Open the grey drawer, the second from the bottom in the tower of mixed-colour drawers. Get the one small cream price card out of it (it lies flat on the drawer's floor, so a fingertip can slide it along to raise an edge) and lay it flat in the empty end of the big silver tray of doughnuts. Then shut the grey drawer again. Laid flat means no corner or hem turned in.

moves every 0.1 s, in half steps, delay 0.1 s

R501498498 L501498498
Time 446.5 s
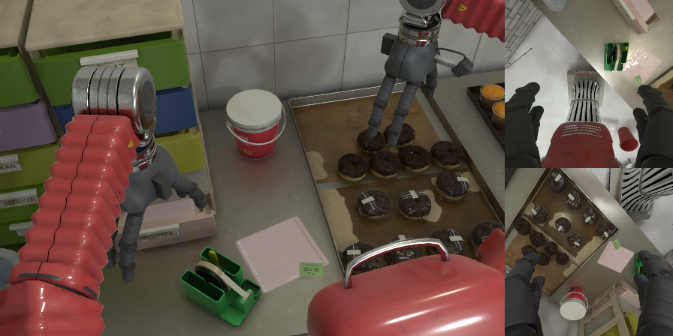C546 R553645428500600500440500420126t518426647i518574647m482574647r482426647e620607386 L454641366500600500560500580126t518574647i518426647m482426647r482574647e449599286

hold
Re502496501 Le498496499
R502498501e505492504 L502498501e498490499
R502500501e507488504 Le497484497
Re507484504 Le495482496
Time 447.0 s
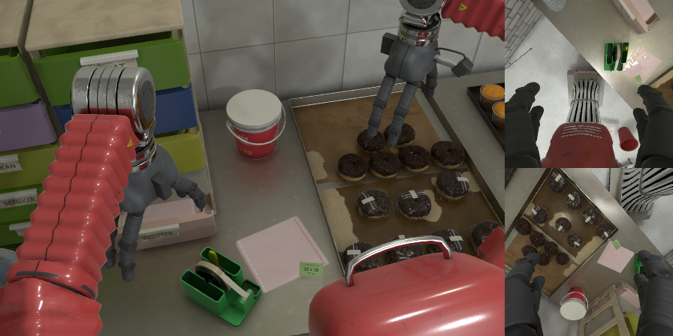C546 R553645428500600500440500420126t518426647i518574647m482574647r482426647e621605386 L454641366500600500560500580126t518574647i518426647m482426647r482574647e449597286

Re509480505 L501500498e495478496
Re508476507 Le496474494
Re510474508 L500500500e495472496
Re510470508 Le495470496
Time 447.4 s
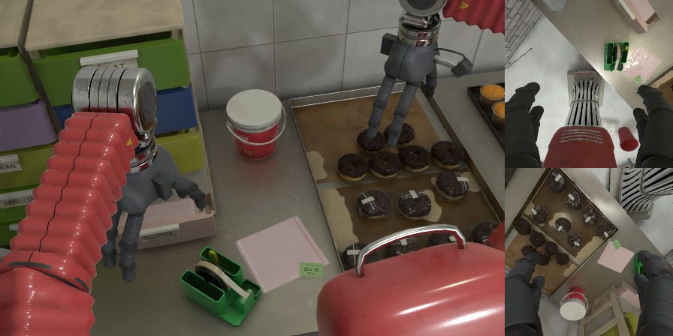C546 R553645428500600500440500420126t518426647i518574647m482574647r482426647e623600387 L454641366500600500560500580126t518574647i518426647m482426647r482574647e448592285

Re510470508 Le495468496
Re510470509 Le495468496
Re510470509 L501498498e494468498
Re510470509 Le494468498
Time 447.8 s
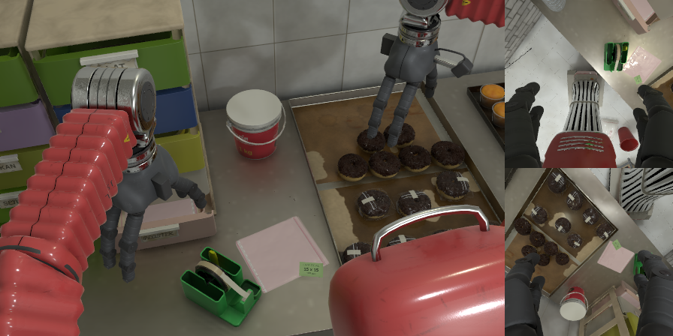C546 R553646428500600500440500420126t518426647i518574647m482574647r482426647e625593389 L454641366500600500560500580126t518574647i518426647m482426647r482574647e447585284

Re508470509 Le494468498
Re506470508 L503498499e496470501
Re506474508 Le496472501
R501496498e506478508 Le496476501
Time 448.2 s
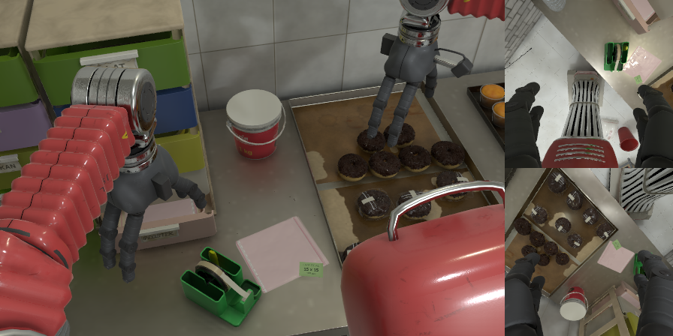C546 R553646428500600500440500420126t518426647i518574647m482574647r482426647e626587391 L454641366500600500560500580126t518574647i518426647m482426647r482574647e446579284

Re504482506 L500496500e497480501
Re503484503 Le498484499
L501496498
Re502492501 L503494499e498492499
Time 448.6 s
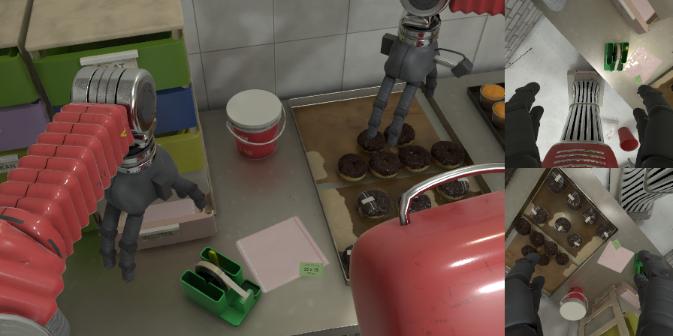C546 R553646428500600500440500420126t518426647i518574647m482574647r482426647e627584392 L454641366500600500560500580126t518574647i518426647m482426647r482574647e446575284

hold
hold
R503496499 L501498498
hold
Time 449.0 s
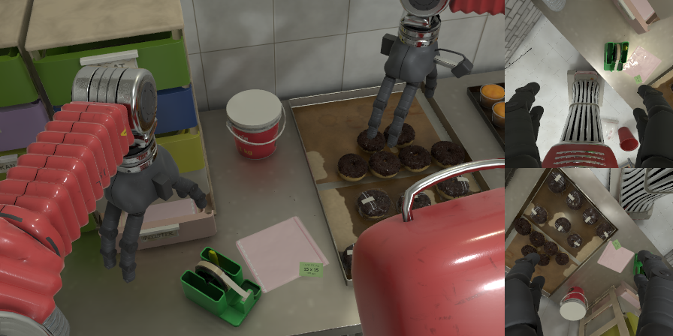C546 R553645428500600500440500420126t518426647i518574647m482574647r482426647e627583392 L454641366500600500560500580126t518574647i518426647m482426647r482574647e446575284

hold
L500502519509506497500t500498500i500502500m500502500r500498500
L499510542519512494500t500495500i500505500m500505500r500495500
L496520558530518491500t500495500i500505500m500505500r500495500
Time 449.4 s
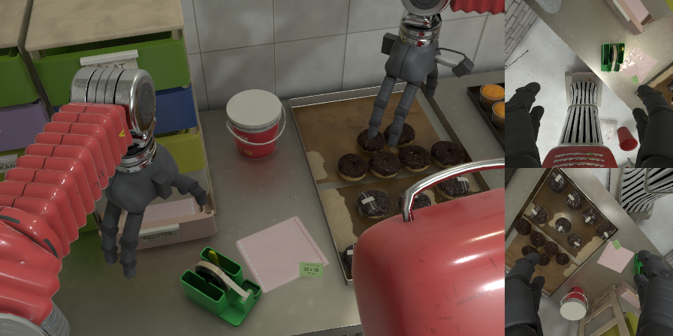C546 R553645428500600500440500420126t518426647i518574647m482574647r482426647e627583392 L454643372504600509565491576124t518570647i518430647m482430647r482570647e444577285

L495528566541522490500t500496500i500504500m500504500r500495500
L491538565547526492500i500501500m500501500r500499500
L489546560552528494500t500495501i500509502m500509502r500491502
L484556548556528495500t500501500i500501500m500501500r500499500e438560463
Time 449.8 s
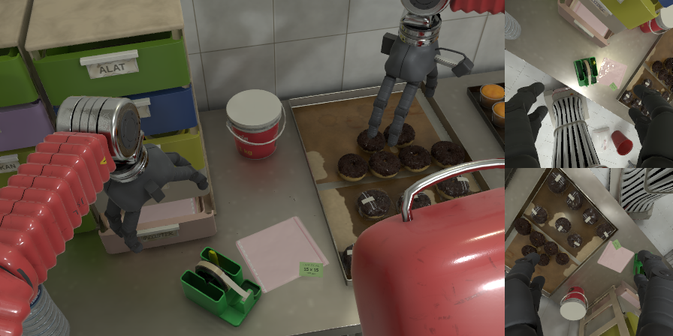C546 R553645428500600500440500420126t518426647i518574647m482574647r482426647e627583392 L452650385513592536575467558117t518567647i518434647m482434647r482566647e434587283

L482560534556526497500t500501500i500501500m500501500r500499500
L480566523556524502500t500493501i500509501m500509501r500491501
L478572516558522504500t500499499i500499499m500499499r500502499
L473578510559520507500t500501499i500497499
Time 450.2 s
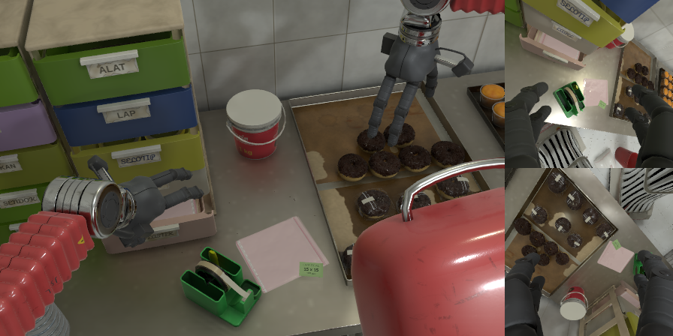C546 R553645428500600500440500420126t518426647i518574647m482574647r482426647e627583392 L448664392522571567583450526107t518563648i518440648m482440648r482560648e421603274

L470580507558518510500
L468584506556512514500t500501500
L469586511555508518500
L471574518548502520500
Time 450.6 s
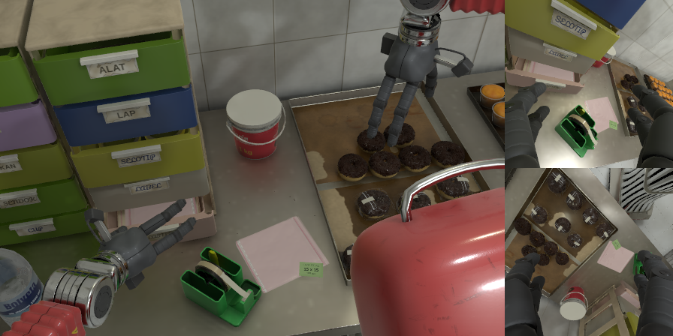C546 R553645428500600500440500420126t518426647i518574647m482574647r482426647e627583392 L441684395524538589590456494116t518566647i518434647m482435647r482566647e415622269

L468564525541496524500
L470556541535488528500e512564548
L474548559529480533500e522562566
L478542575522474537500e533556578
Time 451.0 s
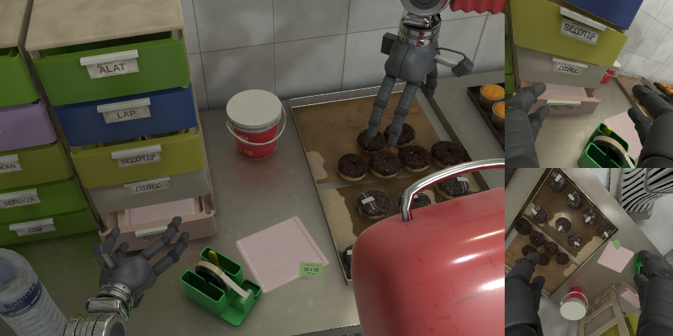C546 R553645428500600500440500420126t518426647i518574647m482574647r482426647e627583392 L434695406509518598597478496116t518566647i518434647m482435647r482566647e417635279

L483528585513470536500e543550588
L488514582506470532500e548530583
L495504568503474524500e545518569
L499498548499482516500e532516549
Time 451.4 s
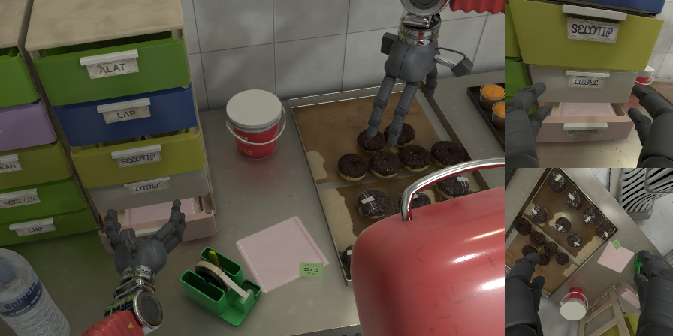C546 R553645428500600500440500420126t518426647i518574647m482574647r482426647e627583392 L431699420488514598599497512116t518566647i518434647m482435647r482566647e427643296

L500496525e516510522
L501496509499496502500
hold
L503496499
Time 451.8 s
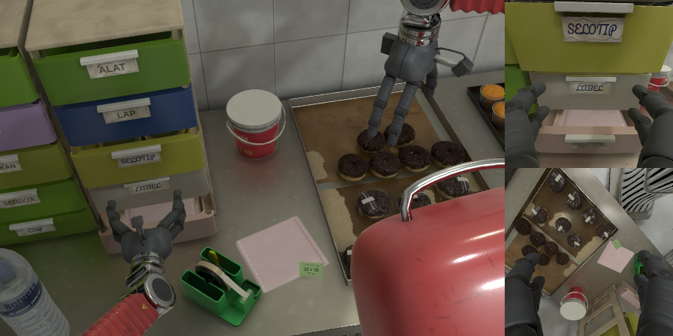C546 R553645428500600500440500420126t518426647i518574647m482574647r482426647e627583392 L431699423484514598599501516116t518566647i518434647m482435647r482566647e429644299

hold
hold
L501494498
hold
hold
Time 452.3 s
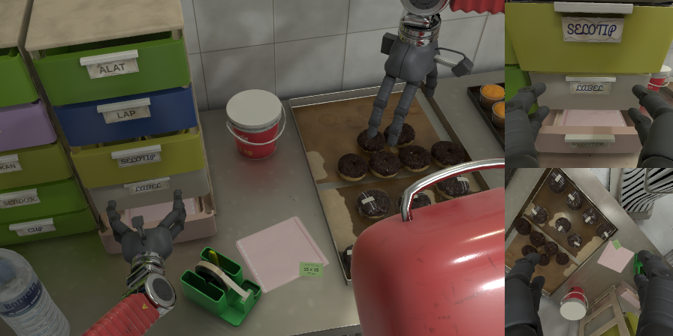C546 R553645428500600500440500420126t518426647i518574647m482574647r482426647e627583392 L431699423484514598599500516116t518566647i518434647m482435647r482566647e429644299

hold
L501500511t500499500i500501500m500501500r500499500
L498504525
L500508538r500499500
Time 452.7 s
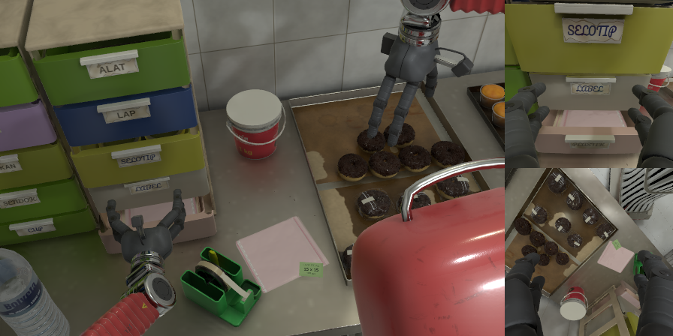C546 R553645428500600500440500420126t518426647i518574647m482574647r482426647e627583392 L431699426484514598599500516114t518565647i518435647m482435647r482565647e430645301

L500508546501498498500
L496506543
L495500534
L496498524
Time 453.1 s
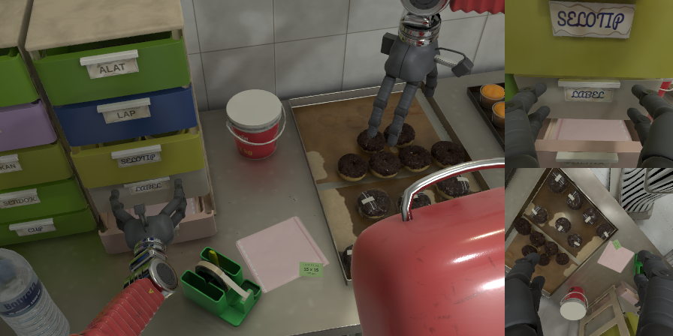C546 R553645428500600500440500420126t518426647i518574647m482574647r482426647e627583392 L430701434483514598598499517114t518565647i518435647m482435647r482565647e437650307

L498498518
L499498508
hold
hold
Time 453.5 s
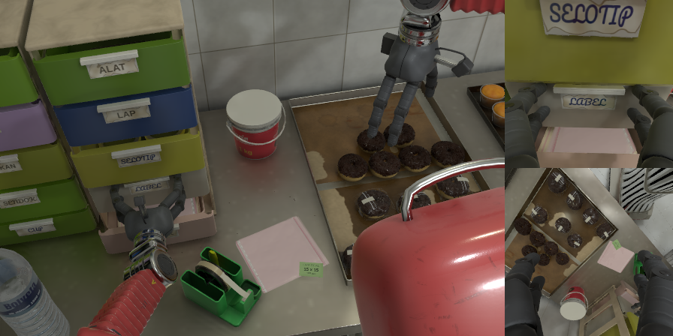C546 R553645428500600500440500420126t518426647i518574647m482574647r482426647e627583392 L430701437483514598598499517114t518565647i518435647m482435647r482565647e439652308

hold
Lt500497500i500503500m500504500r500496500
Lt500493500i500507500m500507500r500493500
Lt500491500i500509500m500510500r500490500
Lt500491500i500511500m500511500r500490500
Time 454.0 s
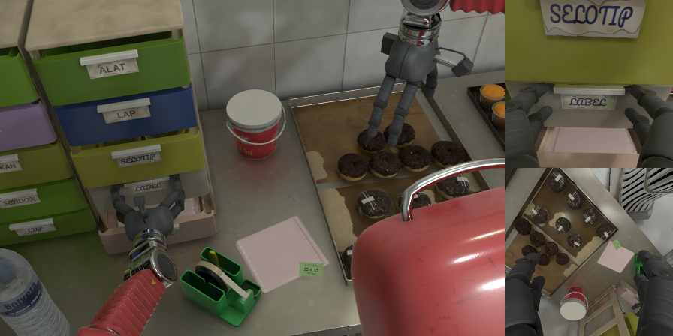C546 R553645428500600500440500420126t518426647i518574647m482574647r482426647e627583392 L430701437483514598598499517102t518558647i518441647m482442647r482558647e439651308

Lt500493500i500505500m500505500r500495500
Lt500494500i500505500m500505500r500495500
Lt500505500i500502500m500502500r500498500
Lt500500501i500510501m500509501r500491501
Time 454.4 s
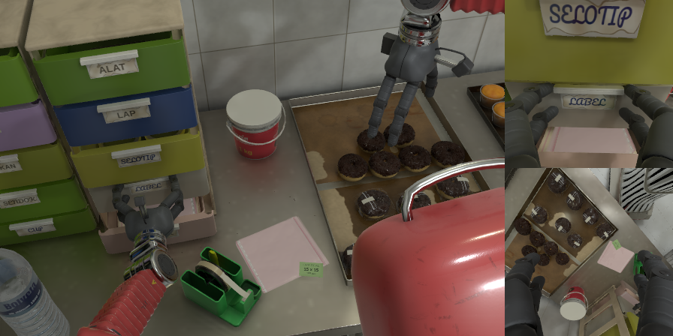C546 R553645428500600500440500420126t518426647i518574647m482574647r482426647e627583392 L430701437483514598598499517094t518555647i518445646m482449647r482552647e439651308

Lt500494501i500517501m500515500r500486500
Lt500489501i500520501m500517500r500483500
Li500518500m500512499
Lt500486500i500521499m500509499r500490499
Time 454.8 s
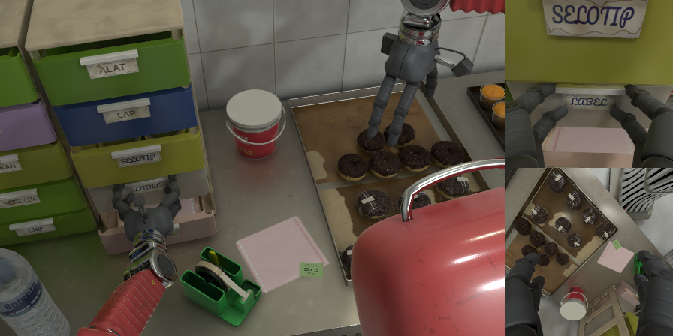C546 R553645428500600500440500420126t518426647i518574647m482574647r482426647e627583392 L429701437482514597598499518091t518555647i518448647m482467646r482535647e439651308

L503496497t500489499i500517499m500502499r500498499
L506496489t500491500i500514500m500497500r500503500
L506498475t500494500i500512500m500493500r500507500
L509498461i500511500m500493501r500507501
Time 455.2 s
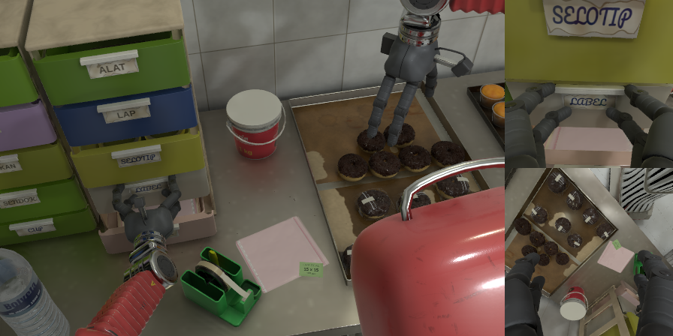C546 R553645428500600500440500420126t518426647i518574647m482574647r482426647e627583392 L430701435483514597598499518091t518554646i518447647m482465646r482535646e437650307

L510496451t500496500i500510500m500494500r500506500
L512496445i500509500m500496500r500505500
L514496439i500508500m500497500
L514496437m500498500
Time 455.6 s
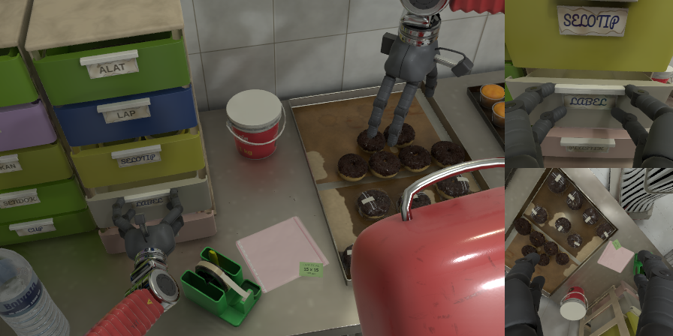C546 R553645428500600500440500420126t518426647i518574647m482574647r482426647e627583392 L432701421483514597598499518092t518555646i518447646m482459646r482542646e429646299

L512498437t500497500m500498500r500502500
L512496439i500508500
L512496437
L514498437m500499500
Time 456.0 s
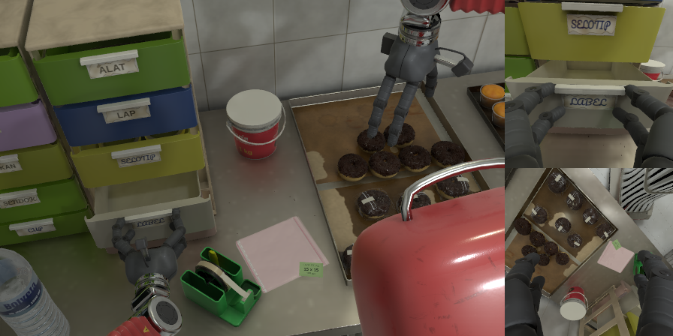C546 R553645428500600500440500420126t518426647i518574647m482574647r482426647e627583392 L434701410483514597598499518092t518555646i518447646m482458646r482543646e423643290

L513498441r500501500
L512496449
L508496463e485504468
L506498475e488512471
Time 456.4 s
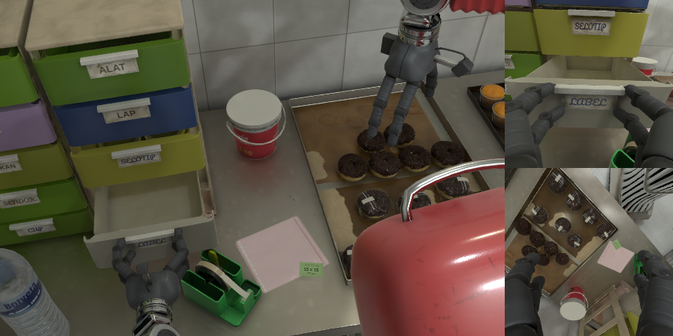C546 R553645428500600500440500420126t518426647i518574647m482574647r482426647e627583392 L436701399483514597598499518092t518555646i518447646m482458646r482544646e419642283

L506498483e492512479
hold
hold
Lm500499500
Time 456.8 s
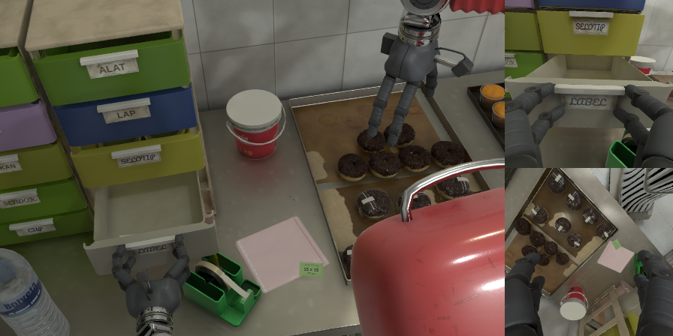C546 R553645428500600500440500420126t518426647i518574647m482574647r482426647e627583392 L437701397483514598598499517092t518555647i518446646m482457646r482544646e418644280

Lt500497501i500507501
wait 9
R491520508501500511500t500503500i500497500m500497500r500503500 Lt500499500i500504500
R480544517501502523500t500507500i500493500m500493500r500507500 Lt500499500i500500501
R468566525499502535500t500510500i500491500m500491500r500509500 L502496501t500501500i500499500
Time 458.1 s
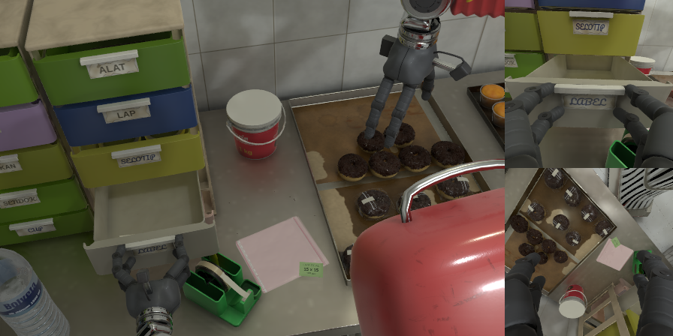C546 R550650430492600500440495420124t518430647i518570647m482570647r482430647e629587394 L437701397483514598598499517093t518555647i518446646m482457646r482544646e418644280

R453580529498504544500t500510500i500490500m500490500r500510500 Li500499500m500499500r500501500
R432586528498506546500t500509500i500490500m500490500r500510500 Lt500502500m500498500r500502500
R416582525496510543500t500507500i500489500m500489500r500511500 Lt500502500i500499500m500497500r500503500
R399572519494512538500t500505500i500489500m500489500r500511500 Lt500505500i500495500m500494500r500506500
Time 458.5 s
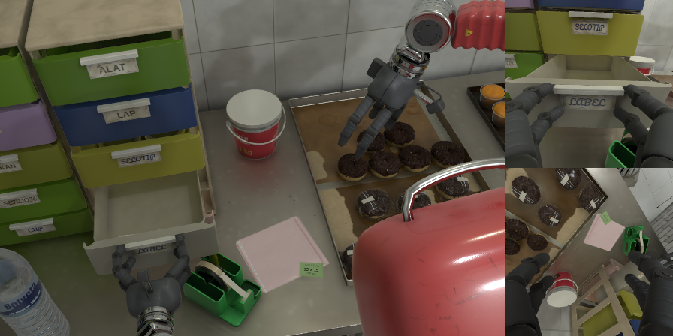C546 R533670436458591499441472424096t518443647i518555647m482555647r482445647e632602401 L437701397483514598598499517098t518557647i518444646m482455646r482546647e418644280

R391558511493514529500t500505500i500490500m500490500r500510500 Lt500505500i500493500m500488500r500512500
R403538502492514516500t500506500i500496500m500496500r500504500e460590565 Lt500507500i500491500m500485500r500515500
R420520495493512508500t500507500i500497500m500497500r500503500e463606555 Li500492500m500486500r500513500
R430510494494510504500t500501500i500494500m500494500r500507500 Li500496500
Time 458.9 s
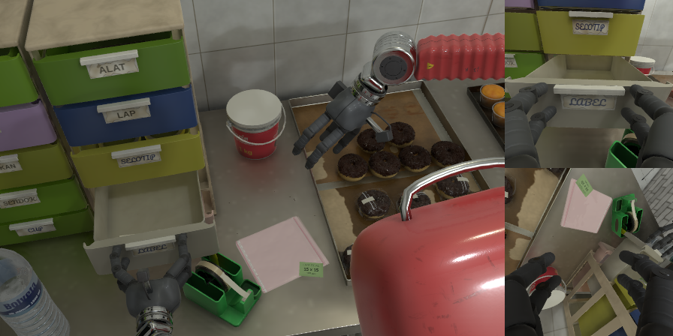C546 R513677437448586498438461432082t518450647i518548647m482548647r482452647e624622415 L437701397483514598598499517115t518565647i518433646m482439647r482562647e418644280

R439508495496510501500t500497500i500501500m500501500r500499500 Lt500499500
R443506494496510499500t500500499i500500499m500500499r500500499e433632531 Li500502500
R434500489495512496500t500504500i500501500m500501500r500499500 Li500503500
R423498483494512494500t500511500i500485499m500485499r500515499 Li500503500
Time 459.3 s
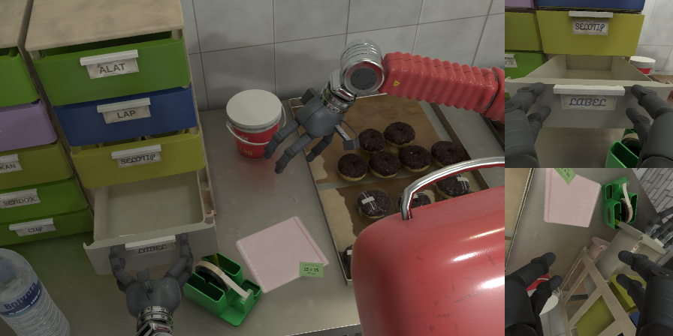C546 R499679435450586498432460438079t518451647i518547647m482547647r482453647e609651423 L437701397483514598598499517112t518564647i518436646m482437647r482563647e418643280

R408500480493514489500t500502500i500499500m500499500r500501500
R392498477492518485500t500500499i500503500m500503500r500497500
R377494470494522481500t500497500i500507500m500507500
R373494465494524475500t500499500
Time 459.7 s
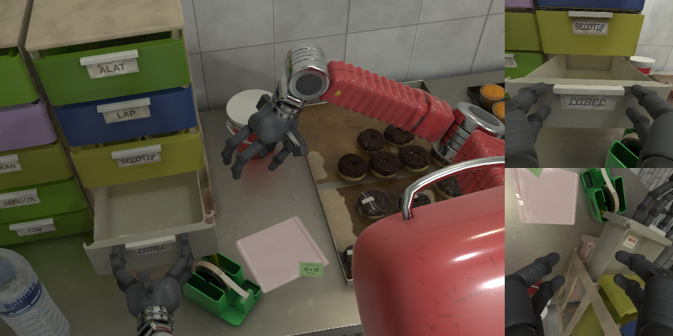C546 R475679430461592499420466451077t518453646i518546647m482546647r482454647e575663427 L437701397483514598598499517111t518564647i518437646m482437647r482563647e418644280

R373498465493524470500e321480488
R373502465495526471500e328464473
R380506467497526472500
R390512468497524472500
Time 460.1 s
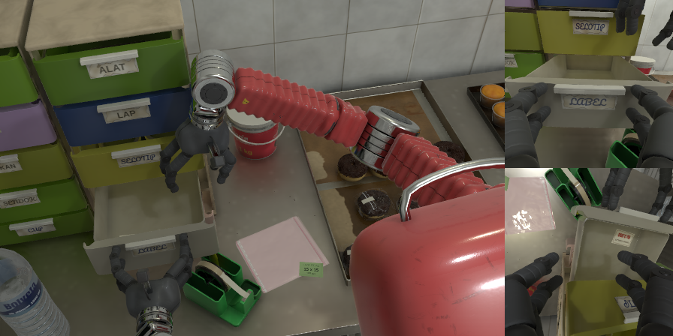C546 R452680424480598500407482467078t518453647i518547647m482547647r482453647e538657422 L437701397483514598598499517111t518564647i518437646m482437647r482563647e418644280

R405518475497520476500
R426520482498518480500
R442520485499514485500
R459516491499510491500
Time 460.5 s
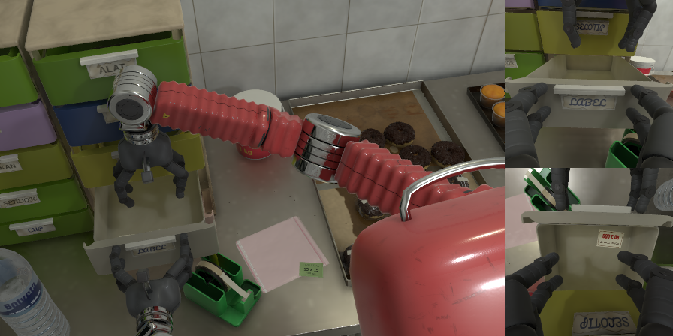C546 R435684420498600500402498480078t518453647i518547647m482547647r482453647e514648409 L437701397483514598598499517111t518564647i518437646m482437647r482563647e418644280

R475510494501506496500
R488504498501504498500
hold
hold
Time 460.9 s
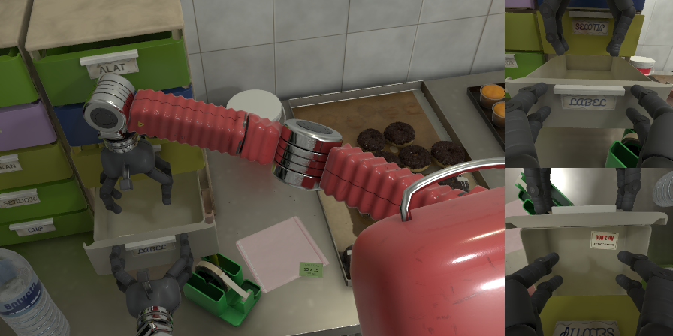C546 R431686419500600500401500483078t518453647i518547647m482547647r482453647e510646405 L437701397483514598598499517111t518564647i518437646m482437647r482563647e418644280

R503498499
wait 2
R503496499
R503494497
hold
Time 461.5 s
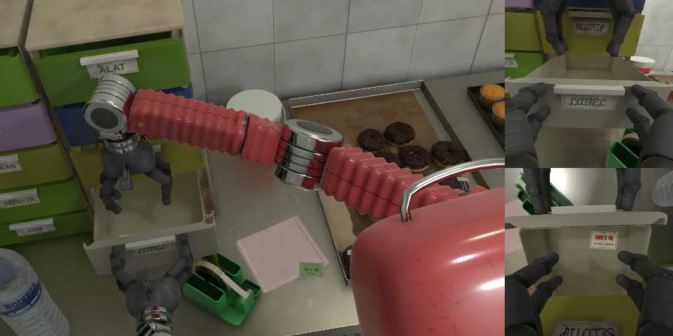C546 R432686419500600500401500483078t518453647i518547647m482547647r482453647e510646405 L437701397483514598598499517111t518564647i518437646m482437647r482563647e418644280

R503496499
hold
hold
R501508496
R501526492500504500500
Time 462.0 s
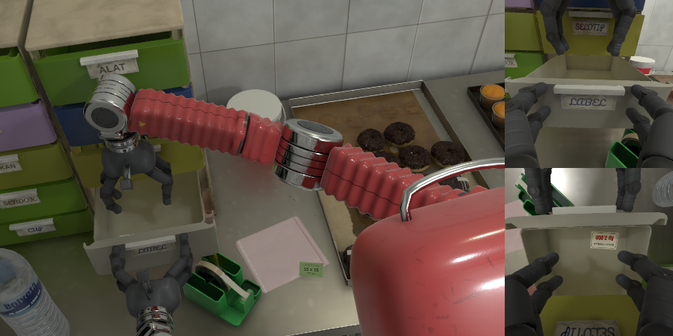C546 R432687419500600500401500483078t518453647i518547647m482547647r482453647e510647405 L437701397483514598598499517111t518564647i518437646m482437647r482563647e418644280

R497546489500508500500
R496564486500512500500
R498574487500510500500
R501574492500506500500
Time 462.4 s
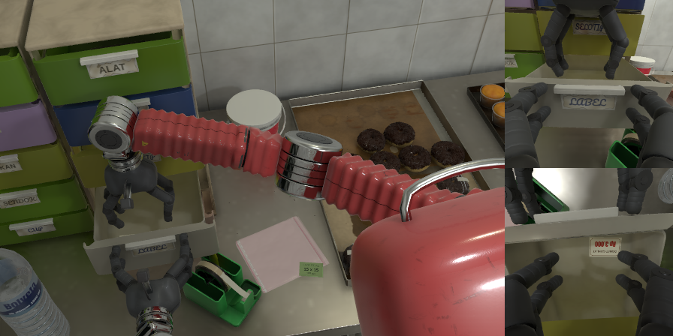C546 R431699417500600500401500490078t518453647i518547647m482547647r482453647e511654404 L437701397483514598598499517111t518564647i518437646m482437647r482563647e418644280

R500566494
R501552496
R501534498
R503526499
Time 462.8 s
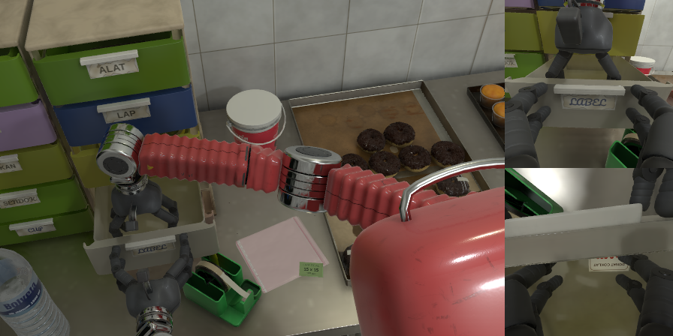C546 R431712416500600500400500491078t518453647i518547647m482547647r482453647e511659402 L437701397483514598598499517111t518564647i518437646m482437647r482563647e418644280

R501518498
R501512498
R502506501
R502504501
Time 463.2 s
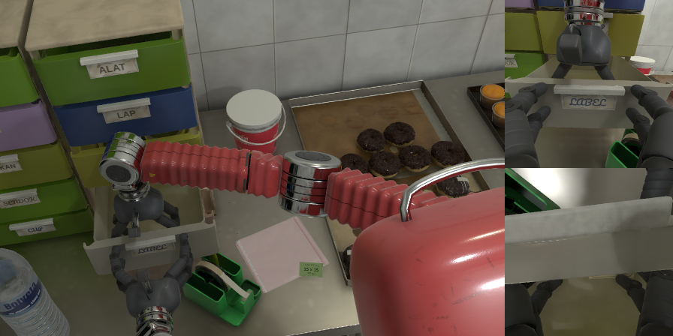C546 R431715416500600500400500491078t518453647i518547646m482547646r482453647e511660402 L437701397483514598598499517111t518564647i518437646m482437647r482563647e418644280

hold
hold
R510504503
R517502506500498500500
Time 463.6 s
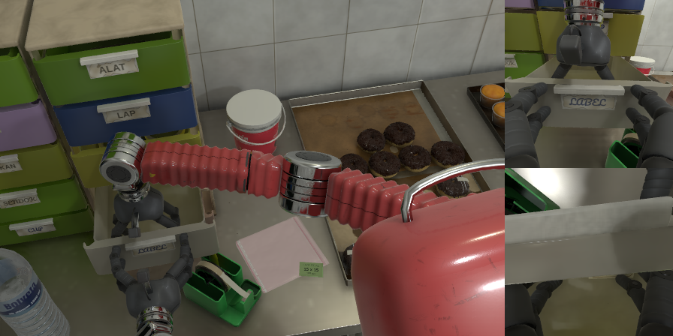C546 R431715416500600500400500491078t518453647i518547646m482547646r482454646e512661402 L437701397483514598598499517111t518564647i518437646m482437647r482563647e418644280

R521502507500496500500
R521502507500496500500
R519502506500496500500r500497500
R519502506500496500500
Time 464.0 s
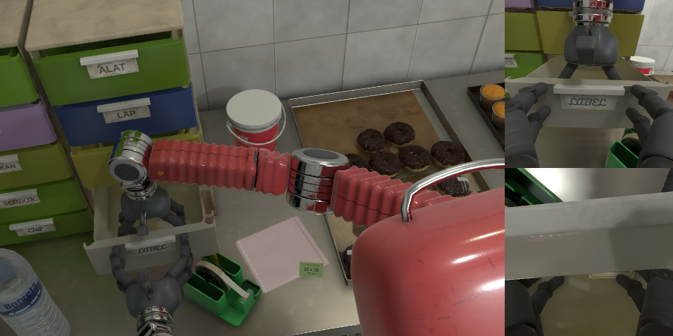C546 R435715417499600501401500488079t518453647i518548646m482547646r482454646e516662405 L437701397483514598598499517111t518564647i518437646m482437647r482563647e418644280

R520502509498496499500
R519502506498496499500r500497501
R513502504i500499501
R508500502
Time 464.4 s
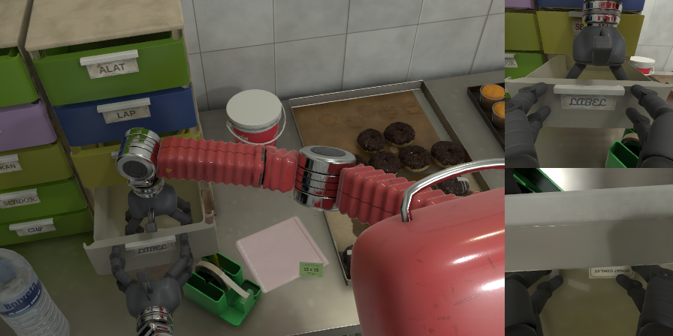C546 R437715418500600500401500485079t518453647i518548647m482547646r482455647e518663407 L437701397483514598598499517111t518564647i518437646m482437647r482563647e418644280

R504494501r500496500
R502486501r500496500
R490478499i500499500r500499500
R477472494r500501500
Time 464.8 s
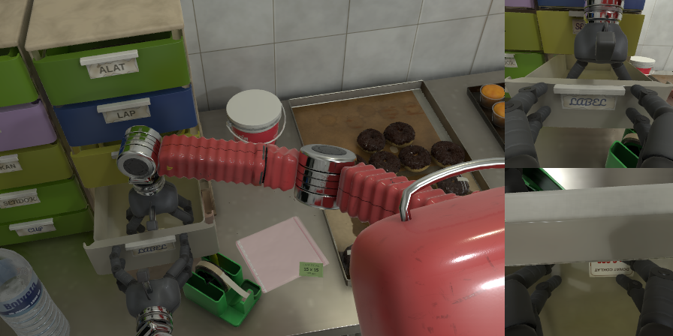C546 R436712419500600500401500486078t518453647i518547647m482547646r482451647e518662407 L437701397483514598598499517111t518564647i518437646m482437647r482563647e418644280

R469474492r500502500
R468478494
R478486497
R486492498
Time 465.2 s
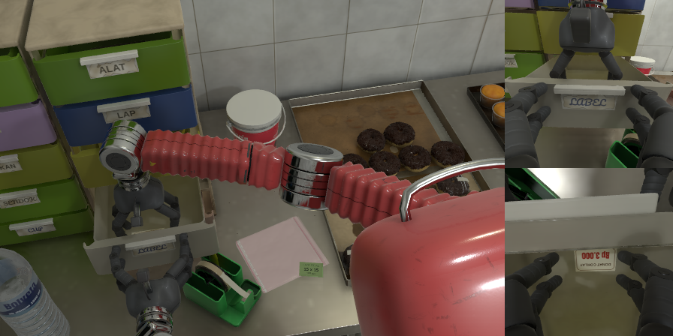C546 R430709418500600500401500486078t518453647i518547647m482547646r482453647e511657403 L437701397483514598598499517111t518564647i518437646m482437647r482563647e418644280

hold
hold
hold
hold
R498506499496500499500
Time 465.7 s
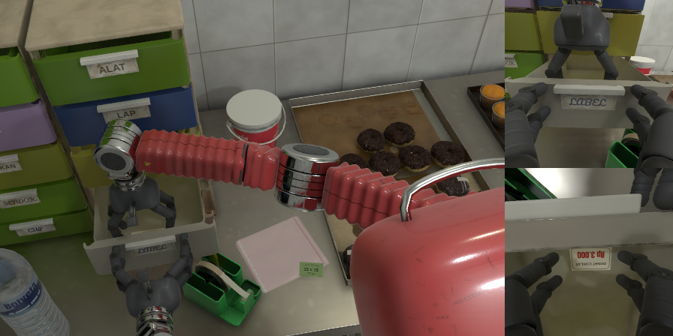C546 R430709418500600500401500485078t518453647i518547647m482547646r482453647e510657402 L437701397483514598598499517111t518564647i518437646m482437647r482563647e418644280

R496516499490500499500
R496520499
R501518498
R503512499500500500500
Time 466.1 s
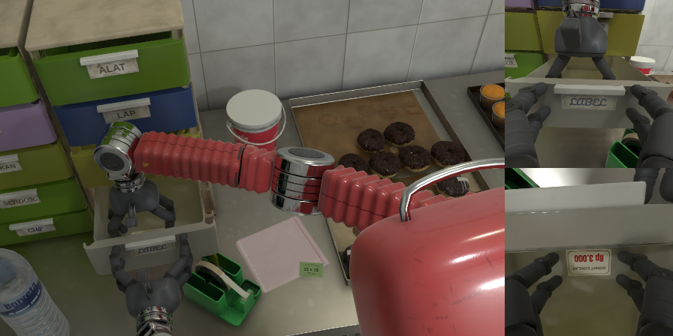C546 R429713417501600495401500485078t518453647i518547647m482547646r482453647e508657400 L437701397483514598598499517111t518564647i518437646m482437647r482563647e418644280

R503508499
hold
R503502499
hold
hold
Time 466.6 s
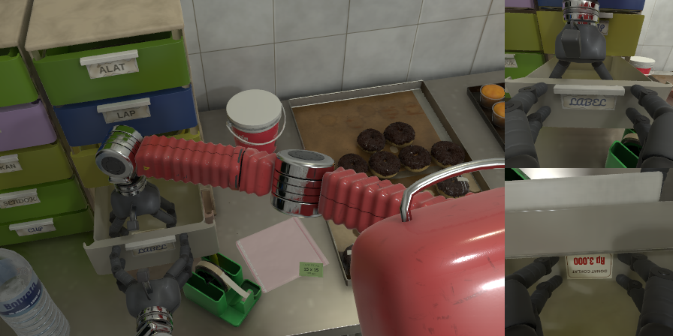C546 R429715417501600495401500485078t518453647i518547647m482547646r482453647e508657399 L437701397483514598598499517111t518564647i518437646m482437647r482563647e418644280

R502506501t500503500i500497499m500496499r500503500
R502512501t500507495i500494495m500493494r500507495
R503516499t500510491i500491491m500490490r500511491
R501518498t500510487i500490487m500489487r500514487
R499514497t500510489i500490488m500493492r500513489
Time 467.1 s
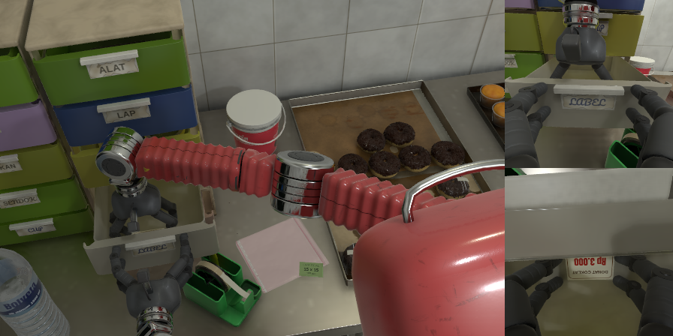C546 R429717418501600496401501486056t518464638i518536638m482536637r482462637e508658399 L437701397483514598598499517111t518564647i518437646m482437647r482563647e418644280

R501510498i500497493m500496494r500506493
R503504499i500500499m500499499r500501499
R502504501t500499505i500498500m500497499r500502500
Rt500496506i500496498m500496498r500504498
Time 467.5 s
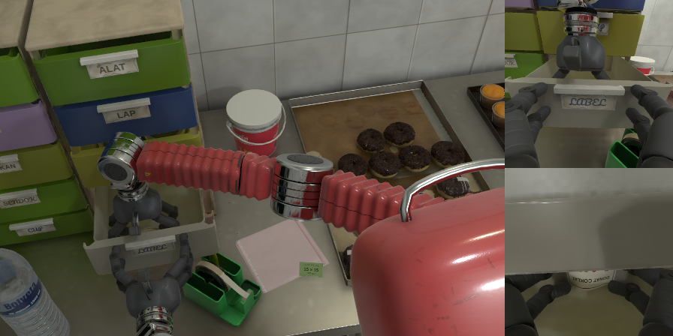C546 R429719417500600495401500486046t518469633i518532632m482532631r482468631e508659398 L437701397483514598598499517111t518564647i518437646m482437647r482563647e418644280

Rt500497504m500495499r500504499
Rt500499500i500495499m500495499r500505499
Rt500500498i500496499
Rt500501498m500497500r500504500
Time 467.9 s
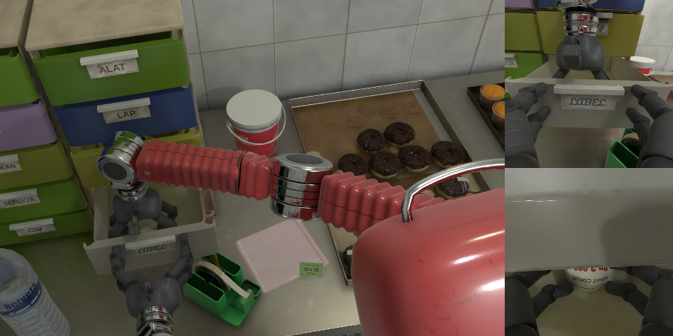C546 R429718418501600495401500486042t518469634i518527630m482527630r482473630e507658398 L437701397483514598598499517111t518564647i518437646m482437647r482563647e418644280

Rt500501498i500498500m500497500
Rm500498500r500501500
Rt500500498m500499500
hold
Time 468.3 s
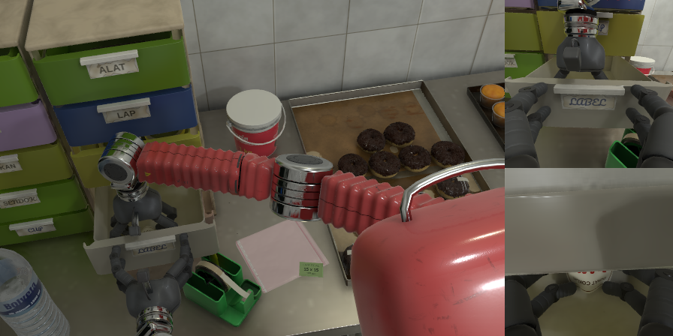C546 R429719418501600495401500486039t518470630i518525630m482524630r482476629e508659398 L437701397483514598598499517111t518564647i518437646m482437647r482563647e418644280

R503498499t500502501
Rt500501502
hold
Rt500501501i500501500m500501500
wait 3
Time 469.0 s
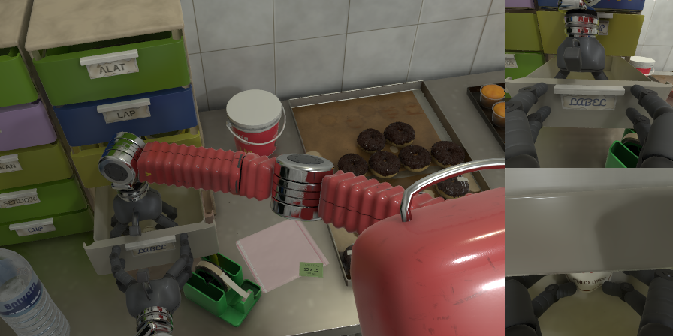C546 R429719418501600495401500486037t518472632i518525630m482525630r482476630e508659398 L437701397483514598598499517111t518564647i518437646m482437647r482563647e418644280

hold
Rt500500501
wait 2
R501494498
R501488498
R500482500
R500476500
R501470498
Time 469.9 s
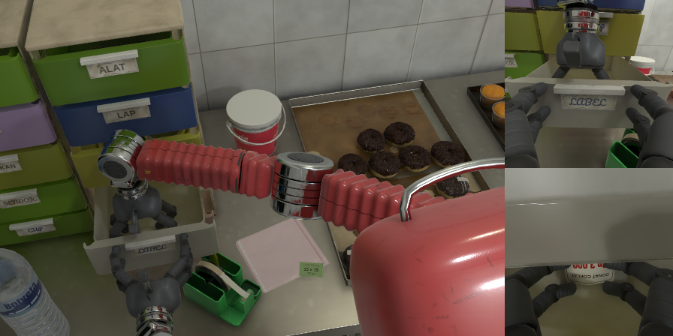C546 R429715418501600495401500485037t518472633i518525630m482525630r482476630e508658399 L437701397483514598598499517111t518564647i518437646m482437647r482563647e418644280

R501466498
R503466499
R503466499
R502472501
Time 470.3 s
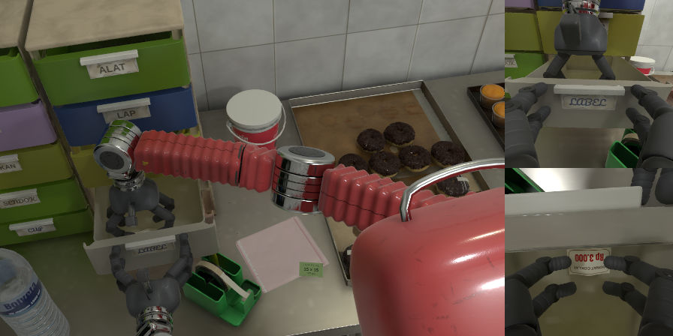C546 R429709417500600495401500486037t518472633i518525630m482525630r482476630e508655400 L437701397483514598598499517111t518564647i518437646m482437647r482563647e418644280

R502478501
hold
hold
hold
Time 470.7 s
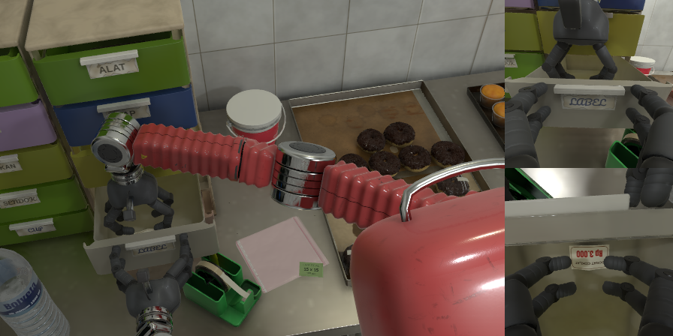C546 R429707418501600495401500486037t518472633i518525630m482525630r482476630e508654401 L437701397483514598598499517111t518564647i518437646m482437647r482563647e418644280

R501498496t500499498i500504501m500504501r500495501
R501498496502500501500t500496499i500507502m500508502r500492502
R501500496t500492504i500510506m500511506r500489506
R501500498502500501500t500490510i500511510m500511510r500489510
R501500498502500501500t500489512i500511513m500508511r500492511
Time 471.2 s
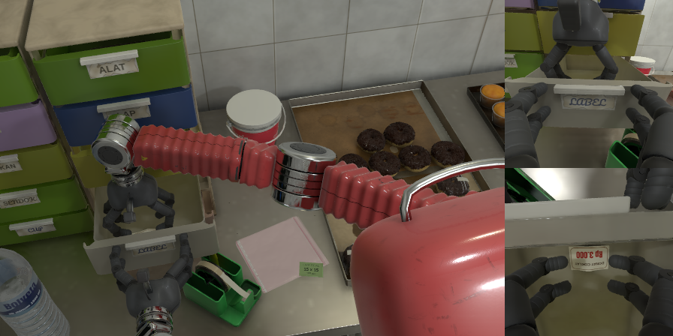C546 R429708417500600496401500486056t518464637i518536636m482536636r482464636e508655401 L437701397483514598598499517111t518564647i518437646m482437647r482563647e418644280

R501500496504500501500t500490510i500508509m500510510r500490510
Rt500493506i500507506m500508507r500492507
R503500497502500501500t500495502
Rt500499500r500498501
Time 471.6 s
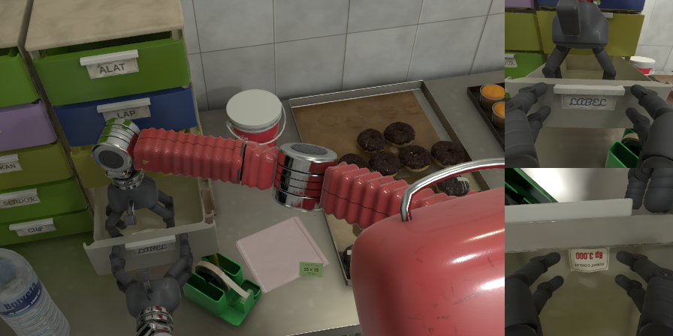C546 R429708417500600498401500486077t518453647i518546646m482547647r482453647e509656401 L437701397483514598598499517111t518564647i518437646m482437647r482563647e418644280

R501500498503500499500
R501498498
R501498496502500501500
hold
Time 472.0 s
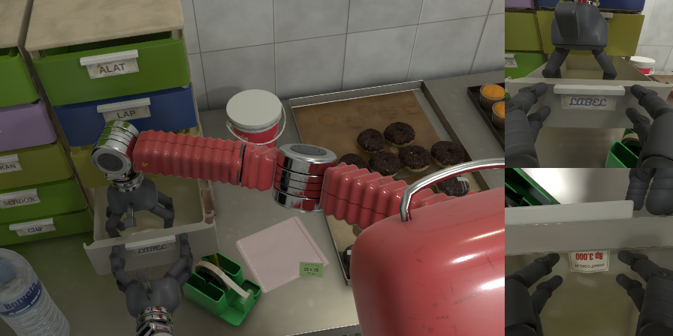C546 R429709417500600499401500486077t518454647i518547647m482547647r482453647e509656401 L437701397483514598598499517111t518564647i518437646m482437647r482563647e418644280

R503498499502500501500
hold
hold
R500506500494500500500
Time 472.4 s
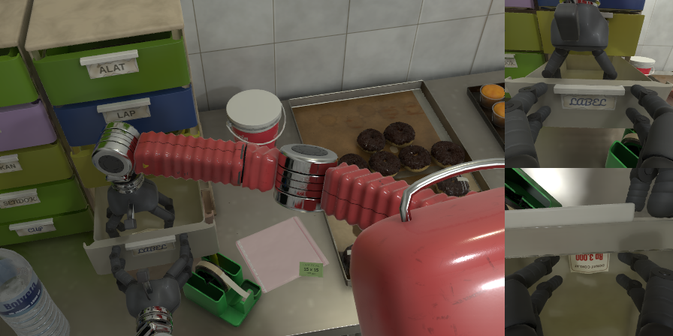C546 R429709416500600500401500486077t518454647i518547647m482547647r482453647e509656401 L437701397483514598598499517111t518564647i518437646m482437647r482563647e418644280

R499516502490500499500
R500520500492500499500
R501518498
R503514499
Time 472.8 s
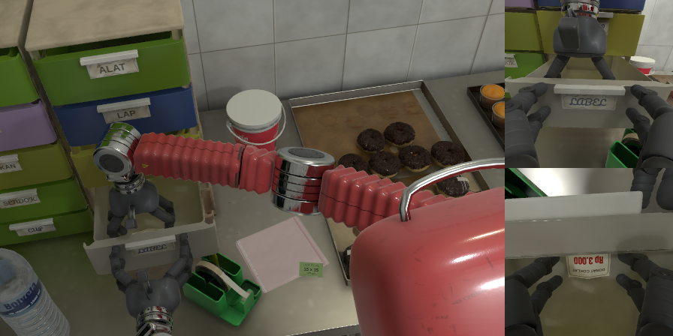C546 R429714417500600495401500486077t518454647i518547647m482547647r482453647e508657400 L437701397483514598598499517111t518564647i518437646m482437647r482563647e418644280

R503508499
hold
R503500499
hold
Rm500500499
hold
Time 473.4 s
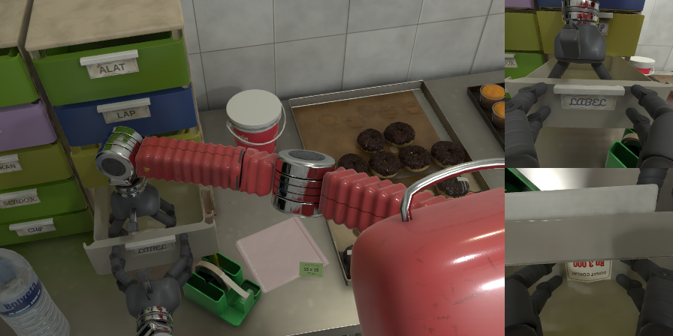C546 R429715417500600495401500486077t518454647i518547647m482547646r482453646e508657400 L437701397483514598598499517111t518564647i518437646m482437647r482563647e418644280

hold
R502506501t500503499i500497499m500497500r500504499
R502512501t500506495i500493495m500493496r500507495
R503516499t500509490i500490490m500490491r500511490
R503518499t500510487i500490487m500487487r500512487
R502516501t500510489i500491489m500487489r500511489
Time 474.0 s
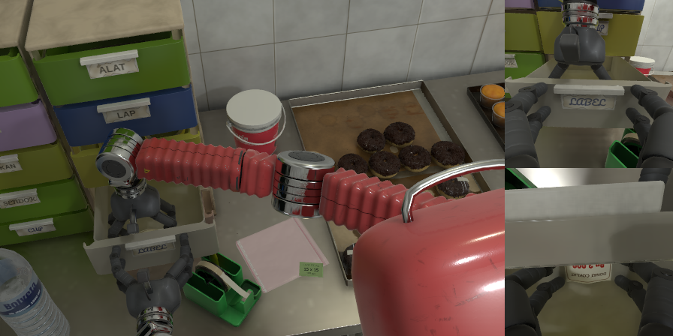C546 R429716416500600495401499485059t518462639i518537640m482540639r482462639e508658399 L437701397483514598598499517111t518564647i518437646m482437647r482563647e418644280

R503510499t500506499i500498501m500496501r500502501
R503504499t500499504i500500503m500499503r500501503
R503504499t500497504i500500502m500500503r500500503
Ri500499499
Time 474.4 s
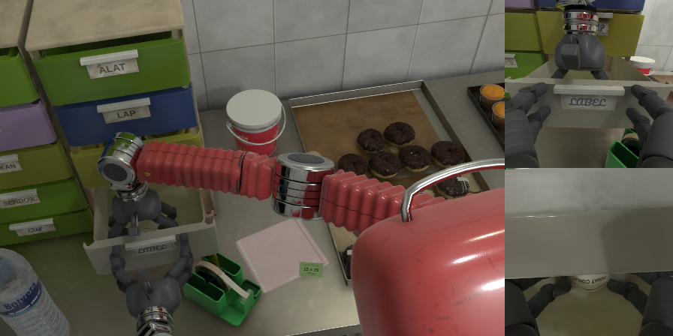C546 R429718417500600495401499485049t518468636i518533636m482532635r482469634e508658399 L437701397483514598598499517111t518564647i518437646m482437647r482563647e418644280

Rt500500499i500498498m500499499r500501499
Rt500501498r500501498
Ri500498498m500499498
Ri500499498r500501499
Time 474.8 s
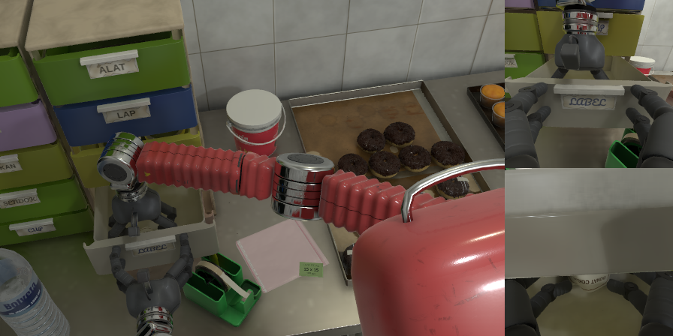C546 R428718417500600495401499485047t518468634i518530634m482531633r482470632e508659399 L437701397483514598598499517111t518564647i518437646m482437647r482563647e418644280

Rt500501499m500499499r500501499
Rt500501498i500499497m500498498r500502497
Rt500502497
Rt500503497i500497498m500497498r500502499
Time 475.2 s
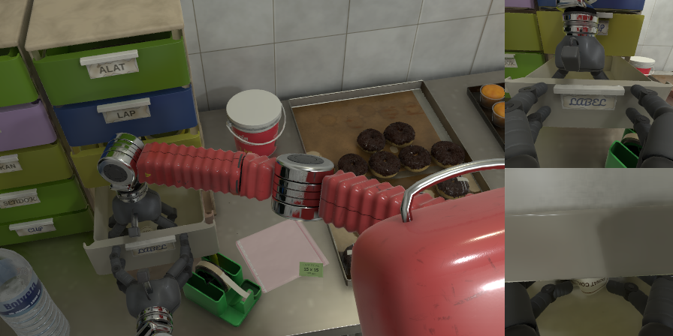C546 R429719417500600495401500485044t518469632i518529631m482529631r482472630e508659399 L437701397483514598598499517111t518564647i518437646m482437647r482563647e418644280

hold
Rt500503499i500497499m500497499r500503500
Ri500498500m500498500
Rm500499501r500501501
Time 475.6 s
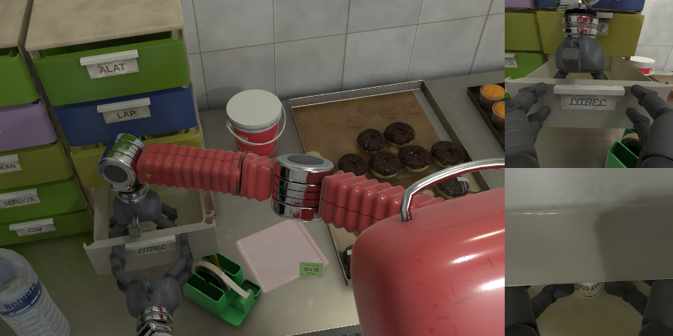C546 R429719417500600495401500486037t518473630i518526630m482526630r482475629e508659399 L437701397483514598598499517111t518564647i518437646m482437647r482563647e418644280

Ri500500501
Rt500500501
hold
Rt500501501
Rt500502501
R503498499
Rt500501501
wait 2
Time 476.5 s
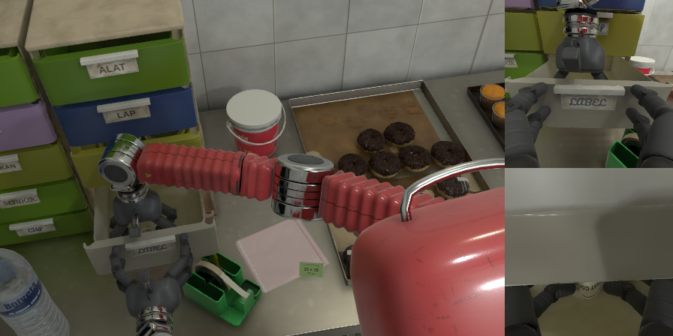C546 R429719417500600495401500485035t518475632i518526630m482526630r482475630e508659399 L437701397483514598598499517111t518564647i518437646m482437647r482563647e418644280

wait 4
R501494498
R501488498
R500480500
R502476501
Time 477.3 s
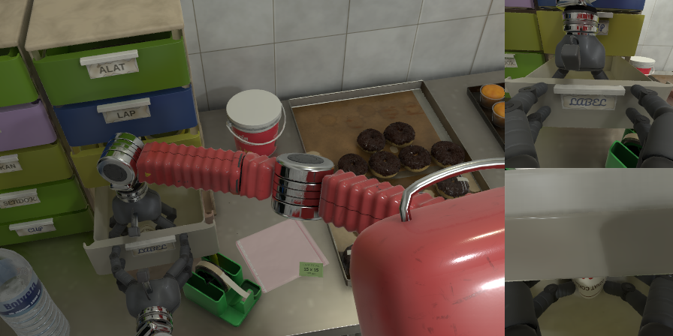C546 R429717417501600495401500486035t518475632i518526630m482526630r482474630e508658399 L437701397483514598598499517111t518564647i518437646m482437647r482563647e418644280

R503470499
R503468499
R501466498
R501468498
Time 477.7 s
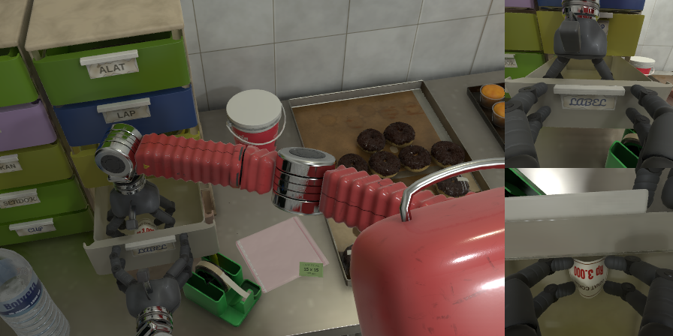C546 R429711417500600495401500486035t518475632i518526630m482526630r482474630e508656400 L437701397483514598598499517111t518564647i518437646m482437647r482563647e418644280

R500472500
R502478501
hold
hold
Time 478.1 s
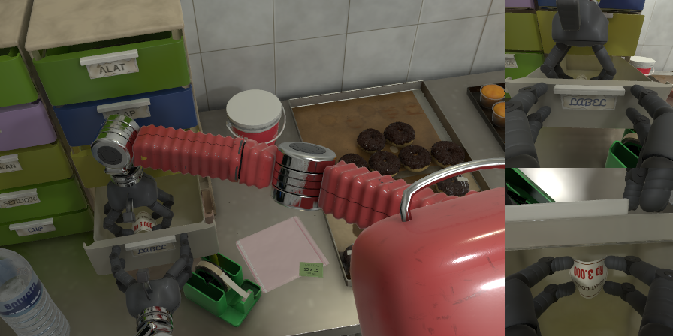C546 R429707417500600495401500486035t518475632i518526630m482526630r482474630e508654401 L437701397483514598598499517111t518564647i518437646m482437647r482563647e418644280

hold
R501482498
R501464498
R503444499
R503432499
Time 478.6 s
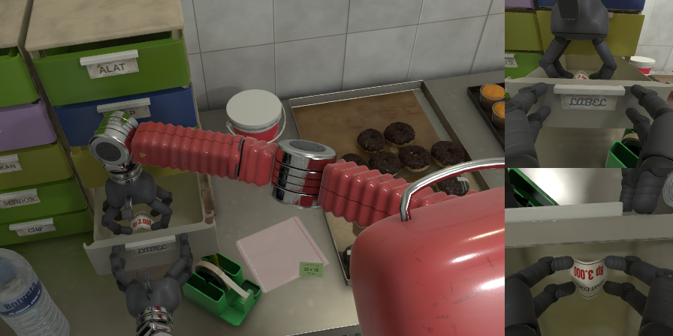C546 R429703417500600495401500486035t518475632i518526630m482526630r482474630e508652402 L437701397483514598598499517111t518564647i518437646m482437647r482563647e418644280

R503424499
R507424498499496502500e498474506
R523444501501486509500
R542468506503476516500
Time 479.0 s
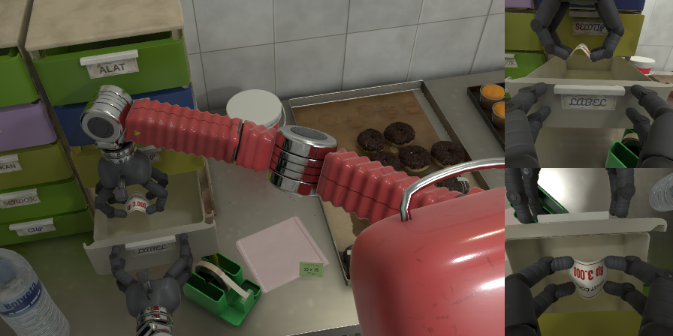C546 R429688416499600495401498483035t518475632i518526630m482526630r482474630e510648405 L437701397483514598598499517111t518564647i518437646m482437647r482563647e418644280

R560480509504466520500
R570476510505460523500
R582474512509452524500
R592472520513446525500
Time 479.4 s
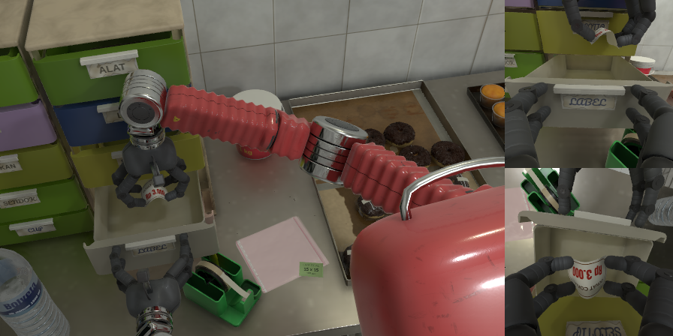C546 R444682419482598498413483454035t518475632i518526630m482526630r482474630e531656418 L437701397483514598598499517111t518564647i518437646m482437647r482563647e418644280

R603472532515442524500
R605472539519444519500
R605474545523444514500
R605478553525444506500
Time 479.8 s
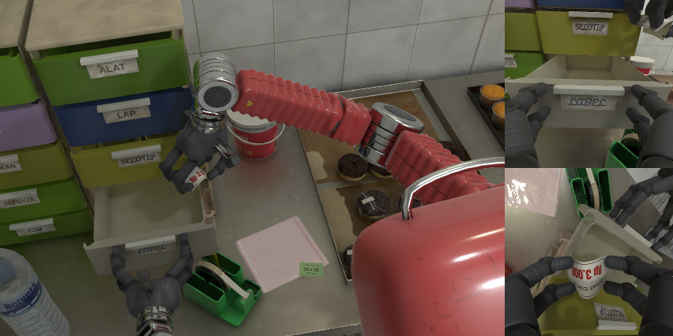C546 R463678426469595501439481423035t518475632i518526630m482526630r482474630e559657428 L437701397483514598598499517111t518564647i518437646m482437647r482563647e418644280

R602484561525448500500
R600488568525452494500
R594496573525454487500
R588500577525456483500
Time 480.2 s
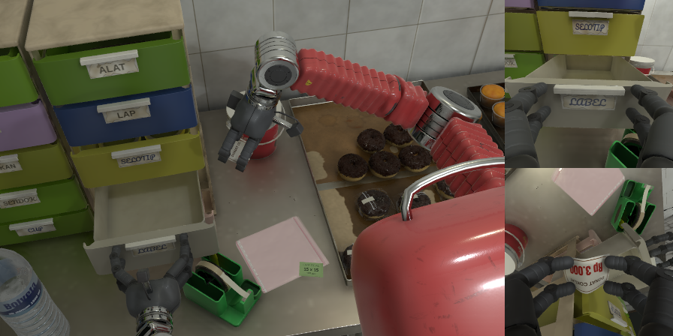C546 R485675439468595507472497404035t518475632i518526630m482526630r482474630e579652430 L437701397483514598598499517111t518564647i518437646m482437647r482563647e418644280

R586506585526458479500
R579512585523460476500
R575520586521460473500
R571526591520460471500
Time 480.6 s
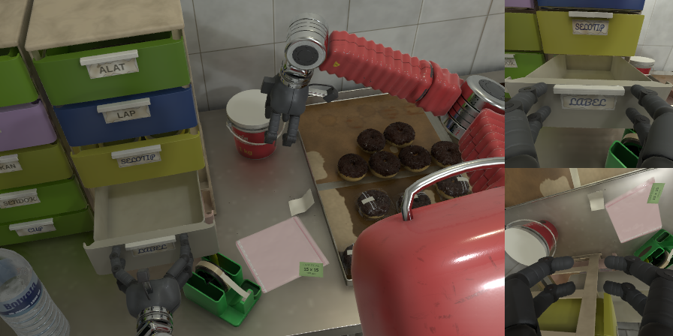C546 R503677458480597515503516401035t518475632i518526630m482526630r482474630e590648429 L437701397483514598598499517111t518564647i518437646m482437647r482563647e418644280

R569530592518460470500
R564534588514460469500
R563540590514460469500
R557544588514460471500
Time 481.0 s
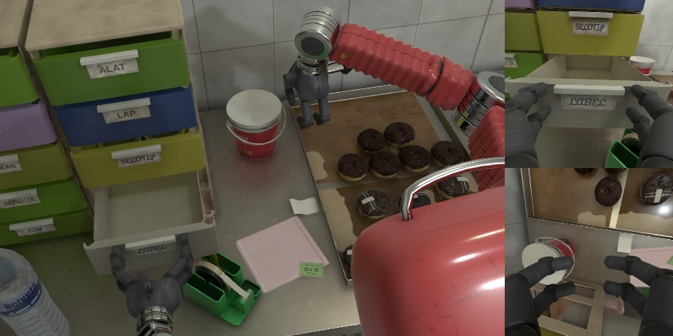C546 R519686480498597524541523411035t518475632i518526630m482526630r482474630e591647429 L437701397483514598598499517111t518564647i518437646m482437647r482563647e418644280

R557550590512460470500
R554554587509460471500
R551560588509458473500
R548562585508458475500
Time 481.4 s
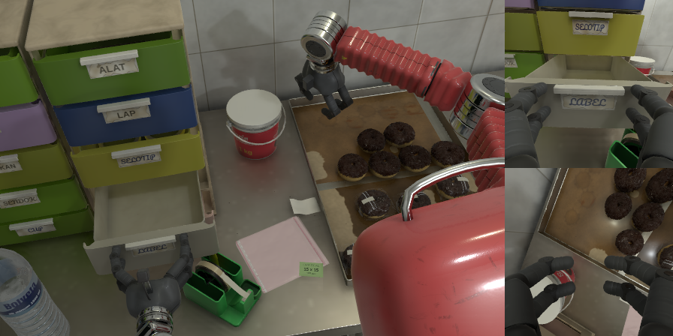C546 R530697497509595530566517426035t518475632i518526630m482526630r482474630e589649429 L437701397483514598598499517111t518564647i518437646m482437647r482563647e418644280

R548566583507456477500
R547568581509456480500
R544572578508456482500
R546576578508454484500
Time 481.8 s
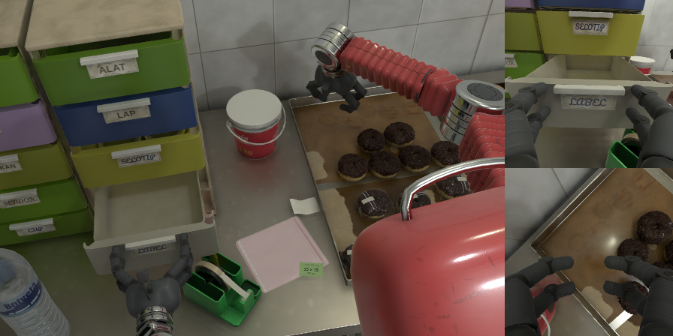C546 R542714518514591539589506456035t518475632i518526630m482526630r482474630e584653429 L437701397483514598598499517111t518564647i518437646m482437647r482563647e418644280

R536578564506460487500
R525580544505472491500
R511574525503484497500
R501566509
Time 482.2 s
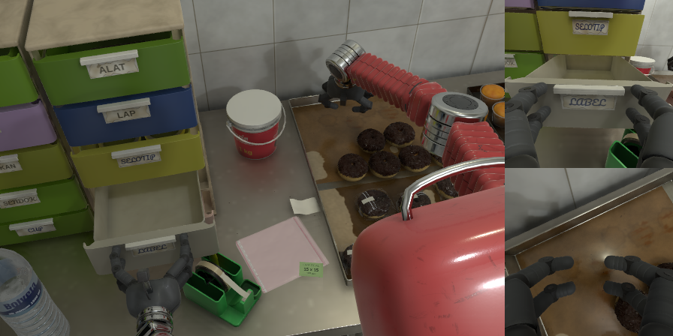C546 R549728528512589544597500475035t518475632i518526630m482526630r482474630e573659428 L437701397483514598598499517111t518564647i518437646m482437647r482563647e418644280

R496550501502498501500
R499530497
R501514498
R501508498
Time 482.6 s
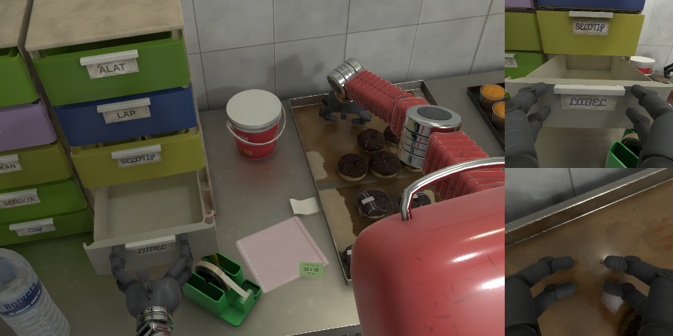C546 R549738528511589544597500477035t518475632i518526630m482526630r482474630e567662427 L437701397483514598598499517111t518564647i518437646m482437647r482563647e418644280

R498504499
hold
hold
hold
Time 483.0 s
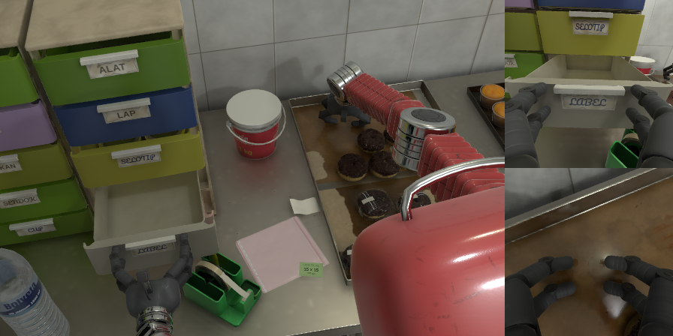C546 R548739528511589544597500477035t518475632i518526630m482526630r482474630e565662427 L437701397483514598598499517111t518564647i518437646m482437647r482563647e418644280

R499478496
R499458491
R501436484
R497422476500498500500
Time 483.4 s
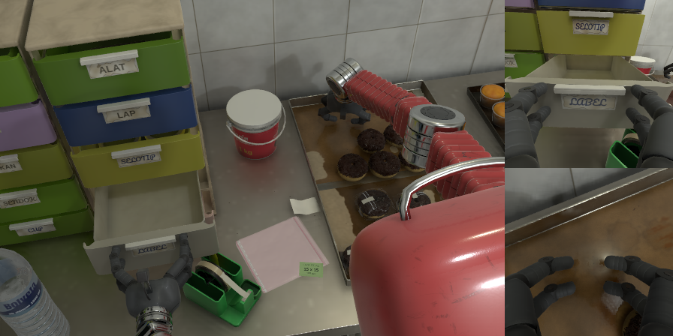C546 R548732527511589545597500477035t518475632i518526630m482526630r482474630e576660428 L437701397483514598598499517111t518564647i518437646m482437647r482563647e418644280

R494420460494492500500
R490430442486482498500
R484450415476470496500
R476466393466460495500
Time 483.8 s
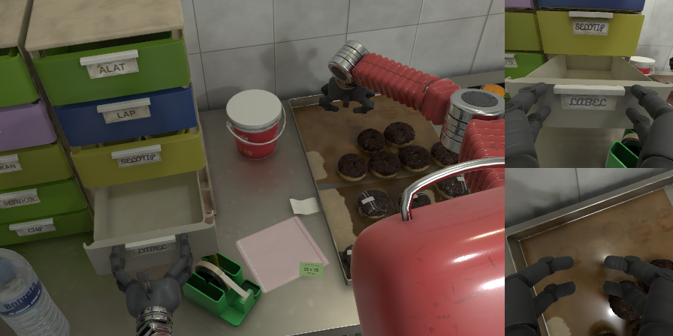C546 R545718514507592538599496489035t518475632i518526630m482526630r482474630e591652428 L437701397483514598598499517111t518564647i518437646m482437647r482563647e418644280

R466478386462458494500
R456484389464462494500
R443490393466470495500
R432498400471480493500
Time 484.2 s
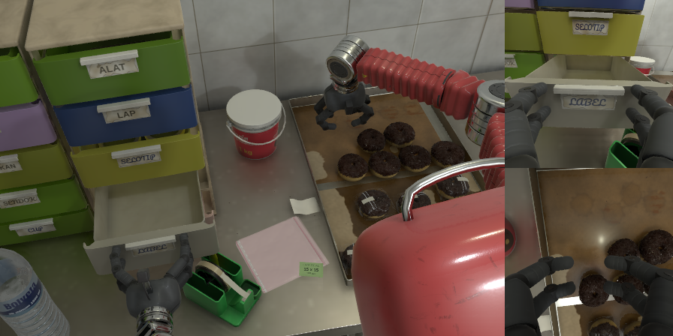C546 R538715493504598518599493515035t518475632i518526630m482526630r482474630e596650428 L437701397483514598598499517111t518564647i518437646m482437647r482563647e418644280

R419510402478486489500
R414518409487492483500
R415524411495494475500
R419526412504494470500
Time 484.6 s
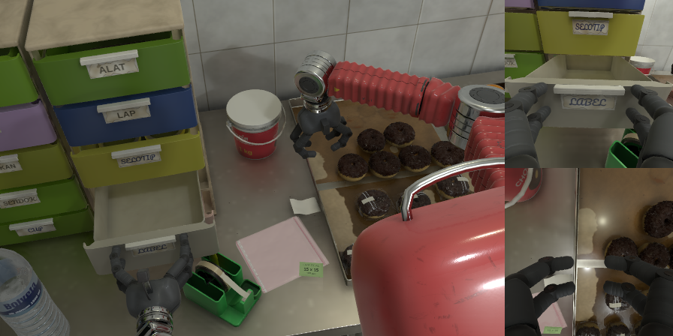C546 R521718473514599506596485525035t518475632i518526630m482526630r482474630e582655429 L437701397483514598598499517111t518564647i518437646m482437647r482563647e418644280

R430528412507492465500
R443522422510490463500
R461514439509490471500
R475510454507492479500e447504493
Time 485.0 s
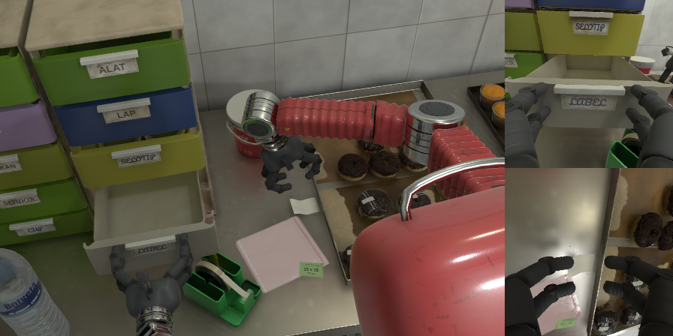C546 R507724455539591514586458530035t518475632i518526630m482526630r482474630e563661427 L437701397483514598598499517111t518564647i518437646m482437647r482563647e418644280

R489504475504496489500
R498498493
hold
hold
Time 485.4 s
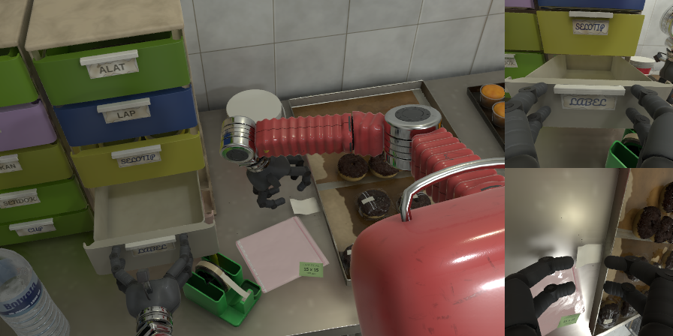C546 R506724452544589516583453530035t518475632i518526630m482526630r482474630e560661427 L437701397483514598598499517111t518564647i518437646m482437647r482563647e418644280

Rt500498502i500501502m500501502r500498502
Rt500488510i500511511m500511511r500488511
Rt500471516i500529517m500529517r500471517
Rt500462512i500536514m500536514r500464514
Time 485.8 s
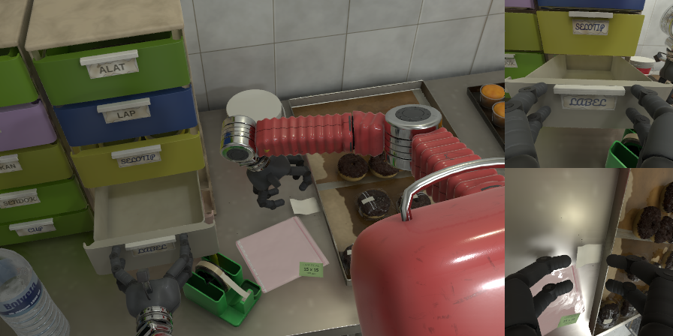C546 R506724452543589516583454530062t518461643i518539642m482539642r482461642e560661427 L437701397483514598598499517111t518564647i518437646m482437647r482563647e418644280

Rt500466504i500530506m500531506r500469506
Rt500482499i500516500
Rt500491498i500510498m500510498r500490498
Rm500505499r500495499
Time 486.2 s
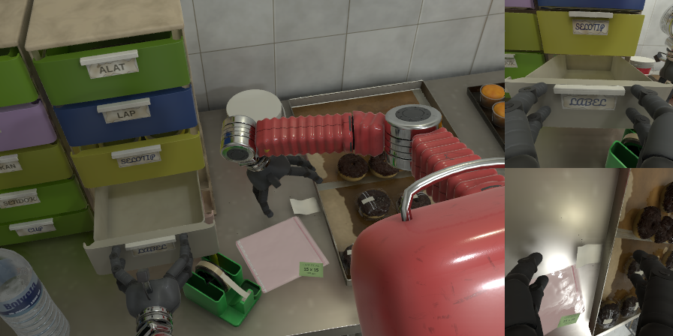C546 R506724452543589516583454530126t518427647i518571647m482571647r482429647e560661427 L437701397483514598598499517111t518564647i518437646m482437647r482563647e418644280

hold
Rt500499499i500501499m500501499r500499499
Rt500504501i500497501m500497501r500503501
Rt500504502m500497501r500503501
Rt500504502i500497501m500497501r500503501
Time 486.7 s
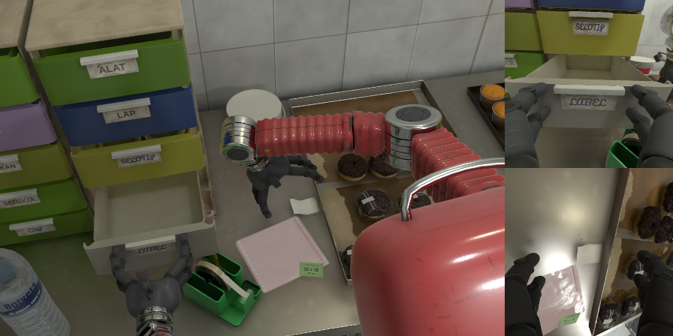C546 R506724452543589516583454530126t518428647i518572647m482572647r482428647e560661427 L437701397483514598598499517111t518564647i518437646m482437647r482563647e418644280

Rt500504501i500497501m500497501r500503501
Rt500504501i500497501m500497501r500503501
Rt500504501i500497501m500497501r500503501
Rt500504501i500497501m500497501r500503501
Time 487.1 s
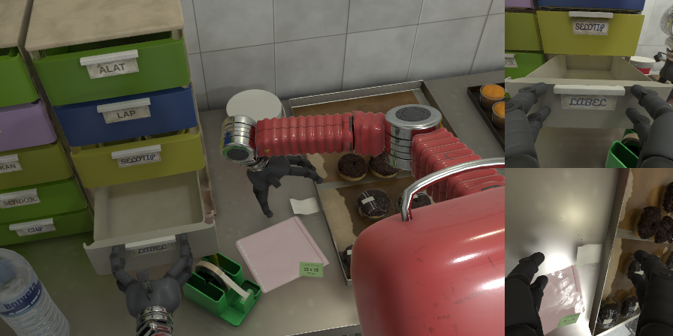C546 R506724452543589516583454530119t518433648i518568648m482569648r482431648e560661427 L437701397483514598598499517111t518564647i518437646m482437647r482563647e418644280

Rt500504501i500497501m500497501r500503501
Rt500504501i500497501m500497501r500503501
Rt500504501i500497501m500497501r500503501
Rt500504501i500497501m500497501r500503501
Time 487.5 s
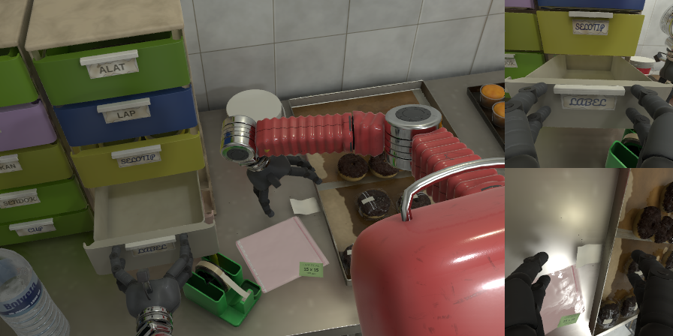C546 R506724452543589516583454530110t518439650i518565649m482565649r482435649e560661427 L437701397483514598598499517111t518564647i518437646m482437647r482563647e418644280

Rt500504501i500497501m500497501r500503501
Rt500494496i500506497m500506497r500494497
Rt500496496i500503497m500503497r500497497
Rt500500497i500499497m500499497r500501497e499492502
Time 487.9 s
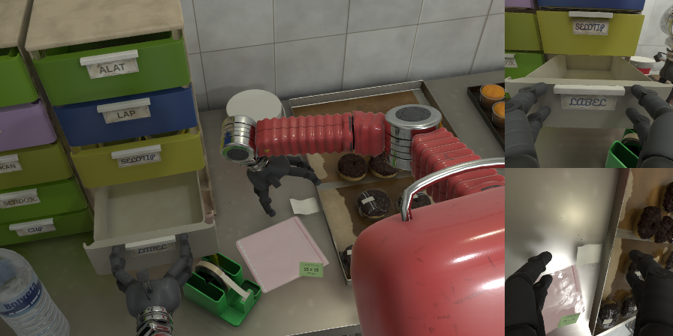C546 R506724452543589516583454530113t518437648i518566648m482567648r482433648e560661427 L437701397483514598598499517111t518564647i518437646m482437647r482563647e418644280

Rt500507499i500493499m500493499r500507499
Rt500510499i500491499m500491499r500509499
Rt500509500i500490500m500490500r500510500
Ri500489500m500490500r500510500
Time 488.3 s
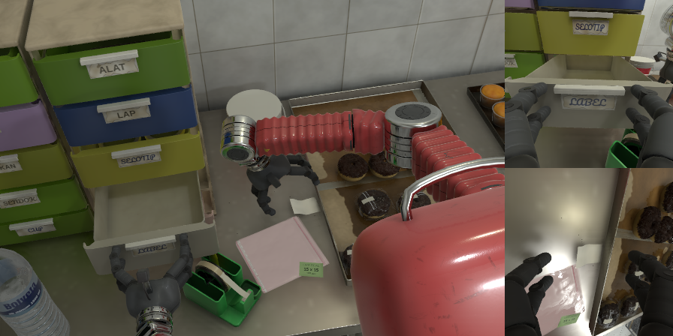C546 R506724452543589516583454530093t518447646i518556646m482557647r482443647e560660427 L437701397483514598598499517111t518564647i518437646m482437647r482563647e418644280

Rt500503500i500489500m500489500r500511500
Rt500503500i500488500m500489500r500511500
Rt500505500i500489500m500489500r500511500
Rt500507500i500488500m500489500r500511500
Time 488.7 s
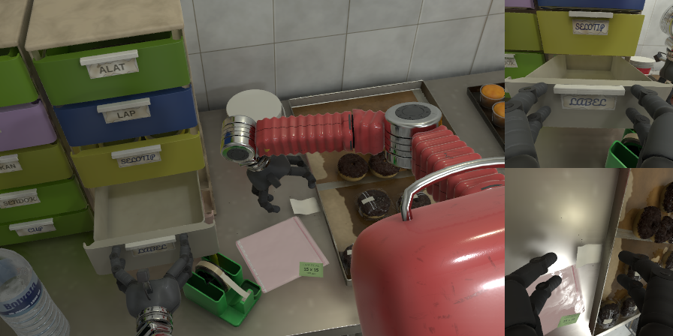C546 R506724452543589516583454530077t518451647i518544647m482545647r482455647e560660427 L437701397483514598598499517111t518564647i518437646m482437647r482563647e418644280

Rt500508500i500488500m500488500r500512500
Rt500508500i500488500m500488500r500512500
Rt500508500i500488500m500488500r500512500
Rt500509500i500489500m500488500r500512500
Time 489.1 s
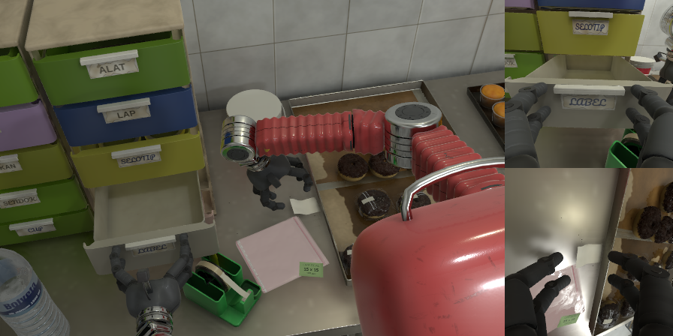C546 R506724452543589516583454530050t518462647i518528647m482530647r482470647e560660427 L437701397483514598598499517111t518564647i518437646m482437647r482563647e418644280

Rt500510500i500495500m500489500r500511500
Rt500511500i500495500m500494500r500505500
Rt500511500i500496500m500496500r500504500
Rt500501499i500497499m500497499r500503499
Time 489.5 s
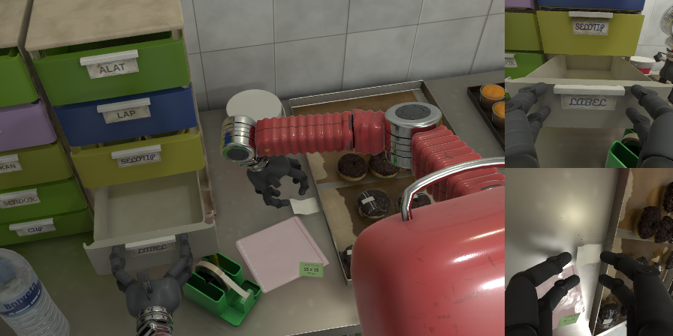C546 R506724452543589516583454530030t518475647i518521647m482520647r482479647e560660427 L437701397483514598598499517111t518564647i518437646m482437647r482563647e418644280

Rt500506498i500487496m500487496r500513496
Rt500502500i500499500m500500499r500501500
Rt500503501m500503501r500497501
Rt500502501
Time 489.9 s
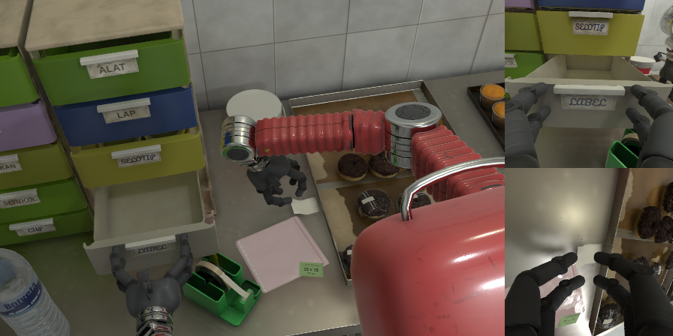C546 R506724452543589516583454530022t518479646i518517646m482516646r482484646e560660427 L437701397483514598598499517111t518564647i518437646m482437647r482563647e418644280

Rt500504499i500494498m500494498r500506498
Rt500502500i500501500m500501500r500499500
R501498498
R501500498e497490503
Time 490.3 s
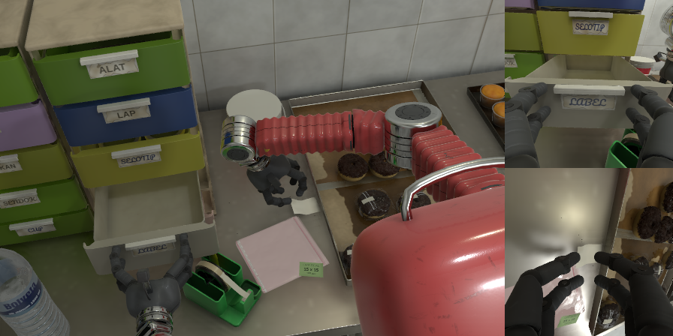C546 R506724452543589516583454530019t518481646i518517646m482517646r482483646e560660427 L437701397483514598598499517111t518564647i518437646m482437647r482563647e418644280

Ri500502501
R502498501
hold
R503500499
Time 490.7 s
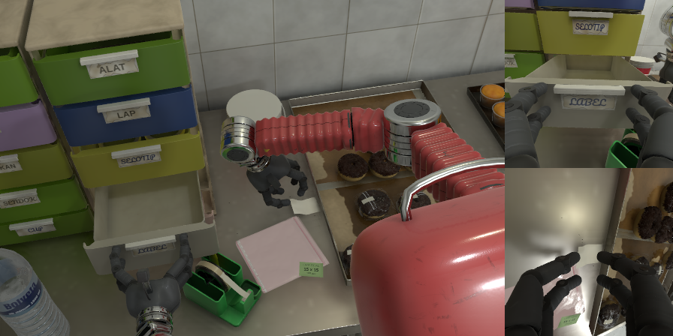C546 R506725452544589516583454531022t518481646i518519647m482519646r482481646e560659428 L437701397483514598598499517111t518564647i518437646m482437647r482563647e418644280

R503502499
hold
R502500501
R500502500
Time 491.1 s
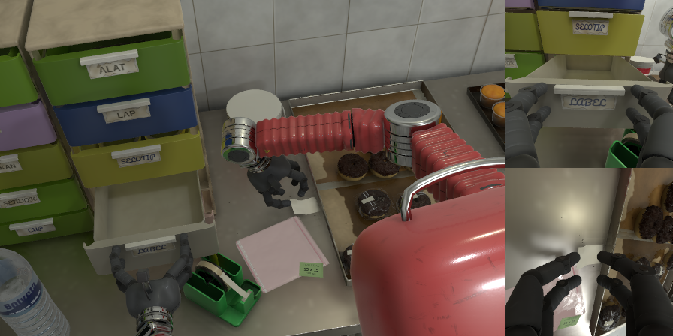C546 R506726452543589516583454530022t518481646i518519647m482519646r482481646e560659427 L437701397483514598598499517111t518564647i518437646m482437647r482563647e418644280

R501504498
R503504499
R503502499
R503502499
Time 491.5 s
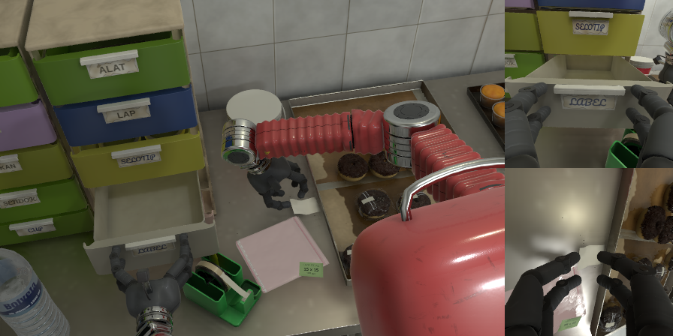C546 R506727452543589516583454530022t518481646i518519647m482519646r482481646e560659427 L437701397483514598598499517111t518564647i518437646m482437647r482563647e418644280

R503504499
R502504501
R502504501
R501506498
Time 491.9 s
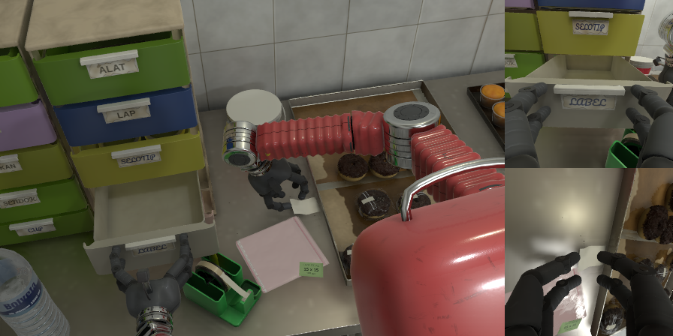C546 R506729452543589516583454530022t518481646i518519647m482519646r482481646e560660427 L437701397483514598598499517111t518564647i518437646m482437647r482563647e418644280

R501506498
R503506499
R504506499
R504508499
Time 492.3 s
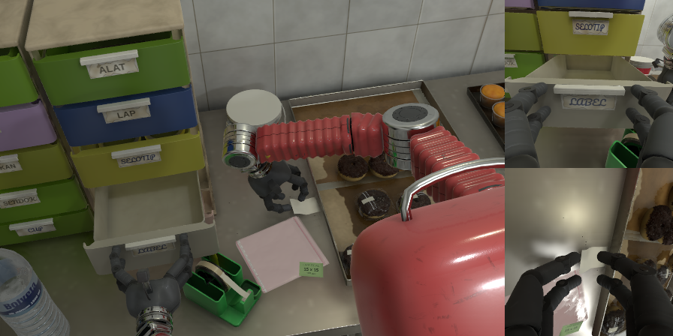C546 R506730452543589516583454531022t518481646i518519647m482519646r482481646e559661427 L437701397483514598598499517111t518564647i518437646m482437647r482563647e418644280

R503508499
R503508499
R502508501
R502508501
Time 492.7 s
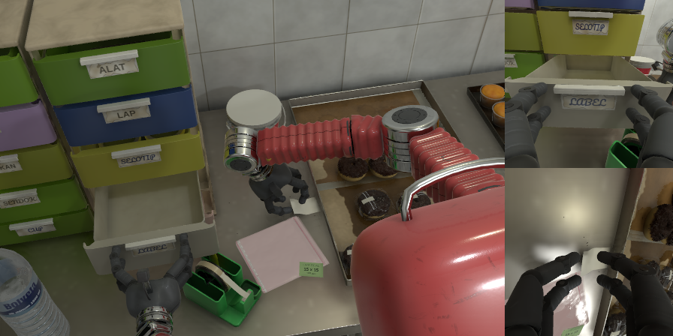C546 R506733452544589516583454530022t518481646i518519647m482519646r482481646e559662427 L437701397483514598598499517111t518564647i518437646m482437647r482563647e418644280

R503510499
R503510499
R503510499
R504510499
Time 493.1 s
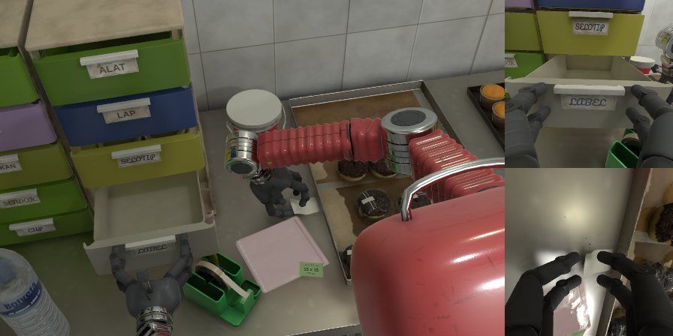C546 R507736452543589516583454530022t518481646i518519647m482519646r482481646e559663426 L437701397483514598598499517111t518564647i518437646m482437647r482563647e418644280

R508504501
R512500502
R514498502
R514498502
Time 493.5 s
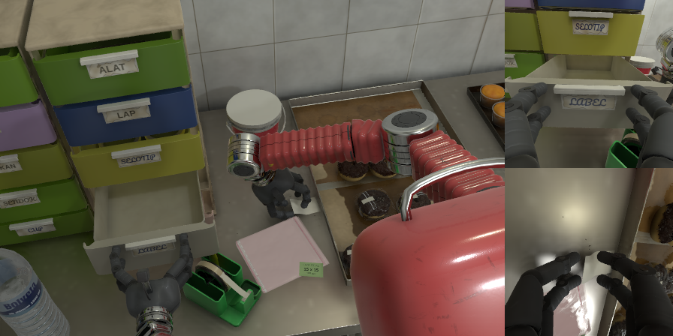C546 R508737452543589516583454530022t518481646i518519647m482519646r482481646e561663426 L437701397483514598598499517111t518564647i518437646m482437647r482563647e418644280

R512496502
R512496502
R512496502
R512496502
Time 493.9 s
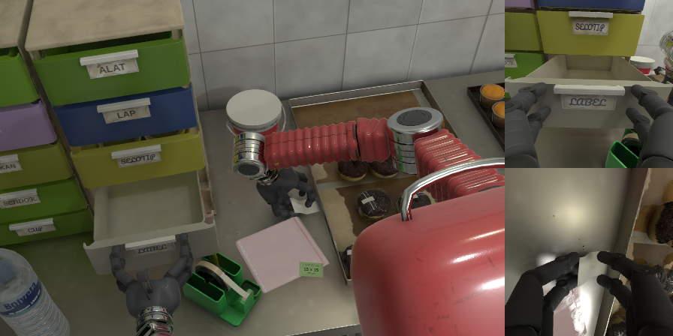C546 R511737453543589516583454530022t518481646i518519647m482519646r482481646e563663427 L437701397483514598598499517111t518564647i518437646m482437647r482563647e418644280

hold
hold
Ri500499500
Rt500503500i500496500m500497500r500503500
Rt500505500i500495500m500496500r500504500
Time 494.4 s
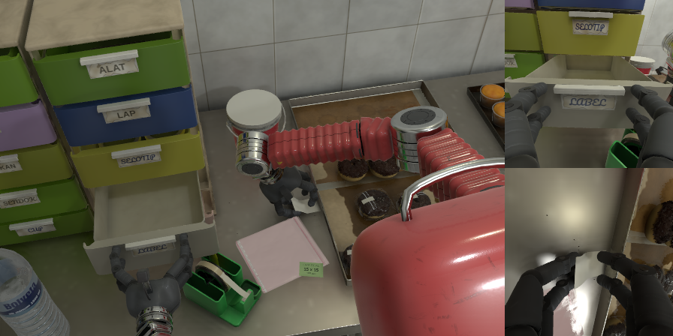C546 R512737453543589516583454531021t518481646i518519647m482519646r482481646e564662427 L437701397483514598598499517111t518564647i518437646m482437647r482563647e418644280

Ri500495500r500504500
Rt500505500i500495500m500496500r500504500
Rt500505500i500495500m500496500r500504500
Rt500505500i500495500m500496500r500504500
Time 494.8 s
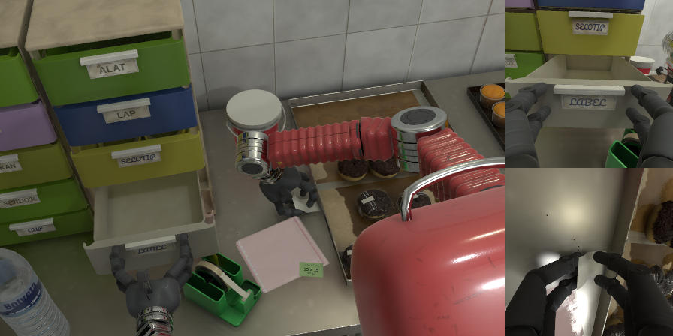C546 R512737453543589516583454530009t518488646i518513647m482514646r482486646e564662427 L437701397483514598598499517111t518564647i518437646m482437647r482563647e418644280

Rt500505500i500494500m500496500r500505500
Rt500505500i500494500m500496500r500505500
Rt500505500i500494499m500496500r500505500
Rt500505500i500493499m500496500r500505500
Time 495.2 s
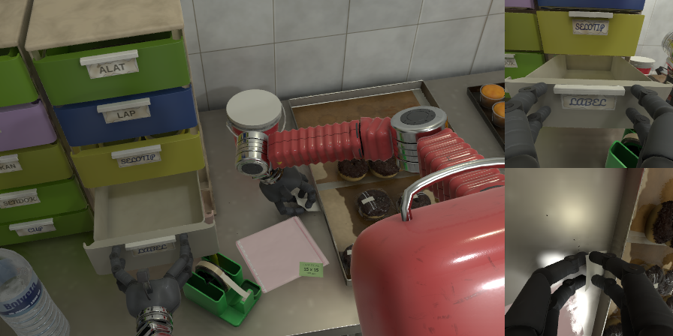C546 R512737453543589516583454530000t518493647i518508648m482509646r482491647e564662427 L437701397483514598598499517111t518564647i518437646m482437647r482563647e418644280

Rt500507499i500492499m500496500r500505500
Rt500502499i500496498m500495500r500505500
Rm500494499r500506499
Rm500493499
Rt500504498i500494498m500495498r500505498
Rt500509497i500487495m500489495r500511495
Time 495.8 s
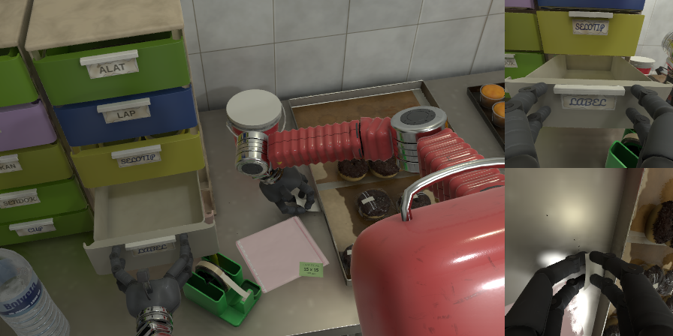C546 R512737453543589516583454530000t518494648i518508648m482508648r482494648e564662427 L437701397483514598598499517111t518564647i518437646m482437647r482563647e418644280

Rt500513494i500481491m500483491r500518491
Rt500515493i500478489m500480489r500521489
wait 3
R501496498
R499496497
R498494499
R498494499
hold
R499492497
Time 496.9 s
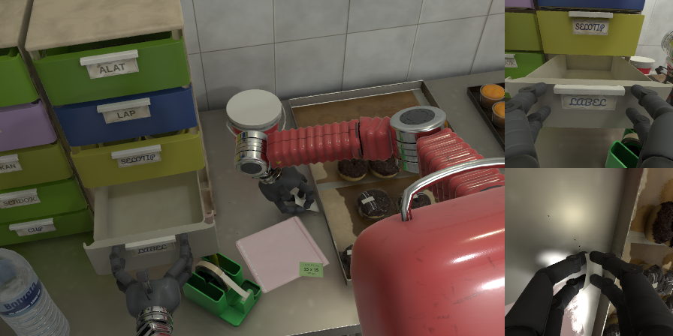C546 R511736453543589516583454530000t518494648i518508648m482508648r482494648e563662427 L437701397483514598598499517111t518564647i518437646m482437647r482563647e418644280

R497486497
R497478497
R496470499
R498460499
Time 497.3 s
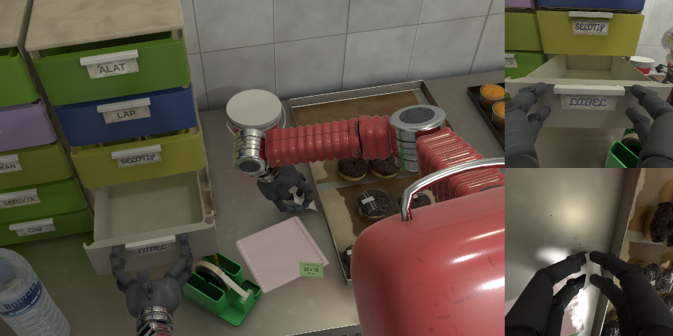C546 R510732453543589516583454530000t518494648i518508648m482508648r482494648e563661427 L437701397483514598598499517111t518564647i518437646m482437647r482563647e418644280

R501452498
R503450499
R504452499
R504460501
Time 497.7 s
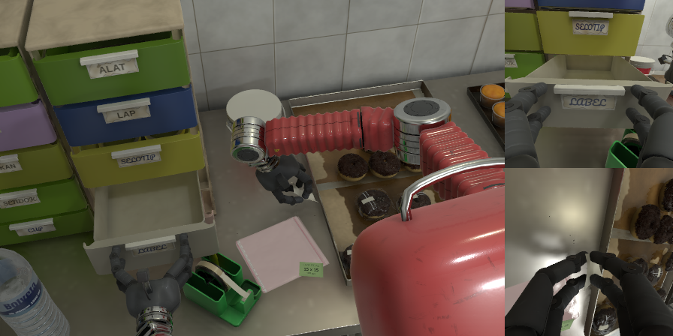C546 R510724453543589516583454531000t518494648i518508648m482508648r482494648e565657429 L437701397483514598598499517111t518564647i518437646m482437647r482563647e418644280

R504470499
R504482499e501484504
Re499490502
hold
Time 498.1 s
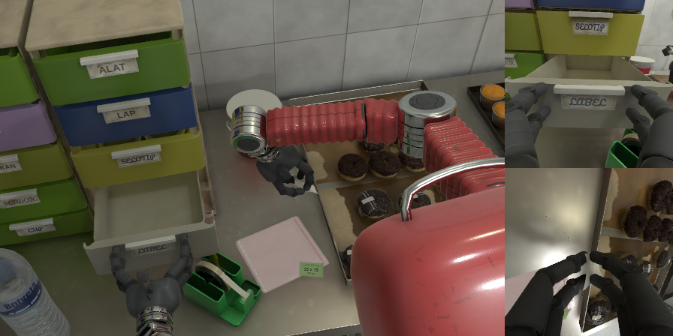C546 R511719453543589516583454531000t518494648i518508648m482508648r482494648e565654429 L437701397483514598598499517111t518564647i518437646m482437647r482563647e418644280

hold
R502494501
R507480504505500510500
R513464511509500524500
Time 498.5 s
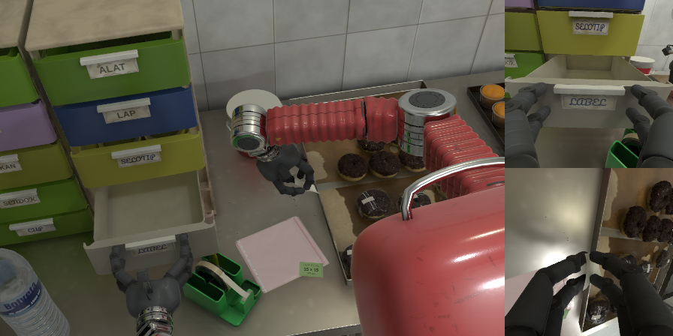C546 R511717454539590518585457529000t518494648i518508648m482508648r482494648e568654430 L436701397483514598598499517111t518564647i518437646m482437647r482563647e418644280

R522448522511500537500
R529438533514500547500
R534428549514502555500
R540426564512502561500
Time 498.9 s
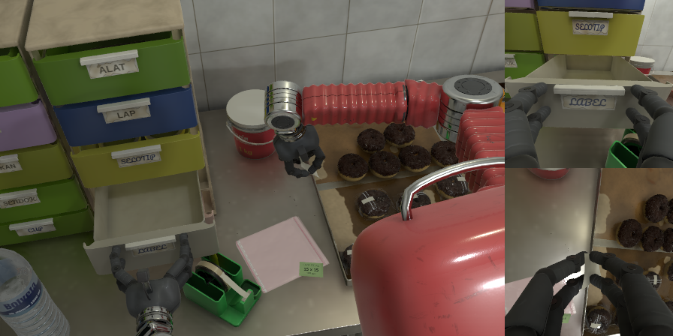C546 R516706461511596526595482526000t518494648i518508648m482508648r482494648e590646429 L437701397483514598598499517111t518564647i518437646m482437647r482563647e418644280

R544434578510506558500
R548446591506510552500
R545464599502514545500
R543478605498518537500
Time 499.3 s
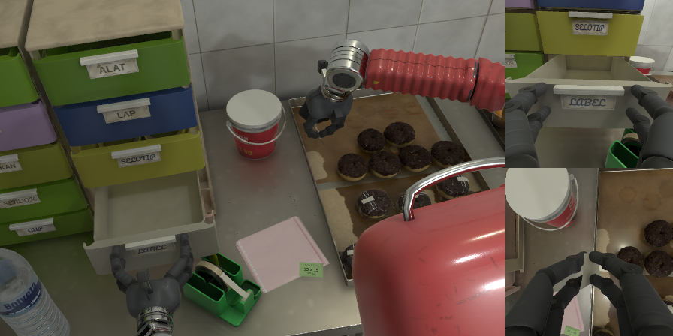C546 R524695480476592532596519520000t518494648i518508648m482508648r482494648e611639423 L437701397483514598598499517111t518564647i518437646m482437647r482563647e418644280

R542494609496520530500
R542506610494524523500
R537520605494526519500
R533528604494530517500
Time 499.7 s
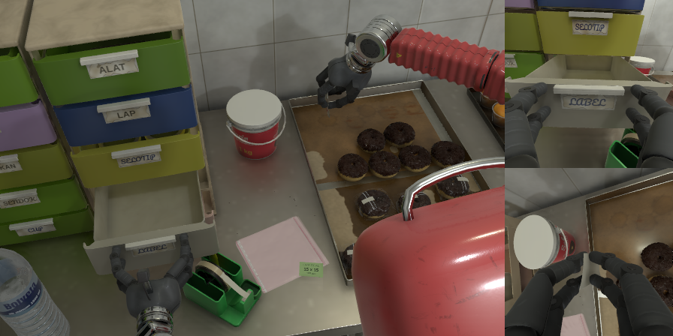C546 R534696506464587534592539499000t518494648i518508648m482507648r482494648e610640424 L437701397483514598598499517111t518564647i518437646m482437647r482563647e418644280

R533538604495536515500
R531548599493538515500
R526552588494540517500
R521554578496542518500
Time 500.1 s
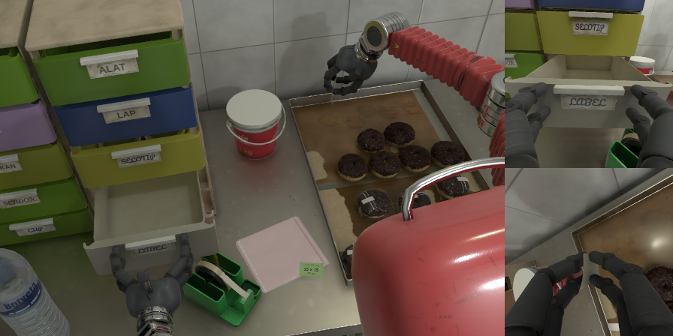C546 R540706527463584540583549473000t518494648i518508648m482507648r482494648e596647428 L437701397483514598598499517111t518564647i518437646m482437647r482563647e418644280

R518556567499546523500
R514558559499548529500
R513556544500546532500
R506548527502540532500
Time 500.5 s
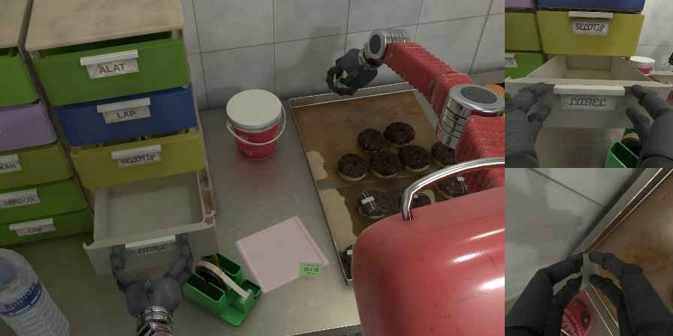C546 R543717538462577551560562450000t518494648i518507648m482507647r482494648e581655429 L437701397483514598598499517111t518564647i518437646m482437647r482563647e418644280

R504532514503530528500
R502522507503522522500
R500524500502514513500
R502534494
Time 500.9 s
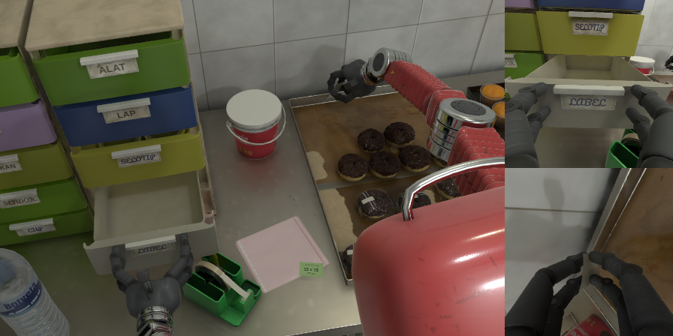C546 R544723540459570559540572443000t518494648i518507648m482507647r482494648e581660428 L437701397483514598598499517111t518564647i518437646m482437647r482563647e418644280

R505538491
R508530490
R509518486
R511512485
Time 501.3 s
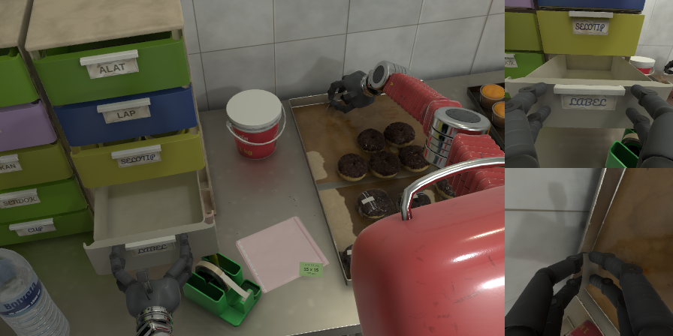C546 R545730538459570559540572443000t518494648i518507648m482507647r482494648e582664426 L437701397483514598598499517111t518564647i518437646m482437647r482563647e418644280

R512510483
R512508483
R511506485
R511504485
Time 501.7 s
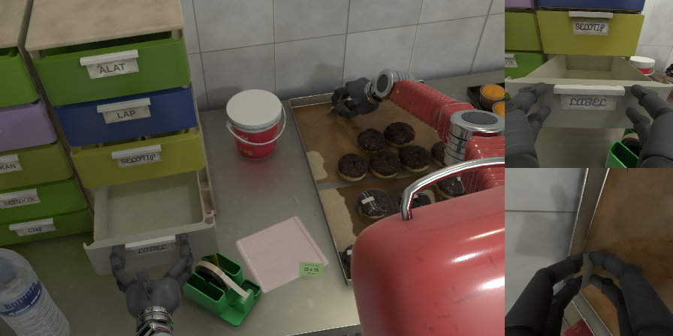C546 R547733535459570559540572443000t518494648i518507648m482507647r482494648e590664425 L437701397483514598598499517111t518564647i518437646m482437647r482563647e418644280

R509504486
R508504490
R504500493
hold
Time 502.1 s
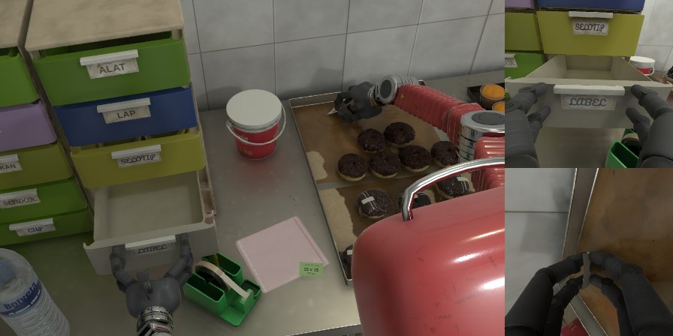C546 R548734533459570559540572443000t518494648i518507648m482507647r482494648e594664424 L437701397483514598598499517111t518564647i518437646m482437647r482563647e418644280

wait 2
Rt501510495i500484492m500485493r500515492
R500494500t501494498i500502497m500503497r500497497
Rt501479499i500520499m500520499r500478499
R502492501t501477500i500526500m500525500r500473500
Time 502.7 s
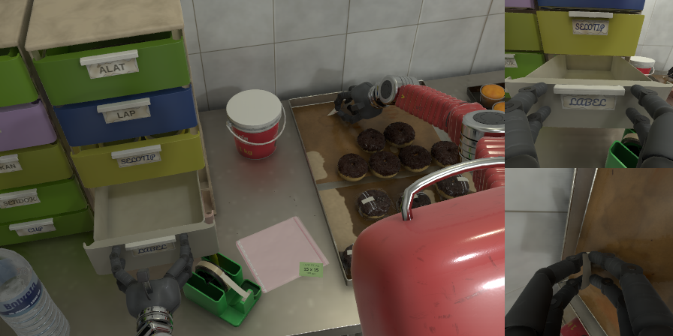C546 R548733533459570559540572443008t518486646i518511646m482511646r482490646e594663424 L437701397483514598598499517111t518564647i518437646m482437647r482563647e418644280

R502490501t500480500i500523501m500522501e503490503
R503488499
R504488493t500496500
R508486490i500501500m500501500
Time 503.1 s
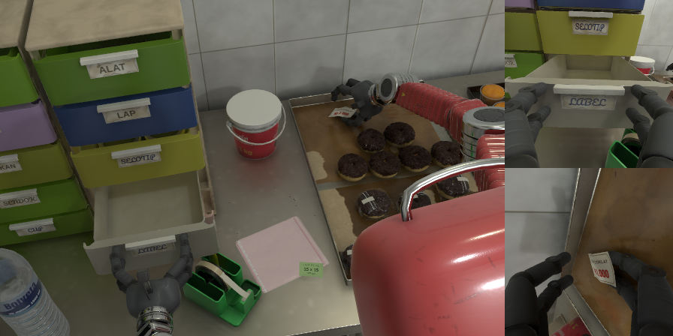C546 R549732533459570559540572443050t518467647i518533647m482533647r482467647e596661425 L437701397483514598598499517111t518564647i518437646m482437647r482563647e418644280

R511484487
R511482485
R513482481
R513480479
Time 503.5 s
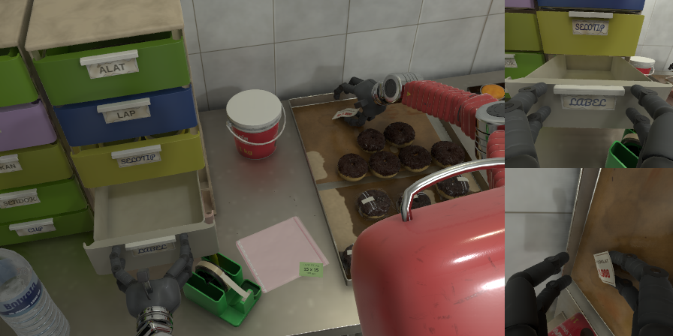C546 R551729530459570559540572443050t518467647i518533647m482533647r482467647e603657424 L437701397483514598598499517111t518564647i518437646m482437647r482563647e418644280

R516474478
R516464478
R516454478
R513444479
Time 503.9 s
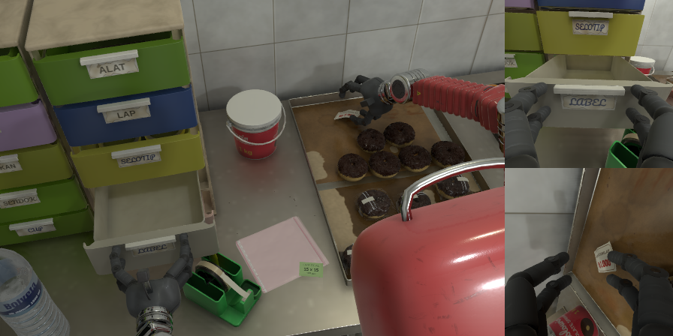C546 R554724526459570559540572443050t518467647i518533647m482533647r482467647e611649422 L437701397483514598598499517111t518564647i518437646m482437647r482563647e418644280

R512432483
R508428488
R505432491
R504440493
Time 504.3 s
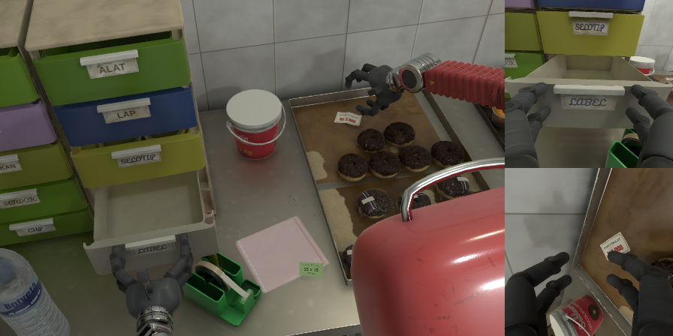C546 R556710523459570559540572443050t518467647i518533647m482533647r482467647e617640420 L437701397483514598598499517111t518564647i518437646m482437647r482563647e418644280

R504458495
R503472499
R501486498
hold
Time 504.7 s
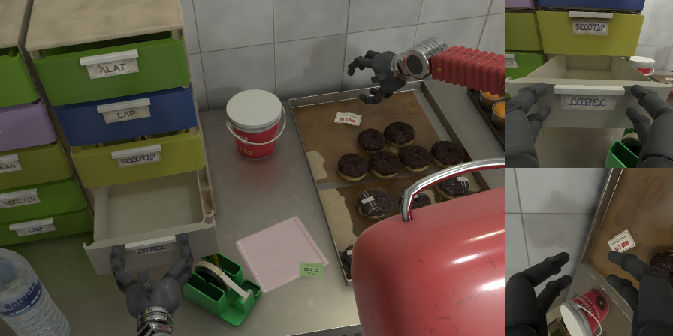C546 R556702522459570559540572443050t518467647i518533647m482533647r482467647e619638419 L437701397483514598598499517111t518564647i518437646m482437647r482563647e418644280

hold
hold
Rt500497500i500503500m500503500r500497500 L499498510
Rt500494500i500507500m500507500r500494500 L497498522
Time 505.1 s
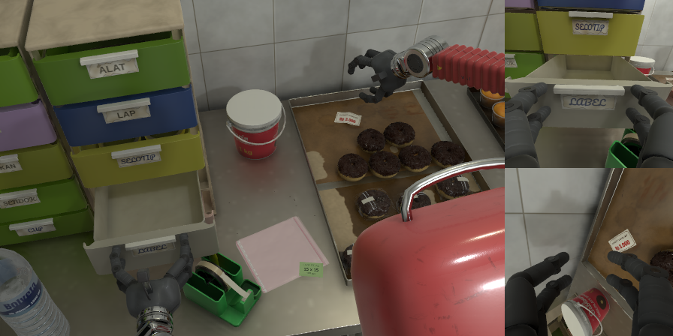C546 R556702522459570559540572443051t518466647i518533647m482533647r482466647e619637419 L436701398483514598598499517111t518564647i518437646m482437647r482563647e419644281

Rt500491500i500510500m500510500r500491500 L494498536
Rt500489500i500511500m500511500r500489500 L493496548
Rt500489500i500512500m500512500r500488500 L488496561
Rt500489500i500512500m500512500r500488500 L488496570
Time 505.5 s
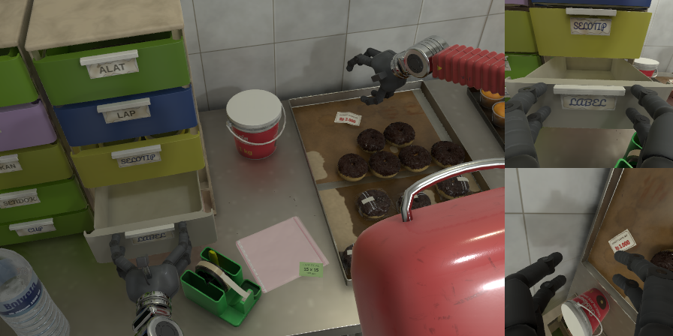C546 R556702522459570559540572443080t518452647i518548647m482548647r482453647e619637419 L434701410483514598598499517111t518564647i518436646m482437647r482563647e422645287

Rt500489500i500512500m500512500r500488500 L488498574
Rt500489499i500511499m500511499r500489499 L489498572i500501501
Rt500488499i500511499m500511499r500489499 L488498574
Rt500489500i500511500m500511500r500489500 L489496572
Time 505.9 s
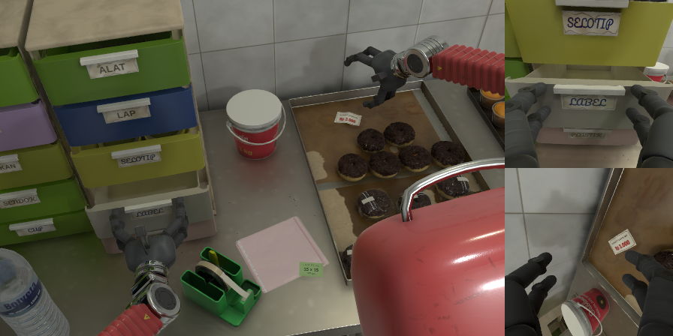C546 R556702522459570559540572443104t518439646i518560647m482560646r482440647e619637419 L432701424483514598598499517112t518564647i518436647m482437647r482563647e429649298

Rt500490500i500512500m500512500r500488500 L492496556
Rt500491500i500510500m500510500r500489500 L493496542
Rm500506500 L494496530
L497498522
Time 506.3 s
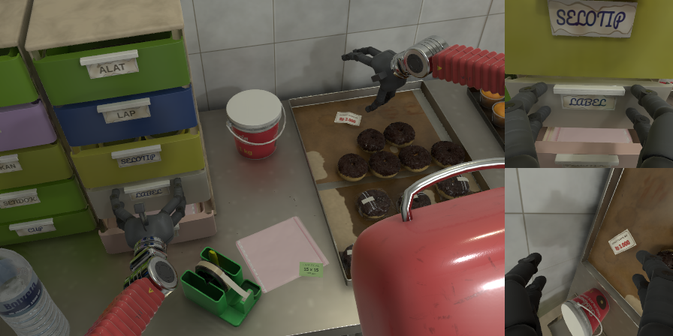C546 R556702522459570559540572443126t519427646i518573647m482573646r482426647e619637419 L430701434483514598598499517111t518564647i518436647m482437647r482563647e436653305

L499498516i500501500
L499496510
L501496504
hold
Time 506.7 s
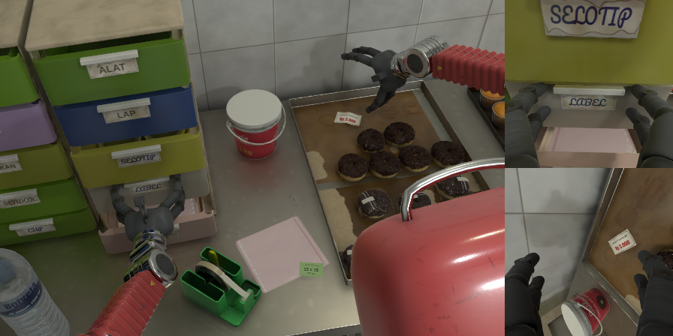C546 R556702522459570559540572443126t519426646i518574647m482574647r482425647e619637419 L430701437483514598598499517111t518564647i518437647m482437647r482563647e438654307

Li500501500
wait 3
L504498482
L507498466
L509496448
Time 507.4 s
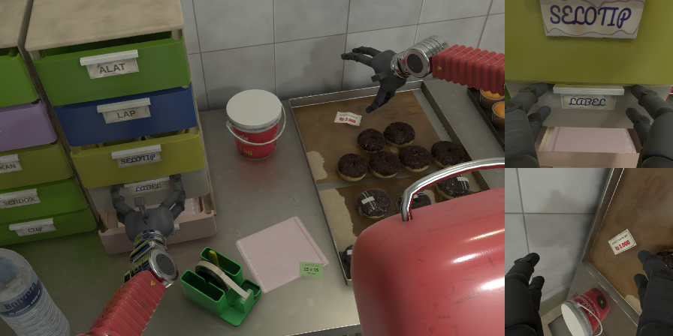C546 R556702522459570559540572443126t519426646i518574647m482574647r482425647e619637419 L430701435483514597598499518111t518564647i518437647m482437647r482563647e435652305

L512496437i500499500
L514496433
L513498435
L509498446
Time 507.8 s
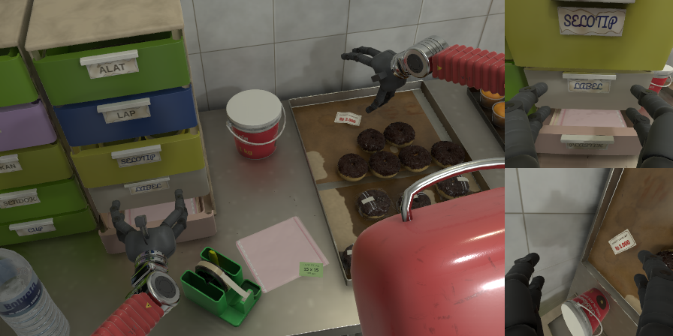C546 R556702522459570559540572443126t519426646i518574647m482574647r482425647e619637419 L432701422483514597598499518111t518564647i518436647m482437647r482563647e427648295

L509498461
L504496480
hold
hold
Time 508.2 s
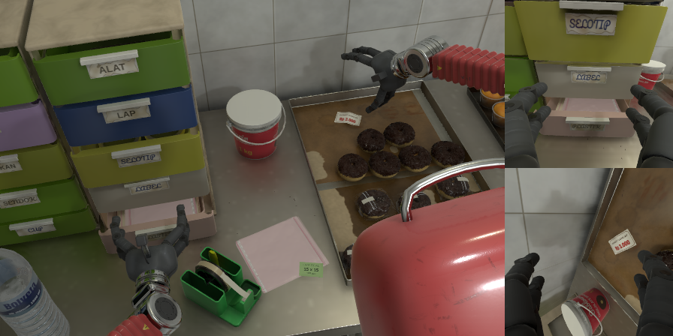C546 R556702522459570559540572443126t519426646i518574647m482574647r482425647e619637419 L433701415483514598598499517111t518564647i518436647m482437647r482563647e424647291

hold
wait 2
L504498499
hold
hold
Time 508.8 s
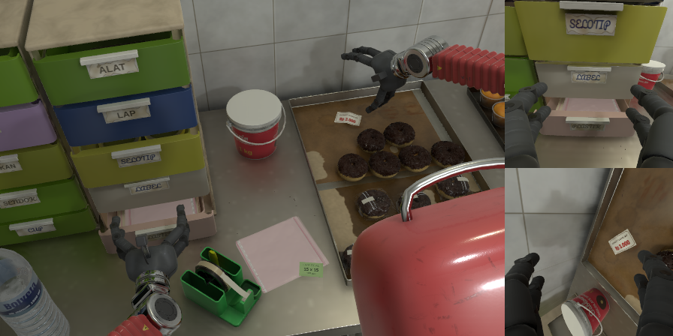C546 R556702522459570559540572443126t519426646i518574647m482574647r482425647e619637419 L434701415483514598598499517111t518564647i518436647m482437647r482563647e425647292

L500496500
hold
hold
hold
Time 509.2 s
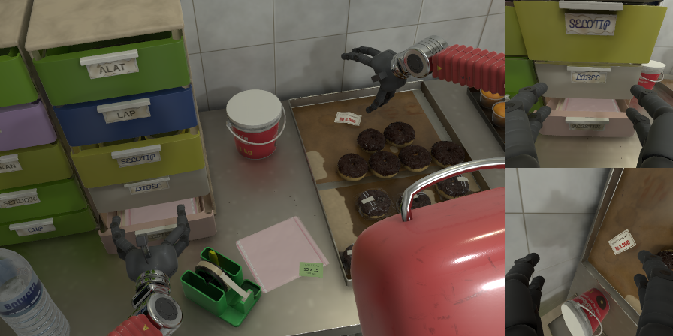C546 R556702522459570559540572443126t519426646i518574647m482574647r482425647e619637419 L434701415483514598598499517111t518564647i518436647m482437647r482563647e425647292

hold
hold
hold
hold
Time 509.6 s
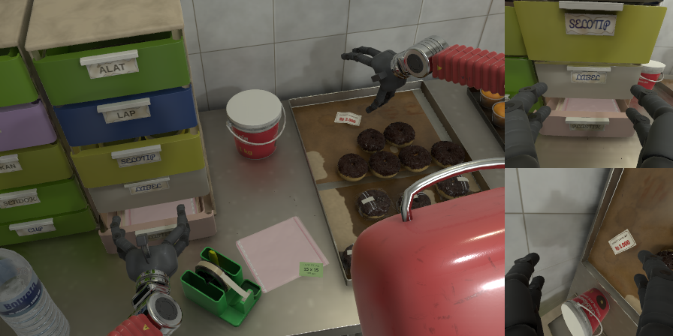C546 R556702522459570559540572443126t519426646i518574647m482574647r482425647e619637419 L434701415483514598598499517111t518564647i518436647m482437647r482563647e425647292

done
